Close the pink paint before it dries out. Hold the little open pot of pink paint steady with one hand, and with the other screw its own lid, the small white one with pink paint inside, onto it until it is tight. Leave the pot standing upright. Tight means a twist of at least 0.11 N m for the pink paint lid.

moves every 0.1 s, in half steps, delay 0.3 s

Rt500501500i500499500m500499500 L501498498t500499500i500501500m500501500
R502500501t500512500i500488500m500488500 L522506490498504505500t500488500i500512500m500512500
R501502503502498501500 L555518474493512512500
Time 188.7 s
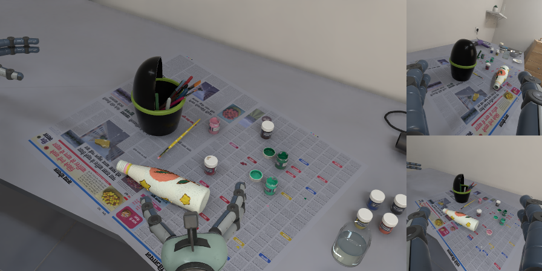C544 R505648364499519598599485504126t500425646i512574647m488574647e481636300 L405670478600509503504486401126t500575645i512426647m488426647e351658453

R502502505503498499500t500511499i500489499m500489499 L591530457489520521500t500489500i500511500m500511500
R503504508504496500500t500507499i500490499m500490499 L614536445486524527500t500492499i500511499m500511499
R503502508t500506500i500489500m500489500 L624538441486524531500t500494500i500511500m500511500
R503504508504496500500t500506500i500488500m500488500 L628538438487524534500t500494500i500511500m500511500
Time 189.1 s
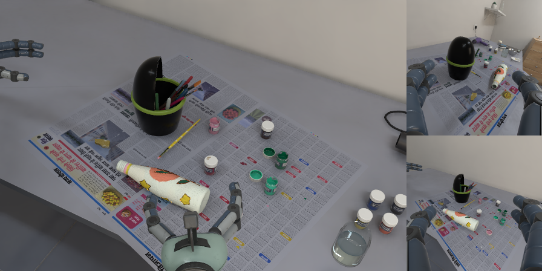C544 R505648365498519598599485505107t500437646i512562647m488562647e482637301 L412672475599514498500483401109t500563646i512438647m488438647e356658452

R502504510504496500500t500506500i500488500m500488500 L627538435489522535500t500494500i500512500m500512500
R502504510504496500500t500507500i500488500m500488500 L627536434493522536500t500493500i500512500m500512500
R502504510507496499500t500508500i500488500m500488500 L627536434495520535500t500492500i500512500m500512500
R502504510t500509500i500488500m500488500 L627536434499520537500t500492500i500512500m500512500
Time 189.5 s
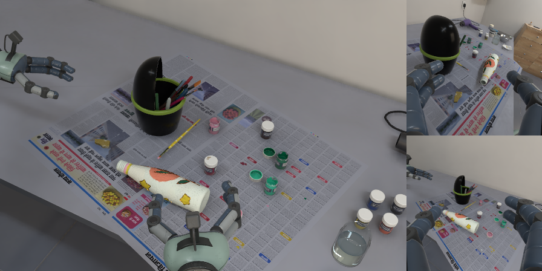C544 R505649367496516599599484507085t500445646i512547647m488547647e483638302 L434680464593533481490474404086t500555646i512452647m488452647e374655451

R502504510505496498500t500509500i500488500m500488500 L628536432504518537500t500491500i500511500m500511500
R502504510504496500500t500509500i500495500m500495500 L628536432506516536500t500491500i500505500m500505500
R501504507504496500500t500509500i500495500m500495500 L630534433509514534500t500491500i500505500m500505500
R501504507504498500500t500511500i500496500m500496500 L629534434512512533500t500489500
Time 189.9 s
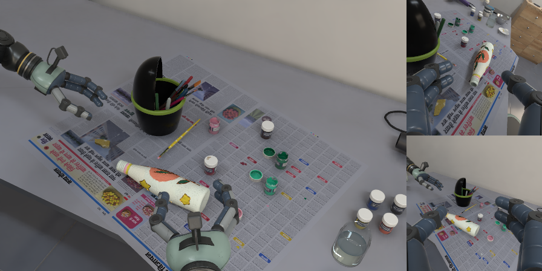C544 R505649368494514599598483508064t500454646i512535647m488535647e484640303 L452685454583548472485471405066t500547646i512464647m488464647e394652447

R501504507504498500500t500508500i500499500m500499500 L631532435516510533500t500497499i500504499m500504499
R501504507504498500500t500508499i500492499m500492499 L633532436519510530500t500487497i500512497m500512497
R501504507504496500500t500505500i500499500m500499500 L633532436520508529500t500495499i500503499m500503499
R501502507504496500500t500509498i500492498m500492498 L635530437522508525500t500486498i500508499m500508499
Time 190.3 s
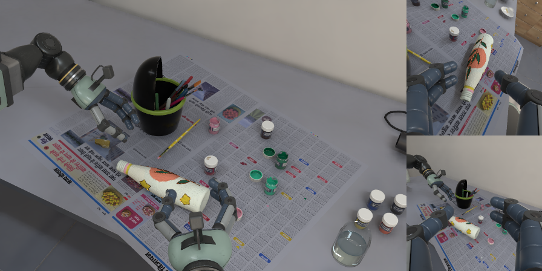C544 R505650369493511599598483509048t500465646i512530647m488530647e485642304 L472692444570564470483473405050t500536646i512469647m488469647e416649441

R501502507t500501500i500502500m500502500 L635530437524506524500t500502502i500494502m500494502
R501502507504498500500 L635530437526504520500
R501502507504498500500i500504501m500504501 L635530437527504518500
R501502507 L635532437528502515500
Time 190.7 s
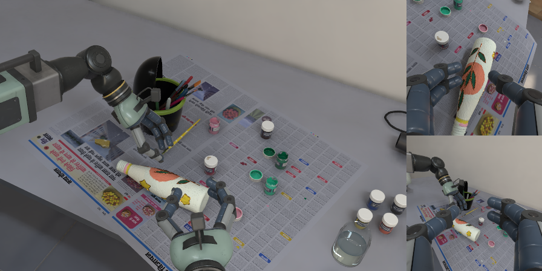C544 R506651371491509599598483511037t500472645i512526646m488526646e487644305 L496698433557579476482483403037t500528645i512474646m488474646e440647432

R501502507503496499500 L632536438529502513500t500501500
R501502507503496499500 L629542439531502514500
L618548445529502513500
R500502504503498499500 L602556453526500509500
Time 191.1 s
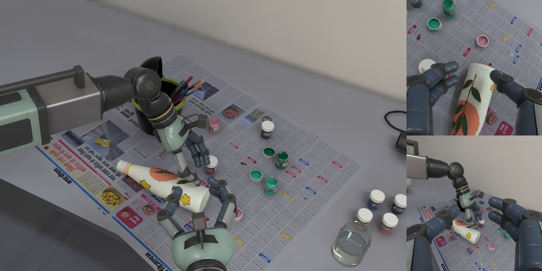C544 R506651372489507599598482512042t500470645i512529647m488529647e488645306 L517704423549587488482497402046t500532646i512469647m488469647e462648420

R500502504 L571548468519500506500
L539530480
hold
L503502497
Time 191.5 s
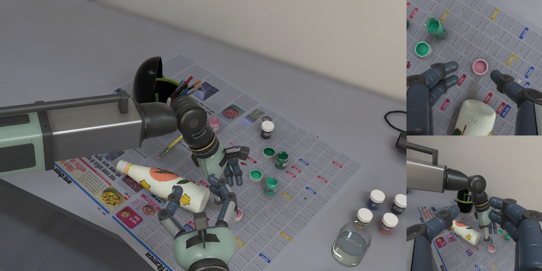C544 R506652373488506599597482513042t500470645i512529647m488529647e489646307 L531712417544590499481508402046t500532646i512469647m488469647e481653409

hold
hold
hold
hold
R498496499
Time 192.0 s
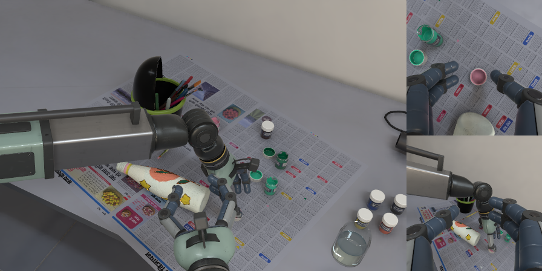C544 R506652373488505599597481513042t500470645i512529647m488529647e489646307 L533713416543590500481510402046t500532646i512469647m488469647e483655407

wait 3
R500498500 L500500500
L499514497
L496528494
L495538491
L495540491
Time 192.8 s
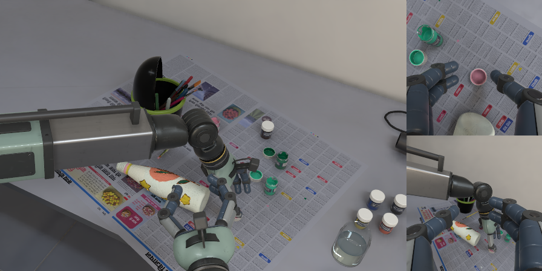C544 R506652373488505599597481513042t500470645i512529647m488529647e489646307 L533714416543590500481510402046t500532646i512469647m488469647e483655407

L496534494
L499526497
L501520498
L500514500
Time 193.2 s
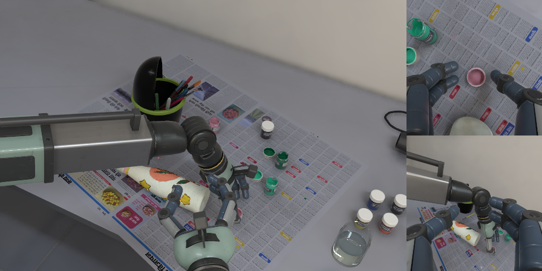C544 R506652373488505599597481513042t500470645i512529647m488529647e489646307 L532719415543590500481510402046t500532646i512469647m488469647e483660406

hold
hold
Lt500494500i500506500m500506500
Lt500488500i500512500m500512500
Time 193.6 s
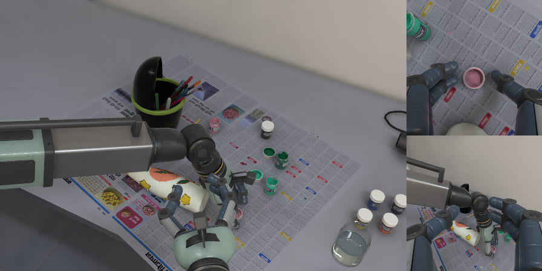C544 R506651373488505599597481513042t500470645i512529647m488529647e489646307 L532722414543590500481510402046t500532646i512469647m488469647e483662406

Lt500488500i500513500m500513500
Lt500497499i500502499m500502499
L500502500t500495498i500504498m500505498
Lt500492497i500505498m500507498
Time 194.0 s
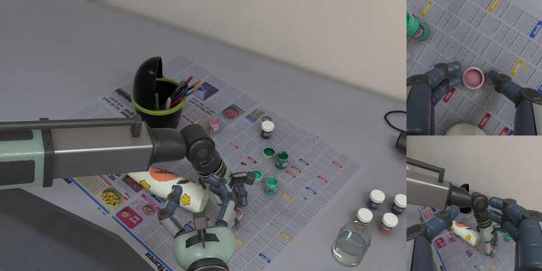C544 R506652373488505599597481513042t500470645i512529647m488529647e489646307 L532722415543590500481510402027t500523646i512480647m488478647e483662406

hold
Lm500508498
R501500503502498501500 L498496499498500499500
R508512517509494500500 L493472501491498496500m500509498
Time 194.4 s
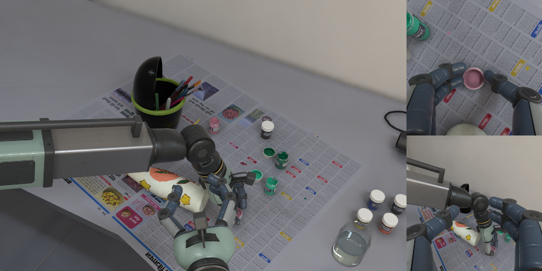C544 R506652373488505599597481513042t500470645i512529647m488529647e489646307 L532723414543590501481510402024t500521645i512483645m488477646e483662406

R514524532516488498500 L486442503482496492500i500501500m500510498
R526538544525484498500 L476416505472494485500t500497499i500499500m500508498
R537546549529482498500 L470406504462494481500t500499500i500497501m500506499
R544550548531480498500 L463402505458494477500
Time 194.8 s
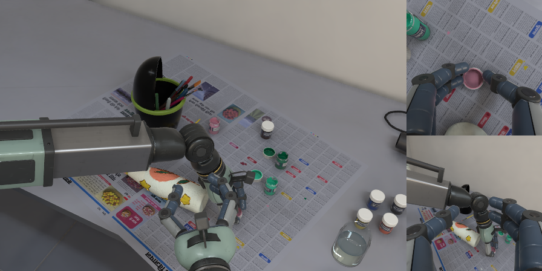C544 R506653375485502599597481515042t500470645i512529647m488529647e491649309 L532719414545589498482507402023t500521645i512485645m488477647e481660407

R544550548533482499500 L460404506454494475500t500497499i500499500m500507498
R537548549534482497500 L456406507455494474500t500495499i500501500
R530546550534482497500 L454408506455494474500t500494498m500507498
R520542555534480497500 L451408507456494472500t500493498i500502499m500508498
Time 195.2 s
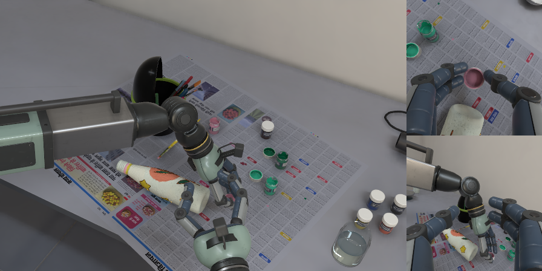C544 R512660382475486596595477521042t500470645i512529647m488529647e504663317 L526704415555582481485488402025t500522645i512483646m488478647e471651415

R512538558532480497500 L449408506456494472500t500493498i500502499m500509498
R500534564532480497500 L447408505456494472500
R490530568533480495500 L447408505456494472500t500493498i500502500
R478524569530480496500 L446410505456496472500m500510497
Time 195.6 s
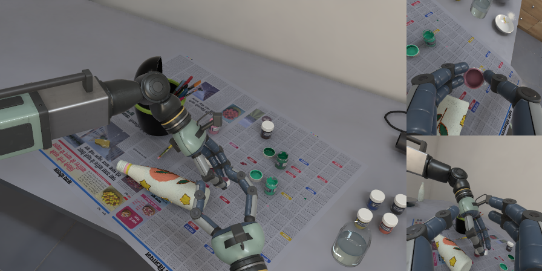C544 R516667391465469588592471527042t500470645i512529647m488529647e515678329 L519690415567566465485466407023t500521645i512485645m488478647e458647423

R473516567526482496500 L446412505456496470500
R471506557519486497500 L448414503458496471500
R473498547512490497500 L453420503459496473500
R481496529507494499500 L466442503471498481500
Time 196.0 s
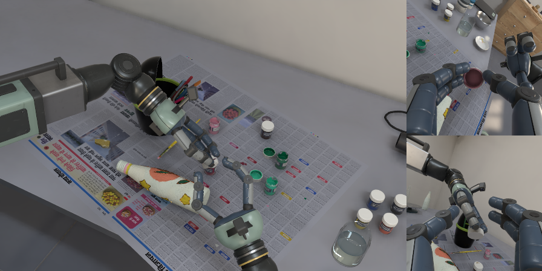C544 R513671402454455577588463532042t500470645i512529647m488529647e520688344 L510673416578542453480446418022t500521645i512486645m488477647e445645428

hold
R496498505 L493486501t500495498
Lt500497500i500497501m500508498
L500498500498500499500t500498500m500507498
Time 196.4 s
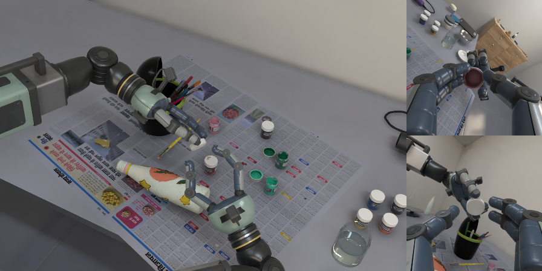C544 R510671407451452573586461533042t500470645i512529647m488529647e520691351 L505664416582527449476436427022t500521645i512486645m488477647e437645430

hold
hold
hold
hold
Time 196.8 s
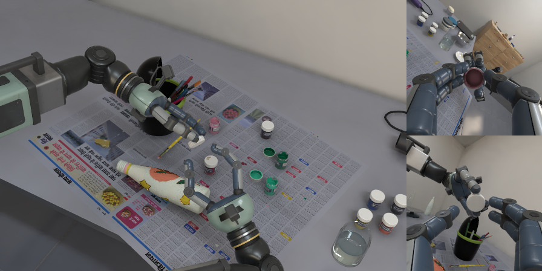C544 R510671407451452573586461533042t500470645i512529647m488529647e519691352 L505664417582526449475436428024t500522646i512484646m488478647e437646430

hold
L502498496
hold
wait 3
R493490510
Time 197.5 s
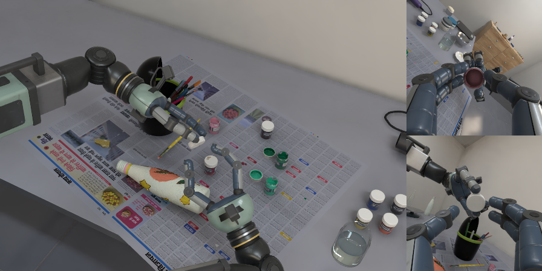C544 R510671407451452573586461533042t500470645i512529647m488529647e519691352 L505664416582526449475436428024t500522646i512484646m488478647e437646430

R487482520499502502500
R483478528
R482480525
R488486517
hold
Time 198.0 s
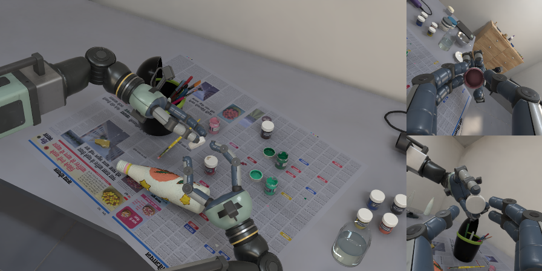C544 R508669410452452573587462532042t500470645i512529647m488529647e518689353 L505664416582526449475436428024t500522646i512484646m488478647e437646430

hold
hold
Rt500504500i500495500m500495500
hold
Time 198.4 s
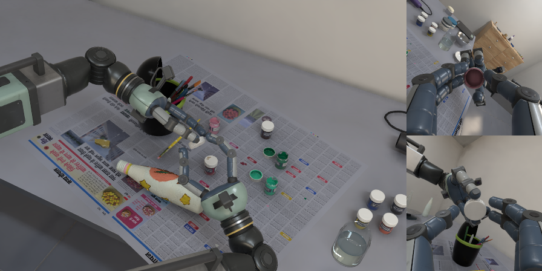C544 R507667412452452574587462532042t500470645i512529647m488529647e516688355 L505664416582526449475436428024t500522646i512484646m488478647e437646430

Rt500504500i500495500m500495500
Rt500504500i500495500m500495500
Rt500504500i500495500m500495500 Lt500495499
Rt500504500i500495500m500495500 Lt500494498i500501500m500507498
Rt500504500i500495500m500495500
Rt500499500i500498500m500494500 Lt500494498m500508498
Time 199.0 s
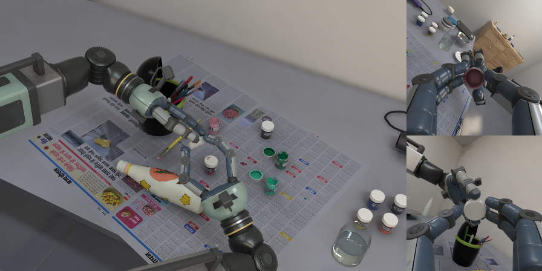C544 R507667412452452574587462532029t500476645i512521647m488523647e516688355 L505664416582526449475436428024t500522646i512484645m488478647e437646430

Rt500500501i500499500m500499500
Rt500505499i500496499m500495499 L501500498t500493498i500501500m500509498
Rt500510497i500493498m500493497 Lt500492498m500510498
Rt500513495i500491496m500490496 Lt500491497i500502499m500511497
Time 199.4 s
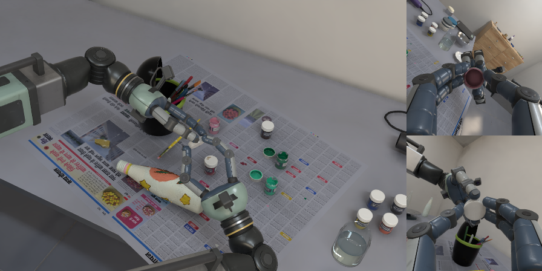C544 R507667412452452574587462532028t500476646i512520647m488522647e516688355 L505664416582526449475436428023t500521645i512485645m488478647e437646430

Ri500491497
Rt500512496i500491497m500489497 Lt500495498i500499500m500509497
Li500498501m500510497
hold
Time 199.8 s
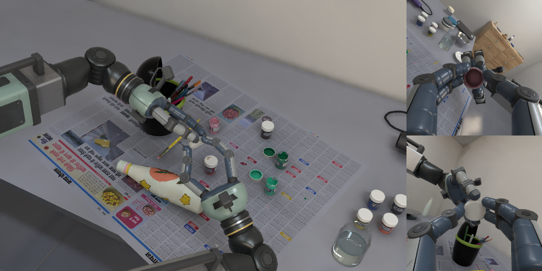C544 R507667412452452574587462532024t500478645i512519646m488521646e516688355 L505664416582526449475436428021t500520645i512487644m488478647e437646430

Li500497501
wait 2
Lt500497500i500499501m500505499
Lt500501500i500501500m500501500
Lt500502500i500498500m500498500
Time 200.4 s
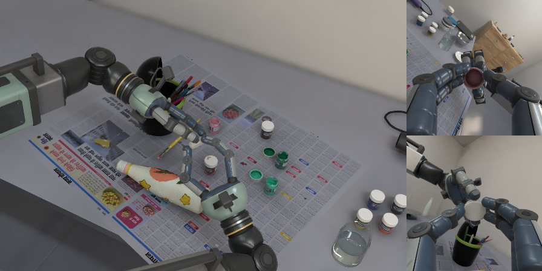C544 R507667412452452574587462532024t500478645i512519646m488521647e516688355 L505664416582526449475436428022t500521645i512486645m488478647e437646430

Lt500504500i500496500m500496500
Lt500510500i500485501m500490500
Lt500510500i500481502m500491500
Lt500506500i500480502m500495499
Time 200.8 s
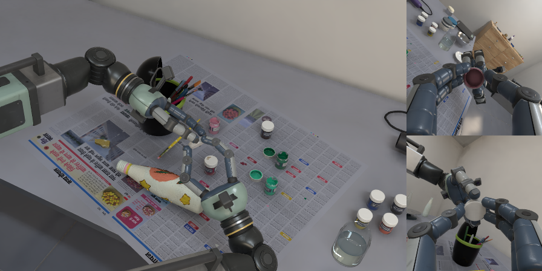C544 R507667412452452574587462532024t500478645i512519646m488521647e516688355 L505664416582526449475436428027t500524646i512485644m488475647e437646430

Li500488501
Li500498501
Li500503500
R504502495 L494496504
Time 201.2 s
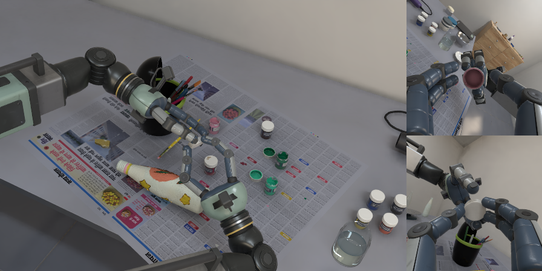C544 R507667412452452574587462532024t500478645i512519646m488521647e516688355 L505664416582526449475436428048t500532646i512465646m488469647e437646430

R509508484 L483492508
R514510478502500496500 L481498522503492499500i500501500
R515504476500500489500 L490514542506480496500
R511496481502500481500 L504532556511466494500
R506488487500498476500 L517546562514458493500
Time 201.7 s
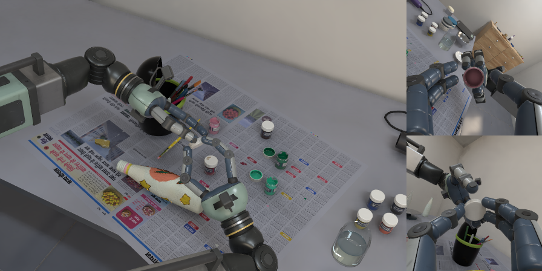C544 R508668410452452573587462532024t500478645i512519646m488521647e517689354 L503664418582526449476436427046t500532646i512469646m488469646e435646431

R501486492501498472500 L524552561516452494500
R499482497499498471500 L526554560518452495500
R497482503499498471500 L527556558519450497500
R494480504499498471500 L527556558518452499500
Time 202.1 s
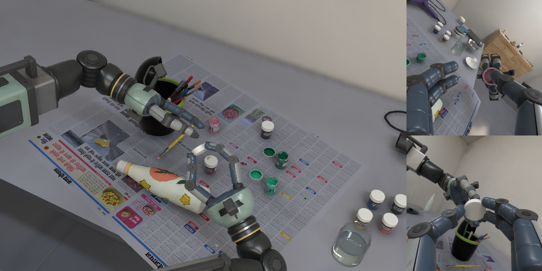C544 R509668408447457573583454532024t500478645i512519646m488521647e521685352 L505669426590526465486440421046t500532646i512469646m488469646e432650429

R493480506499498471500 L526556555519452502500
R492480508499498471500 L525556557521452503500
R492480509499496471500 L523558556522452505500
R490480509499496471500 L521558557521452507500
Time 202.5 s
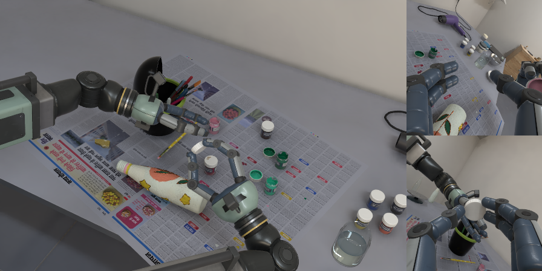C544 R508665408440467573573440533024t500478645i512519646m488521647e524678353 L510679437596526496510449414046t500532646i512469646m488469646e433657423

R489480510499496471500 L520556555519452511500
R489480510499496471500 L515556555518452514500
R489480510500496474500 L513550549515456515500
R490484509501496478500 L508542541513464515500
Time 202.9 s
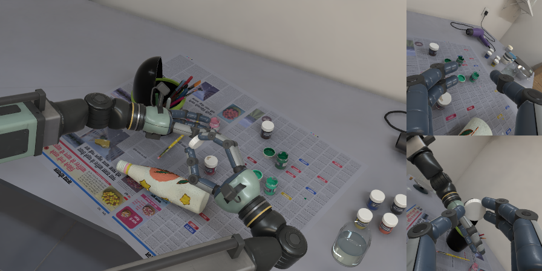C544 R507663409434476572563431535024t500478645i512519646m488521647e526671355 L513687446594527520530458414046t500532646i512469646m488469646e438664418

R492486508501498483500 L507534534510470511500
R493488506500498485500 L507526529509474510500
R492486508499498482500 L506530531508472512500
R490482509498496479500 L505538537507466518500
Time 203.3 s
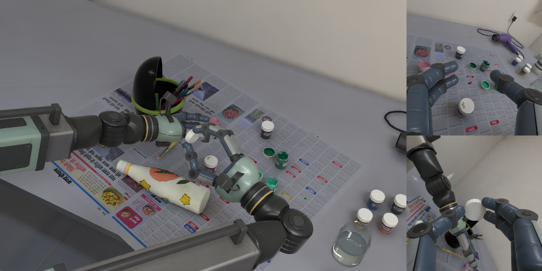C544 R505661411430486570551422536024t500478645i512519646m488521647e526664357 L515696455584532544554470421046t500532646i512469646m488469646e444668415

R486480511500496476500 L505544544507460523500
R486480511500496474500 L505548548505458528500
R485478513501496472500 L506546546504458530500
R485478513499496471500 L504544545502458531500
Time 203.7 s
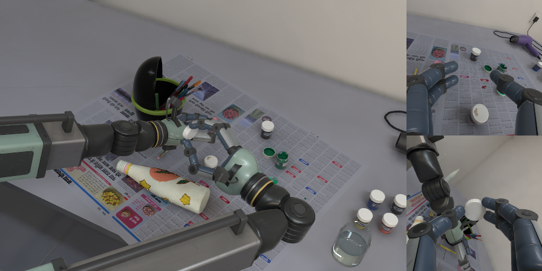C544 R504659413428494569542417537024t500478645i512519646m488521647e526659358 L515701461572536560569478431046t500532646i512469646m488469646e451671413

R485476513499496471500 L504542545500460530500
R486476511499496471500 L507540549499462528500
R490480509501496478500 L506530540498470523500
R493486506 L506518527
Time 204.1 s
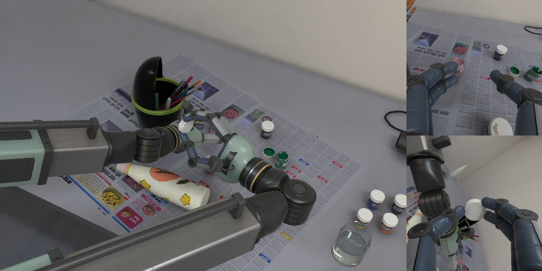C544 R502656415426504567530412538024t500478645i512519646m488521647e525650361 L516708468553544573583490446046t500532646i512469646m488469646e464673413

R497492503501498494500
hold
hold
hold
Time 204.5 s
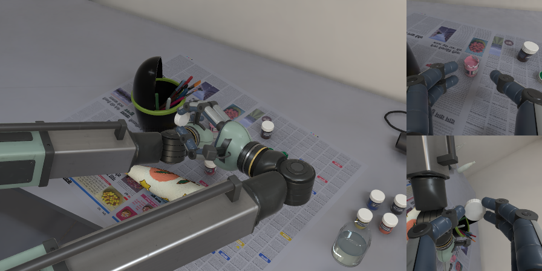C544 R500654416426512566519410538024t500478645i512519646m488521647e524645363 L516713475535550579591500459046t500532646i512469646m488469646e473675416

L501508512
L505520524
L511532535
L514536537
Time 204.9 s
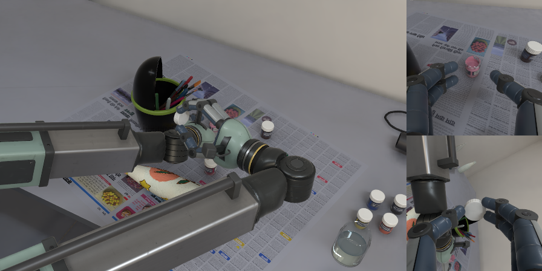C544 R500653416426512566519409538024t500478645i512519646m488521647e524644363 L516714475535550579591500460046t500532646i512469646m488469646e474675416

L514534532
L511526525
L506516516
hold
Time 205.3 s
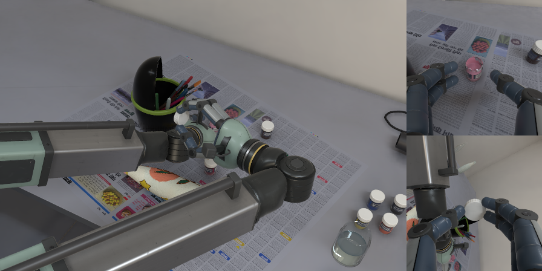C544 R500653416426512566519409538024t500478645i512519646m488521647e524645363 L518719480535550579592500460046t500532646i512469646m488469646e476680421

hold
hold
hold
L500498500
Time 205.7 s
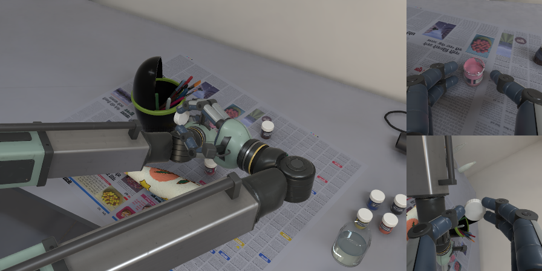C544 R500653416426512566519409538024t500478645i512519646m488521647e524645363 L519722483535550579591500460046t500532646i512469646m488469646e477682423

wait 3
Lt500495500i500505500m500505500
hold
Lt500495500
Lt500494500i500505500m500505500
Lt500494500i500504500m500505500
Lt500495500i500504500
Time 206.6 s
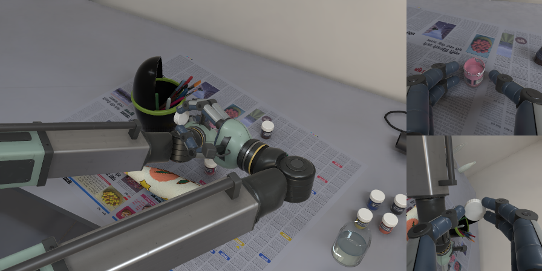C544 R500653416426512566519409538024t500478645i512519646m488521647e524645363 L519722483535550579591500460038t500528646i512473646m488473646e477682423

Lt500494500i500504500m500505500
Lt500495500i500504500m500504500
Lt500499500i500499500m500505500
Lt500496498i500502499m500502499
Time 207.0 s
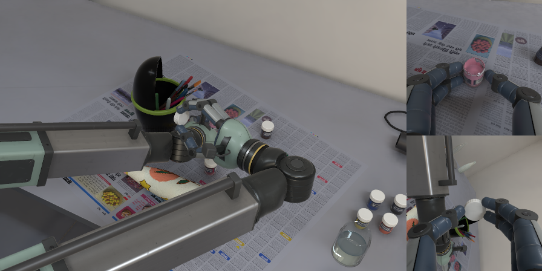C544 R500653416426512566519409538024t500478645i512519646m488521647e524645363 L519722483535550579591500460028t500522646i512477646m488477646e477682423

Lt500492496i500506498m500505498
Lt500487495i500509497m500508497
Lm500509497
Li500509498
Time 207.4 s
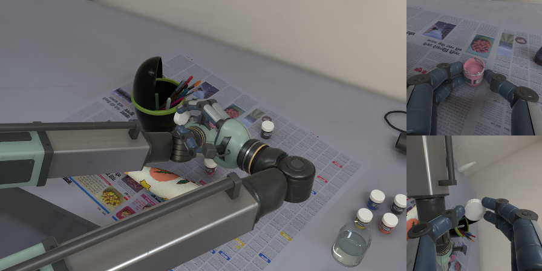C544 R500653416426512566519409538024t500478645i512519646m488521647e524645363 L519722483535550579591500460026t500521646i512477646m488479647e477682423

R499498497501498494500 L499496502503506499500
R498496499500496480500 L498494505506518496500
R498494499499492467500 L497492503510532493500
R497492501499490458500 L495492498512542492500
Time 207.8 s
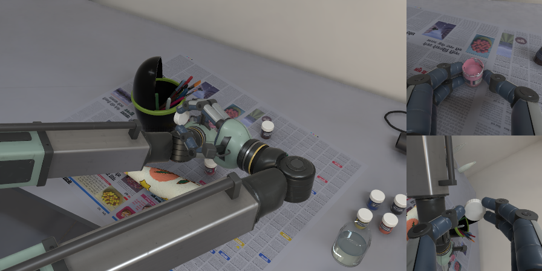C544 R500653416426513566518409538024t500478645i512519646m488521647e524644363 L519721483535550579591500459024t500519645i512478646m488479646e477682423

R497490503500488456500 L493494486512546492500
R497490503500488456500 L492492474510548493500
R497490503500486456500 L492490464506550496500
R497490503500486456500 L490484454503550497500
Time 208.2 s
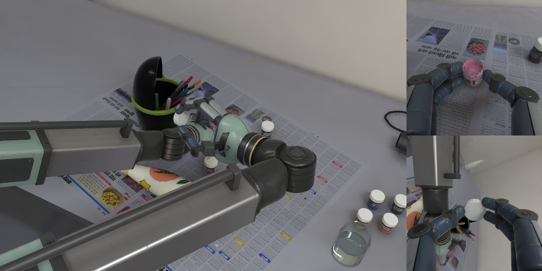C544 R500653416426525563501408539024t500478645i512519646m488521647e523636365 L519720483549545575584500445024t500519645i512478646m488479646e468684426

R497490503499484458500 L489478449503548497500
R497492503499486462500 L488474449500544500500
R497492503500486465500 L486474448499540502500
R497492503500486465500 L481470444497542503500
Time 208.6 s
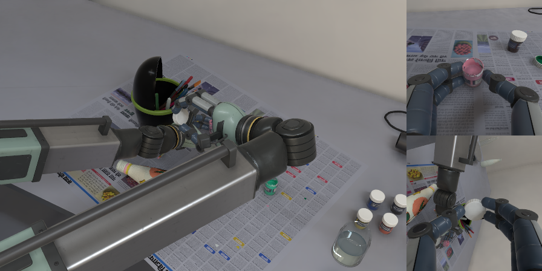C544 R499652417430543557477410538024t500478645i512519646m488521647e521627368 L518719477568541561566500425024t500519645i512478646m488479646e457683427

R496490505499484462500 L477462438496544505500
R496490505498482460500 L473452431496548505500
R496490505498480460500 L470444428497548507500
R497488503498478460500 L468438425497548507500
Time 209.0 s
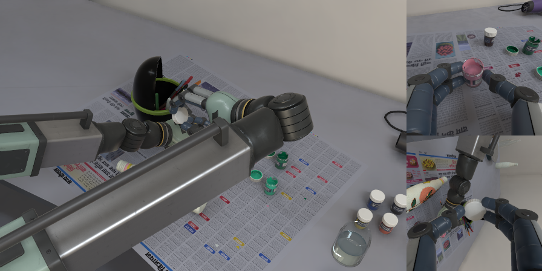C544 R499652417435556552457417535024t500478645i512518646m488521647e518619372 L516715468580541543547500412024t500519645i512478646m488479646e448679428

R494488504498478460500 L464432423499548508500
R495488502495476461500 L462424422499550508500
R495488502495476461500 L459418423499550508500
R496486505495476463500 L458412427499550508500
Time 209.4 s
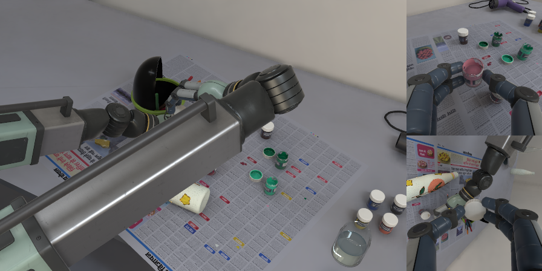C544 R499650418445572543434431529024t500478645i512518646m488521647e513611376 L511705455587545518520500402024t500519645i512478646m488479646e440669428

R497486503495476463500 L458408427499550506500
R494486504493474462500 L460404432500550504500
R495484502492472464500 L462402433500550504500
R495484502492472464500 L464402438501550503500
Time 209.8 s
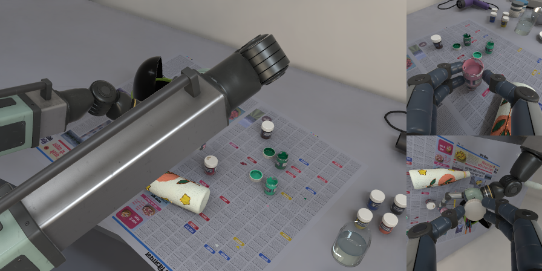C544 R498649418455582536419446522024t500478645i512518646m488521647e507604381 L506694444587549497496500400024t500519645i512478646m488479646e434657429

R495482502489472465500 L464402443502550501500
R495480502488472467500 L468402449500552500500
R492480503486472468500 L471404452501552498500
R488482508487474470500 L474408460499550497500
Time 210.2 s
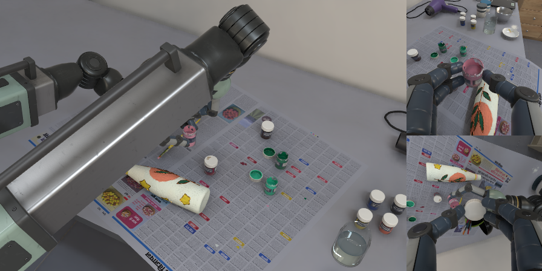C544 R498647418468591526407464511024t500478645i512518646m488521647e499598386 L499679433582551474470500405024t500519645i512478646m488479646e432644431

R481486513488476473500 L475416467497548497500
R481492513491482481500 L482436477497536497500
R487496510494490489500
L496482494498510499500
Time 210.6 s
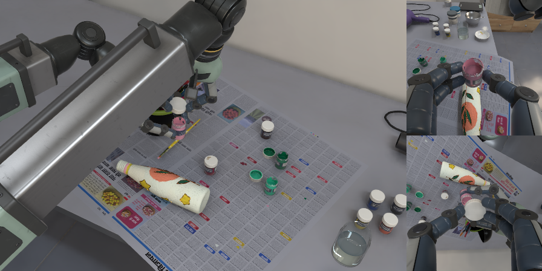C544 R497645419481597516402481499024t500478645i512518646m488521647e491593392 L494665425572551453445500416024t500519645i512478646m488479646e434633436

hold
L501496498
hold
hold
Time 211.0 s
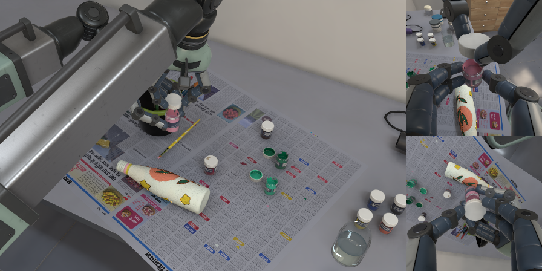C544 R495644421487598511401488493024t500478645i512518646m488521647e488592395 L492659423566550444435500424024t500519645i512478646m488479646e435630438

R501498498
L503500497
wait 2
L501498498
hold
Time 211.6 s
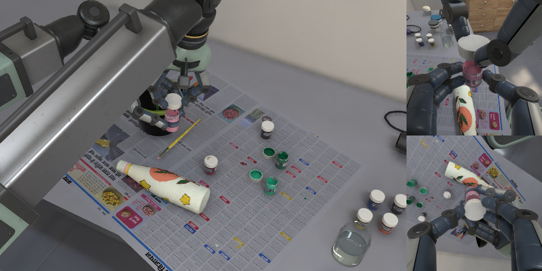C544 R495644421487598512401488493024t500478645i512518646m488521647e488592395 L492659423566550444435500424024t500519645i512478646m488479646e435630438

hold
R503514499496498500500
R507530499493494501500
R504538500
R503532499
R497520501
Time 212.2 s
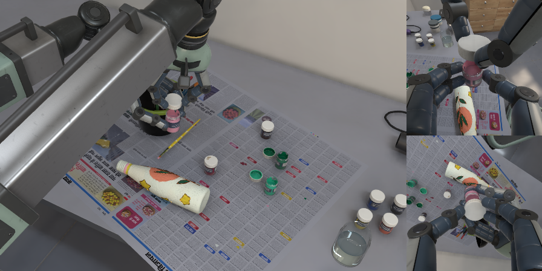C544 R495646421487599510401487492024t500478645i512518646m488521647e488593396 L492659422566550444435500424024t500519645i512478646m488479646e435630438

R495508502499500497500
R494504504491500490500 Lt500490497i500509497m500510497
R494502504483500479500
R495506502482498477500
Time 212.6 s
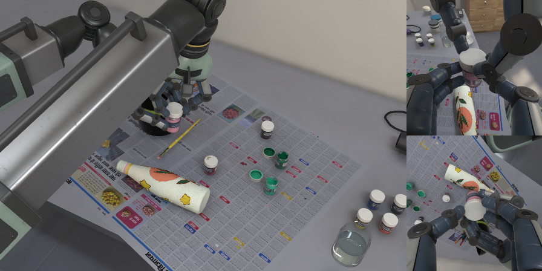C544 R495650421486599508401487491024t500478645i512518646m488521647e489597397 L492659422566550444435500424024t500519645i512478646m488479646e435630438

R497508501483498479500
R498506499
R500504500494500493500
hold
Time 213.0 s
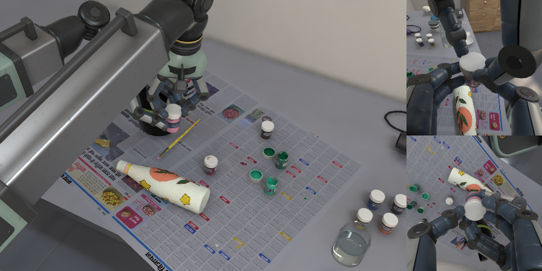C544 R495651421495600501400495491024t500478645i512518646m488521647e483597402 L492659423566550444435500424024t500520645i512479646m488480646e435630438

hold
R501500498
hold
R501500498500522500500
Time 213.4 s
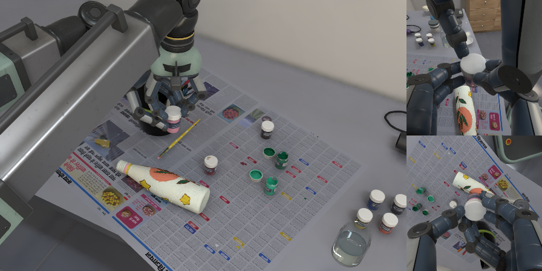C544 R494652421500600497400499491024t500478645i512519646m488521647e481598403 L492659423566550444435500424024t500520645i512479646m488480646e436630438

R501500498499560497500
R501500498499596497500
R500500496500620496500
R500500496500628496500
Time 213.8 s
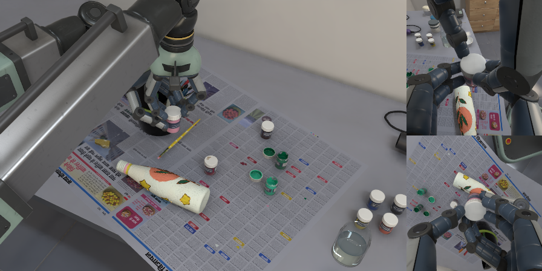C544 R494652421500600497400500508024t500478645i512519646m488521647e481598403 L492659422566550444435500424024t500520645i512478646m488480646e436630438

R500500496500632496500
R502496496500610496500
R502492496499572497500
R502490496i500492498
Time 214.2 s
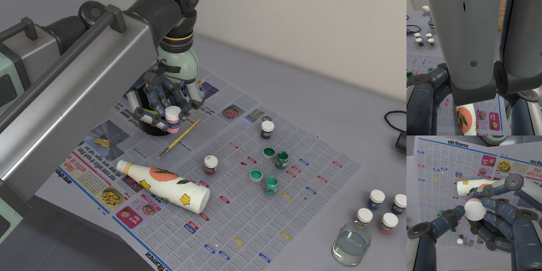C544 R494652421500600497428502569024t500479645i512519646m488521647e481598403 L492659422566550444435500424024t500520645i512478646m488480646e436630438

hold
R501494498500504500500
hold
hold
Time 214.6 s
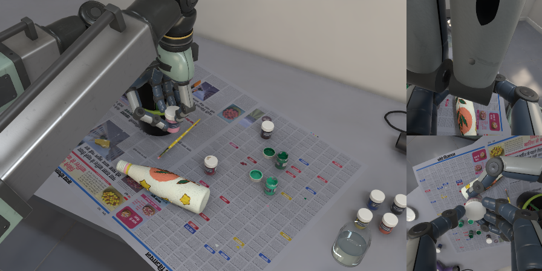C544 R494651421500600497445503584024t500479645i512519647m488521647e481597403 L492658422566550444435500424024t500520645i512478646m488480646e436630438

hold
Lt500495499i500505499m500504499
Lt500499500i500501500m500501500
Lt500502500i500498500m500498500
Lt500504500i500496500m500496500
Lt500508500i500493500m500493500
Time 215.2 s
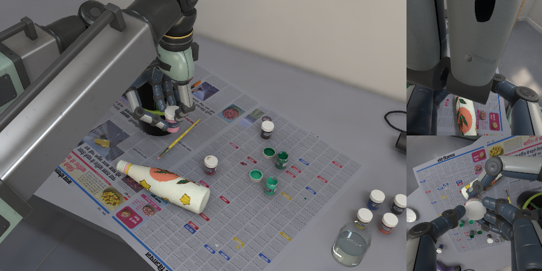C544 R494651421500600497445503584024t500479645i512519647m488521647e481597403 L492659422566550444435500424025t500521646i512478647m488479646e436630438

Rt500508497i500494498m500491497 Lt500508499i500493500m500494500
Lt500505500i500497500
hold
L501498498497500497500
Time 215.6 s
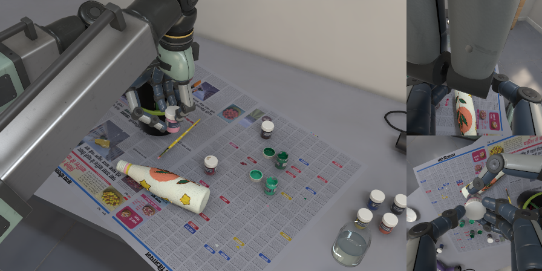C544 R494651421500600497446503584024t500479645i512519647m488521647e481597403 L492659423566550444435500424038t500527646i512472647m488474646e435630438

L503498497491500492500i500501500
L503500497486498487500i500501500
L503500497481498483500
R501498498 L503504497478498480500
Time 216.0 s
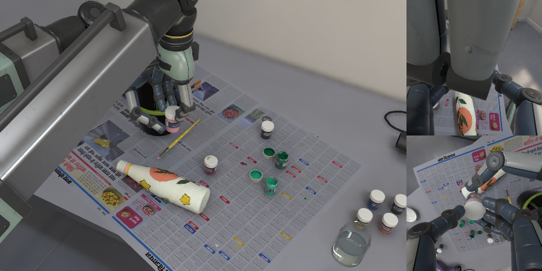C544 R494651421500600497445503584024t500478645i512519647m488521647e481597403 L492659422567548443435500424041t500529646i512471647m488472646e435631438

L502508496474498474500
L501512498472498468500
L498514499471500466500
L498512499470500465500
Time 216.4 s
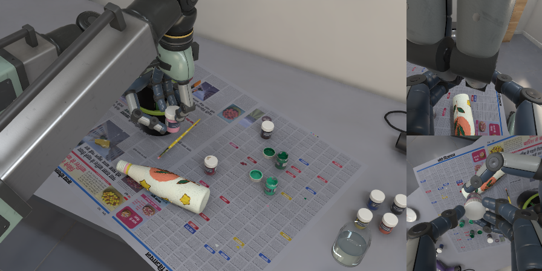C544 R494651421500600497445503584024t500478645i512519647m488521647e481597403 L493659422571534439436498423040t500529646i512472647m488472646e433638440

L500510500470500465500
R501498498502476501500 L500508500470498465500
R500498500501432503500 L501506498470498463500
R502498501501392503500 L499506497470498463500
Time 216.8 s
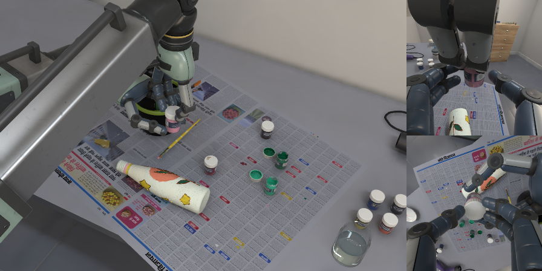C544 R494651421500600497445503584024t500478645i512519647m488521647e481597403 L493661422576510436435497424040t500529646i512472647m488472646e431651442

R502498501500366504500 L499504497470498463500
R502498501500356504500t500510497i500493498m500491497 L501504498470498465500
R502498501500352504500t500512496i500492498m500490497 L501504498470498465500
R500498500500352504500i500491498m500489497 L502504496470500465500
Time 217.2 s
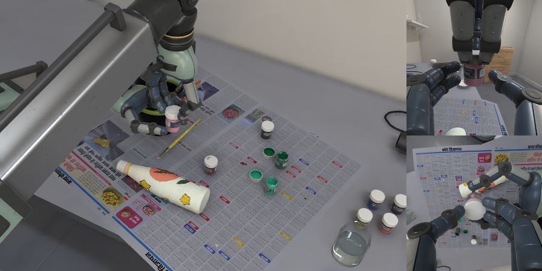C544 R494651421500600497414502551024t500478645i512519647m488521647e481597403 L493661422576484437436498423040t500529646i512472647m488472646e432664441

R499498502502352505500 L502504496470500463500
R499498502500376504500 L504502495470500463500
R500498500501418503500 L503500497469498462500
L503500497473498471500
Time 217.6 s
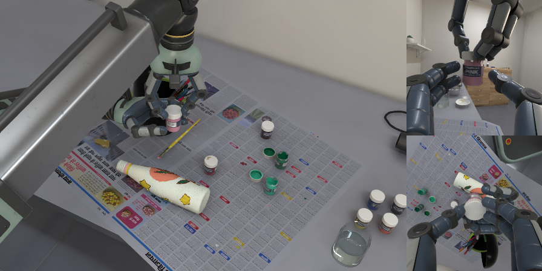C544 R494651421500600497407499464024t500478645i512519647m488521647e481597404 L493661422570456443436498423040t500529646i512472647m488472646e435676439

L501498498482498481500
Rt500508498i500494498m500492498
L499498497497500497500
hold
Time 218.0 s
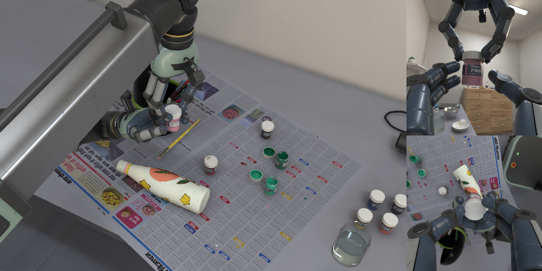C544 R494651422500600497419498441024t500478645i512519647m488521647e481597404 L493661422562439451436497423040t500529646i512472647m488472646e439686436

Rt500509497i500495498
hold
hold
L502500501t500494500i500505500m500505500
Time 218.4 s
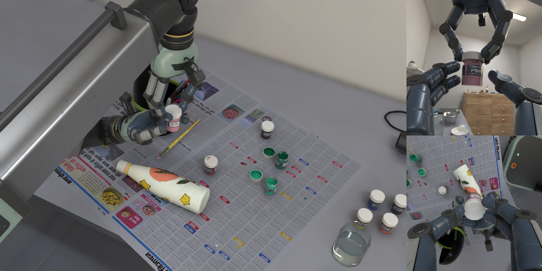C544 R494651422500600497419498441024t500478645i512518647m488520647e481597404 L493661422562438451436497423040t500529646i512472647m488472646e440687435

L504502502
Lt500494500i500505500
L502502501t500494500i500505500m500504500
Lt500494500i500505500m500504500
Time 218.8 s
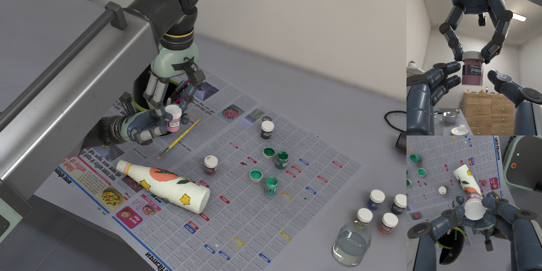C544 R494651422500600497419498441024t500478645i512519647m488521647e481597404 L493661422562438451436497423032t500525646i512476647m488476646e440687436

Lt500494500i500505500m500504500
Lt500500499i500500499m500504500
Lt500493497i500505498m500504499
Lt500481492i500514495m500512496
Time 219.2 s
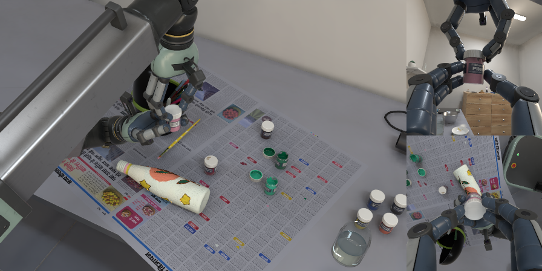C544 R494651422500600497419498441024t500478645i512519647m488521647e481597404 L493662422562438451436497423025t500521646i512478647m488479647e440688436

Lt500470486i500523492m500520492
R501498498500524500500 Lt500468483i500525490m500523490
R501498498499568497500 Lt500470484
R499498497499608497500 Li500526489
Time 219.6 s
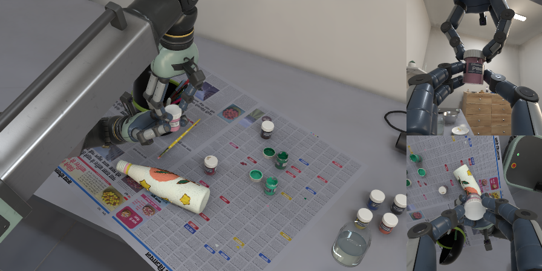C544 R494651422500600497419498441024t500478645i512519647m488521647e481597404 L493662422562438451436497423021t500518645i512479646m488481646e440687436

R500498496500634496500
R500498496500644496500i500494498
R502498496500648496500t500511497i500493498m500491497
R501498498500648496500t500512496i500492498m500490497
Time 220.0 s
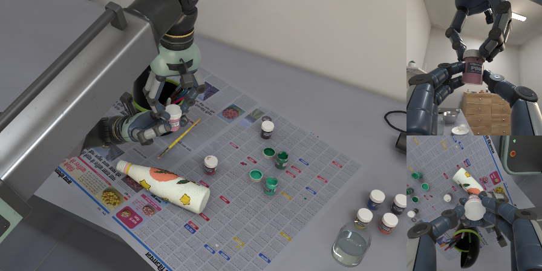C544 R494651421500600497400500493024t500478645i512519647m488521647e481597404 L493662422562438451436497423021t500518645i512479646m488481646e440688436

R501498498500648496500
R499498497498648495500t500512496i500491497
R499498497498648495500
R499498497498648495500
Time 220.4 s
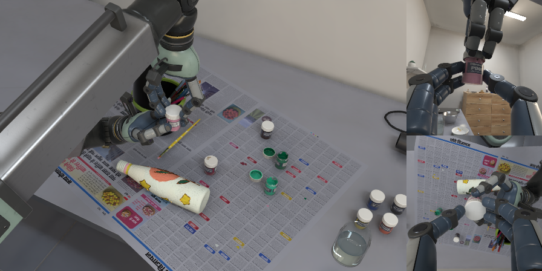C544 R494651421500600497426502567024t500478645i512519647m488521647e481597403 L493662422562438451436497423021t500518645i512479646m488481646e440687436

R499498497500648496500
R499498497500648496500
R499500497500648496500
R499500497500650496500
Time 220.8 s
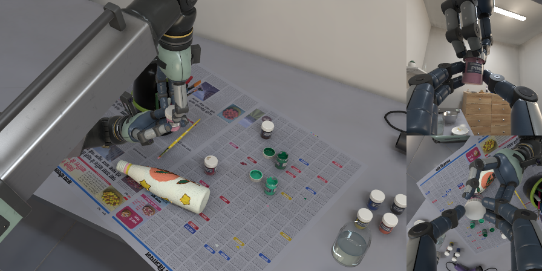C544 R494651421500600497497503600024t500478645i512519647m488521647e480597403 L493662422562438451436497423021t500518645i512479646m488481646e440687436

R499500497500650496500
R499498497500650496500
R499498497499648497500
R501498498497648497500
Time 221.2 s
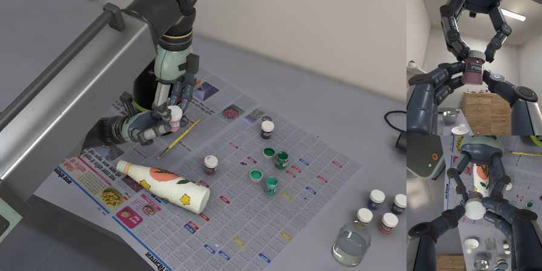C544 R494651421500600497563502577024t500479645i512519647m488521647e480597403 L493662422561438451436497423021t500518645i512479646m488481646e440687436

R501498498497648497500
R501500498498648495500
R501500498500648496500
R501498498500648496500
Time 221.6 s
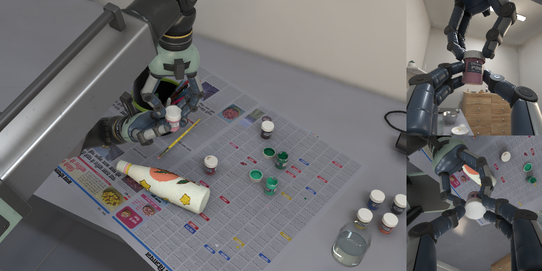C544 R494651422500600497600501508024t500479645i512519647m488521647e481597404 L493662422561438451436497423021t500518645i512479646m488481646e440687436

R501498498500648496500
R501498498498650495500
R501498498498650495500
R499498497497638497500
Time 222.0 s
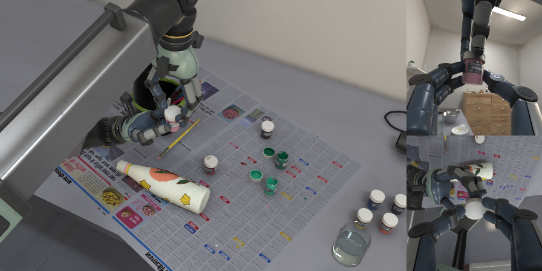C544 R494651422500600497574498433024t500479645i512519647m488521647e481597404 L493662422561438451436498423021t500518645i512479646m488481646e440687436

R500498496499618497500
R500498496499598497500
R500498496499588497500 Lt500472486m500523490
R499498497499570497500
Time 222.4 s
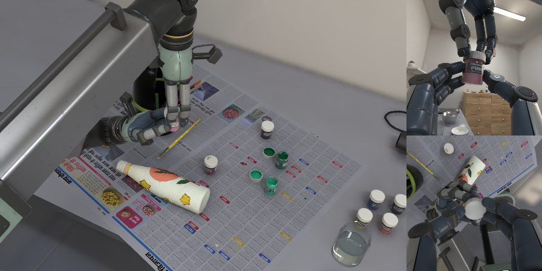C544 R494651422500600497508497400024t500478645i512519647m488521647e481597404 L493661422561438451436497423021t500518645i512479646m488481646e440687436

hold
R498498499500522500500
Ri500494498m500488496
hold
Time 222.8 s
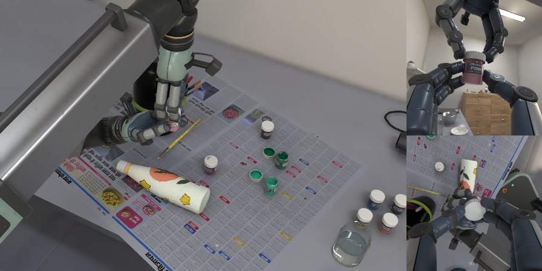C544 R495652422500600497466497406023t500478645i512517646m488521647e481597404 L493662422561438450435497424021t500518645i512479646m488481646e440688436

hold
Lt500478491i500520493m500518493
Lt500492497i500507498m500506498
Lt500501500i500499500m500499500
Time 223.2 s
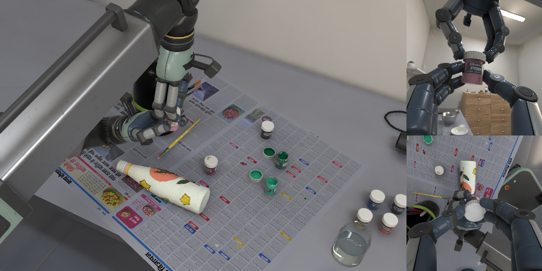C544 R495652422500600497464497407023t500478645i512516646m488522647e481597404 L493661422561438451435497424021t500518645i512479646m488481646e440688436

Lt500503500i500497500m500497500
Ri500497499 Lt500504500i500495500m500495500
R499498497 Lt500509500i500492500m500492500
Lt500510500i500495500
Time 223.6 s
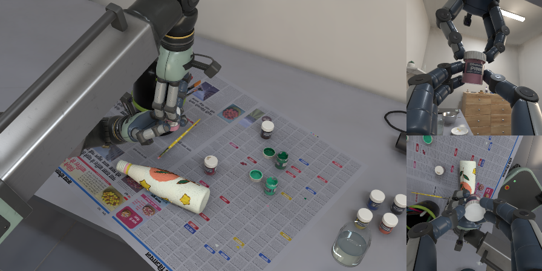C544 R494652422500600497464497407023t500478645i512516646m488522647e481597404 L493662422561438451436497423025t500520645i512477647m488479647e440688436

Lt500509500m500496500
Lt500503500
Lt500499500
R501498498500494500500 L499498497502500501500
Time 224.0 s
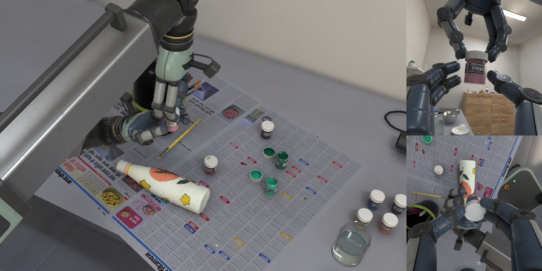C544 R494652422500600497464497407023t500479645i512516646m488522647e481597404 L493662422562438451436497423042t500530645i512471647m488472647e440688436

R500498500500468500500t500508498i500499500m500490497 L496496498510502511500
R500498500499438502500 L494496499519502521500
R498498499501414503500t500508497 L494494499526502531500
R498498499501402503500t500509497i500498499m500490496 L496494500529502534500
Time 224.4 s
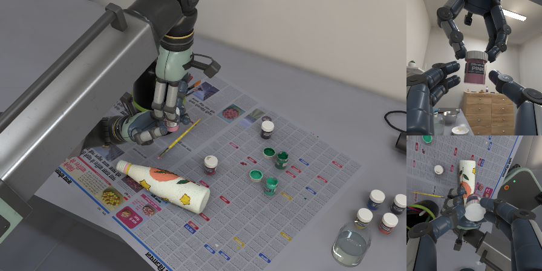C544 R494652422500600497468497405023t500478645i512516646m488522647e481597404 L493662422562440450436497423041t500530645i512471647m488472647e440687436

R499498497501398503500t500510496i500497499m500489496 L498494499530502535500
R499498497501402503500t500511496i500496499m500487496 L498494499532502536500
R499498497501428503500t500512496i500495499m500487496 L498494499532502536500
L498492499531500538500
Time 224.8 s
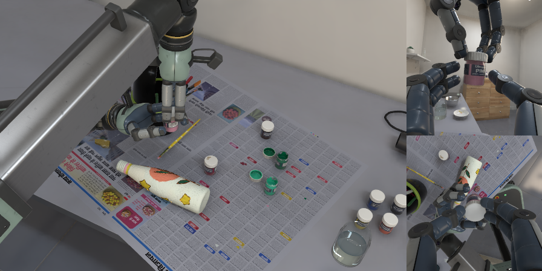C544 R494652422500600497524497403023t500479645i512517646m488522647e481597404 L493661422571462441435498424041t500529645i512471647m488472647e435677440

R501498498 L498492499530500537500
L499490502530500537500
L500490500530502535500
L500490500532502536500
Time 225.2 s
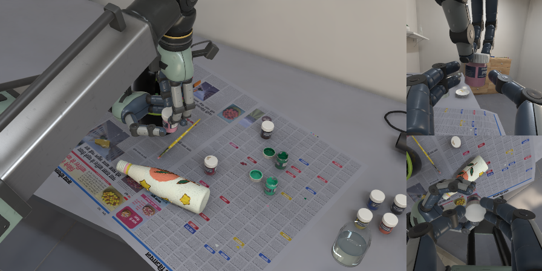C544 R494652422500600497546498411023t500479645i512516647m488522647e481597403 L493661422576487436435497424041t500529645i512471647m488472647e432664441

L501490498532502536500
L501488498530500535500
L501484498530500535500
L501480498530500535500
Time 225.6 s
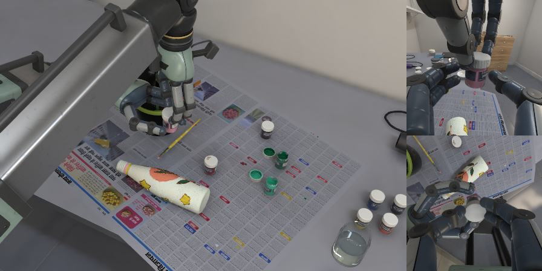C544 R494652422500600497546498411023t500479645i512516647m488522647e481597403 L493661422575513435435498424041t500529645i512471647m488472647e431651442

L503476499532500536500
L503474499529500534500
L503480499522500525500
hold
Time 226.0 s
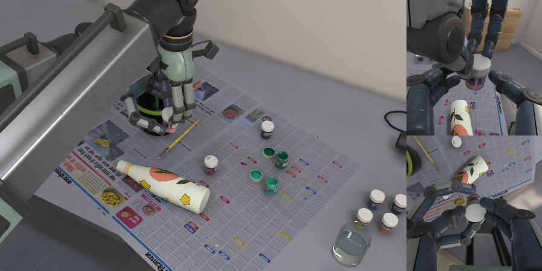C544 R494652422500600497546498411023t500479645i512516647m488522647e481597403 L493659422571535439435498424041t500529645i512471647m488472647e433637440

hold
hold
hold
hold
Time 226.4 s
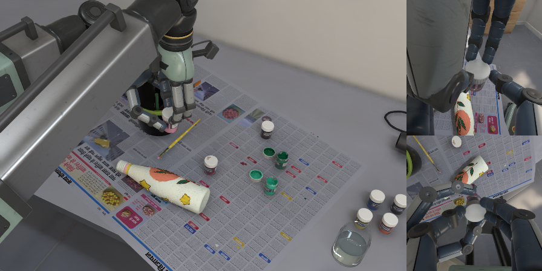C544 R494652422500600497546498411023t500479645i512516647m488522647e481597403 L493657422566548443436498424041t500529645i512471647m488472647e436630438

hold
hold
R501498498
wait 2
L499498497505504498500t500496500i500505500m500505500
L499498497511506496500
Lt500496500i500505500m500505500
Lt500496500i500505500m500505500
Lt500496500i500505500m500505500
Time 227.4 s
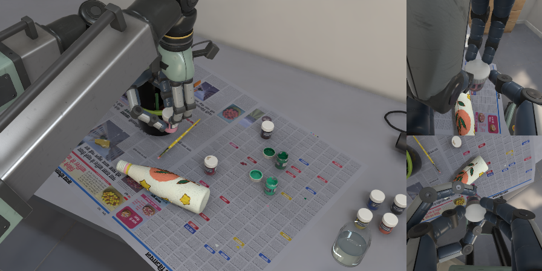C544 R494652422500600497546498411023t500479645i512516647m488522647e481597403 L493657422566549443434501425034t500526645i512475647m488475647e436629438

Lt500496500i500505500m500505500
L500498500t500501500i500505500m500505500
Li500502500m500501500
Lt500495499i500503499m500503499
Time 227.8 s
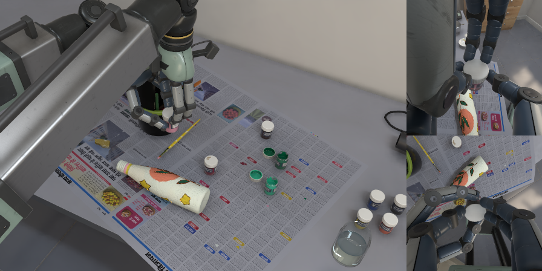C544 R494652422500600497546498411023t500479645i512516647m488522647e481597403 L493657422566550443433502425027t500524646i512480647m488480647e436629438

Lt500489497i500505498m500505498
Lt500485496i500508497m500508497
Rt500508497i500497499m500489497 Lt500487496
Rt500503499i500499500m500496499 Lt500487496i500509497m500509497
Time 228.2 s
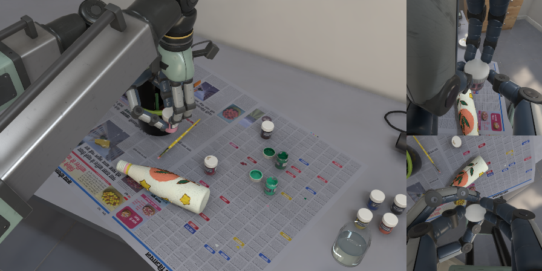C544 R494652422500600497546498411023t500479645i512516647m488522647e481597403 L493657422566550443433502425026t500524645i512481647m488481647e436629438

Rt500499500i500501500m500501500
Rt500497500i500503500m500504500
Rt500496500i500506500m500506500
Rt500490500i500515500m500510500
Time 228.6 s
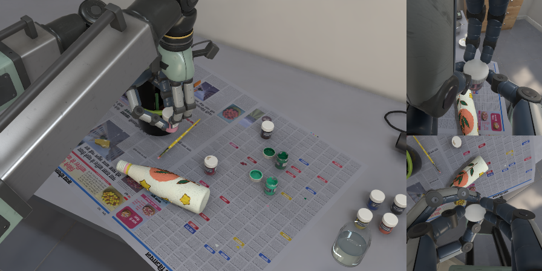C544 R494652422500600497546498411025t500477645i512516647m488522647e481597403 L493657422566550443433502425025t500523645i512481647m488481646e436629438

Rt500491500m500506500
Rt500495500i500509500m500503500
Ri500503500
Rt500501500m500499499
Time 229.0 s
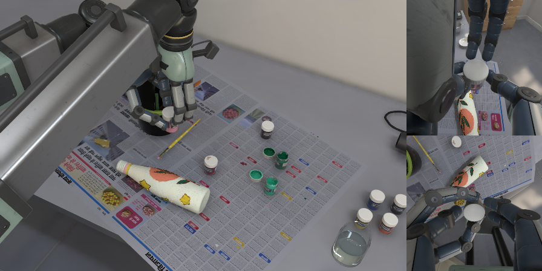C544 R494652422500600497546498411043t500469645i512527647m488531647e481597403 L493657422566550443433502425025t500523645i512481647m488481646e436629438

R501496498
R505486493t500501500
R512474488 L502502501502498501500
R529464473 L508522508501486503500
R541462461501500498500 L515546515500472504500
R543468447510500493500 L522568525499460506500
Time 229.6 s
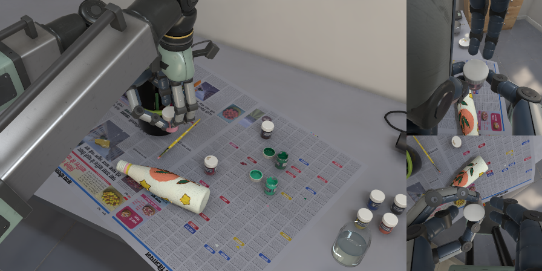C544 R494651421500600497546498411044t500468645i512530647m488530646e481596403 L493657422566550443433502425025t500523645i512481647m488481646e436629438

R535476435522500485500 L528578532499454506500
R522484429531500479500 L531584540498450504500
R515486426537500475500 L533586545499448502500
R509490425538500473500 L535586550498448499500
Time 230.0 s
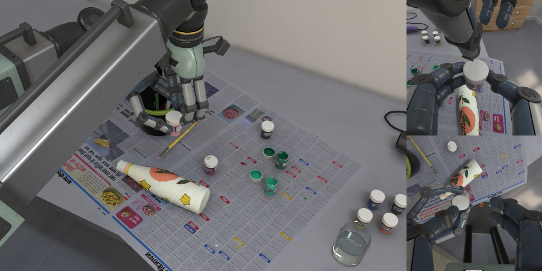C544 R501645414502600501546500411044t500469645i512530647m488530646e485592395 L496666426573552455448500415025t500522645i512481647m488481646e434635434

R507490429538500473500 L538586554499448497500
R505492448527500479500 L540586559500450496500
L543586562501450494500
L543584567500450491500
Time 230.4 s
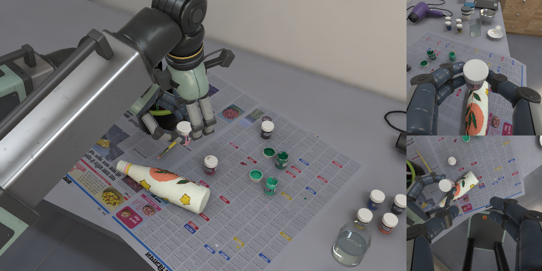C544 R503644404514597519547510412044t500469645i512530647m488530646e478594373 L501678433581552473469499405025t500522645i512481647m488481646e434646430

R502498496 L544582569500448491500
L542578573502448490500
L541574575502448490500
L539570576504450491500
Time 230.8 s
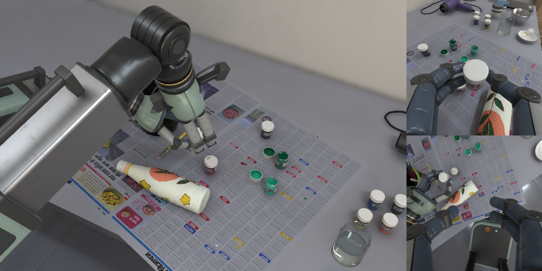C544 R504643400521594527548514413044t500469645i512530647m488530646e475595366 L508692443587548496496499400025t500522645i512481647m488481646e437659429

L536566577504450491500
L532560575503450493500
L528554576503448493500
L525548572502448495500
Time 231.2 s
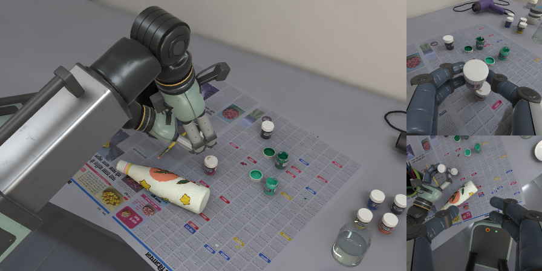C544 R504643399521594527548514413044t500469645i512530647m488530646e475595366 L514704456588543521523499403025t500522645i512481647m488481646e444671428

L521542571503448497500
L517536566503448499500
L513528560499450502500
L509522554497450503500
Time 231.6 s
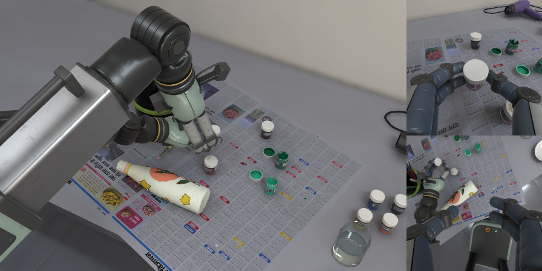C544 R504643400521594527548514413044t500469645i512530647m488530646e475595366 L518713468580540545549499413025t500522645i512481647m488481646e452679427

L504516545495450507500
L504508535492450508500
L502500525490450507500
L501496513488452508500
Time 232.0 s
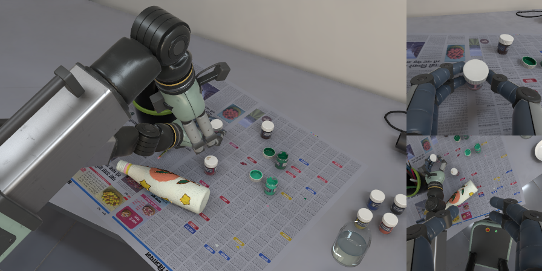C544 R504643400521594527548514413044t500469645i512530647m488530646e475595366 L520717479565540565571499429025t500522645i512481647m488481646e463683426

L498496504488458508500
L498496499490470507500
hold
L499498497
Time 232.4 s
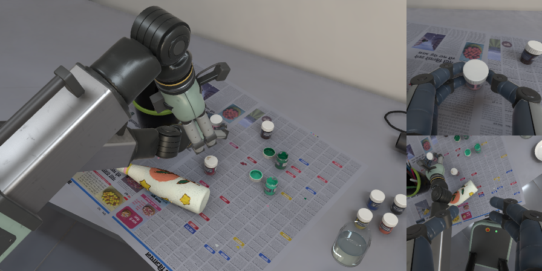C544 R504643400521594527548514413044t500469645i512530647m488530646e475595366 L520718483542547578588499453025t500522645i512481647m488481646e474681424

hold
hold
hold
hold
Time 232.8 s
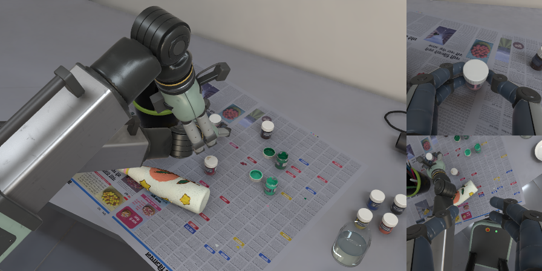C544 R504643400521594527548514413044t500469645i512530647m488530646e475595366 L519718483535550579591500460025t500522645i512481647m488481646e477679423

hold
L499498502
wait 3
L498504499495500502500
L498510499490500502500
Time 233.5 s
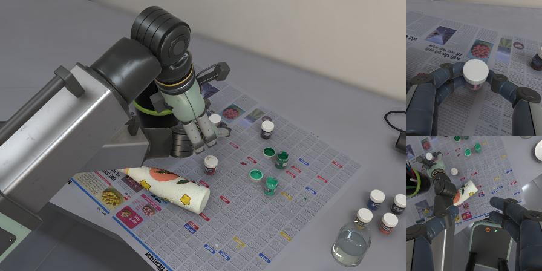C544 R504643400521594527548514413044t500469645i512530647m488530646e475595366 L519718483535550579591500460025t500522645i512481647m488481646e477679424

L498512499490500502500
L500512500493500501500
hold
hold
hold
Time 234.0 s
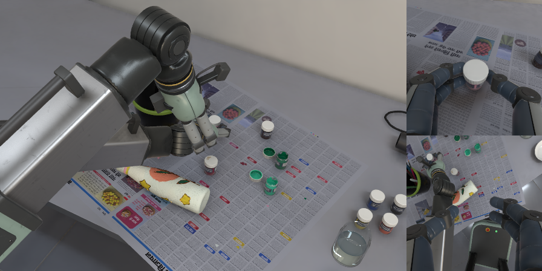C544 R504643400521594527548514413044t500469645i512530647m488530646e475595366 L519720483535553577591499460025t500522645i512481647m488481646e477679425

Lt500491497i500507498m500507498
Lt500497499i500502499m500502499
Lt500501500i500499500m500499500
Lt500503500i500497500m500497500
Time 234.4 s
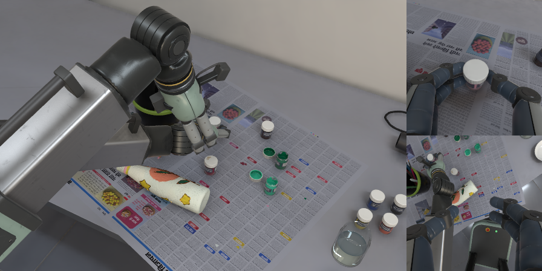C544 R504643399521594527548514413044t500469645i512530647m488530646e475595366 L519721483535554577591499460025t500522645i512481647m488481646e477679425

Lt500505500i500495500m500495500
Lt500512500i500487500m500487500
Lt500509500i500489500m500489500
Lt500505500m500493500
Li500497500
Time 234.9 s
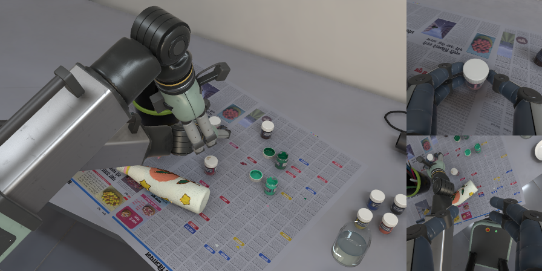C544 R504643400521594527548514413044t500469645i512530647m488530646e475595366 L519721483534554577591499460036t500528645i512475647m488475647e477679425

hold
L500494496
L494482484
L488466468
L482446451497502501500
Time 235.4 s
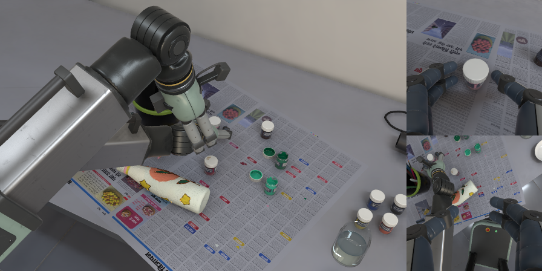C544 R504643400521594527548514413044t500469645i512530647m488530646e475595366 L519721483534554577591499460049t500534645i512468647m488468647e477679425

L482432436493502501500
L488428427483506504500
L498428425476510505500
L505434430472514505500
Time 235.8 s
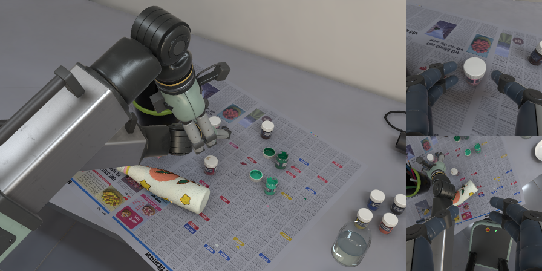C544 R504643400521594527548514413044t500469645i512530647m488530646e475595366 L517716478535555576591499459049t500534645i512468647m488468647e474673420

L507442440472514503500
L505460459
hold
L502490490496502500500
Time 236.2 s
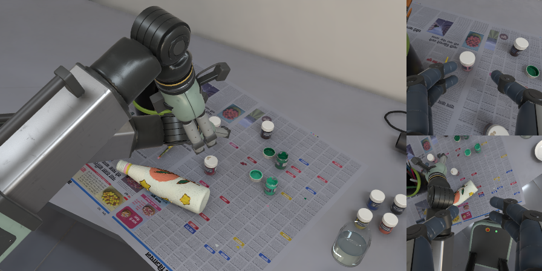C544 R504643399521594527548514413044t500469645i512530647m488530646e475595366 L517705467537564567589496455049t500534645i512468647m488468647e472659415

hold
hold
L500498500
hold
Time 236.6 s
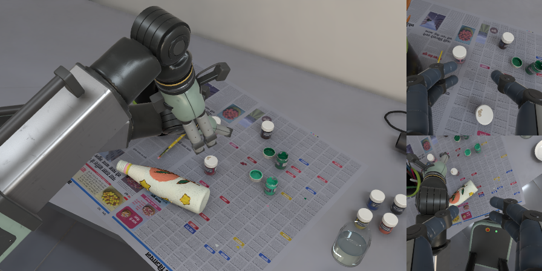C544 R504643399521594527548514413044t500469645i512530647m488530646e475595366 L517701463539568562588493453049t500534645i512468647m488468647e471655414

hold
hold
hold
hold
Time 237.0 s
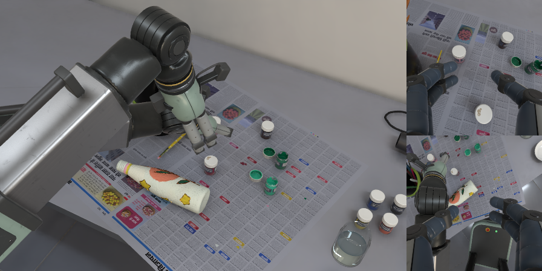C544 R504643399521594527548514413044t500469645i512530647m488530646e475595366 L517701463539569561588493452049t500534645i512468647m488468647e471655414

hold
hold
hold
hold
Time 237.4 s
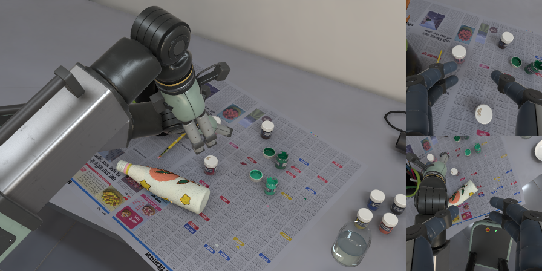C544 R504643399521594527548514413044t500469645i512530647m488530646e475595366 L517701463539569561588493452049t500534645i512468647m488468647e471655414

done
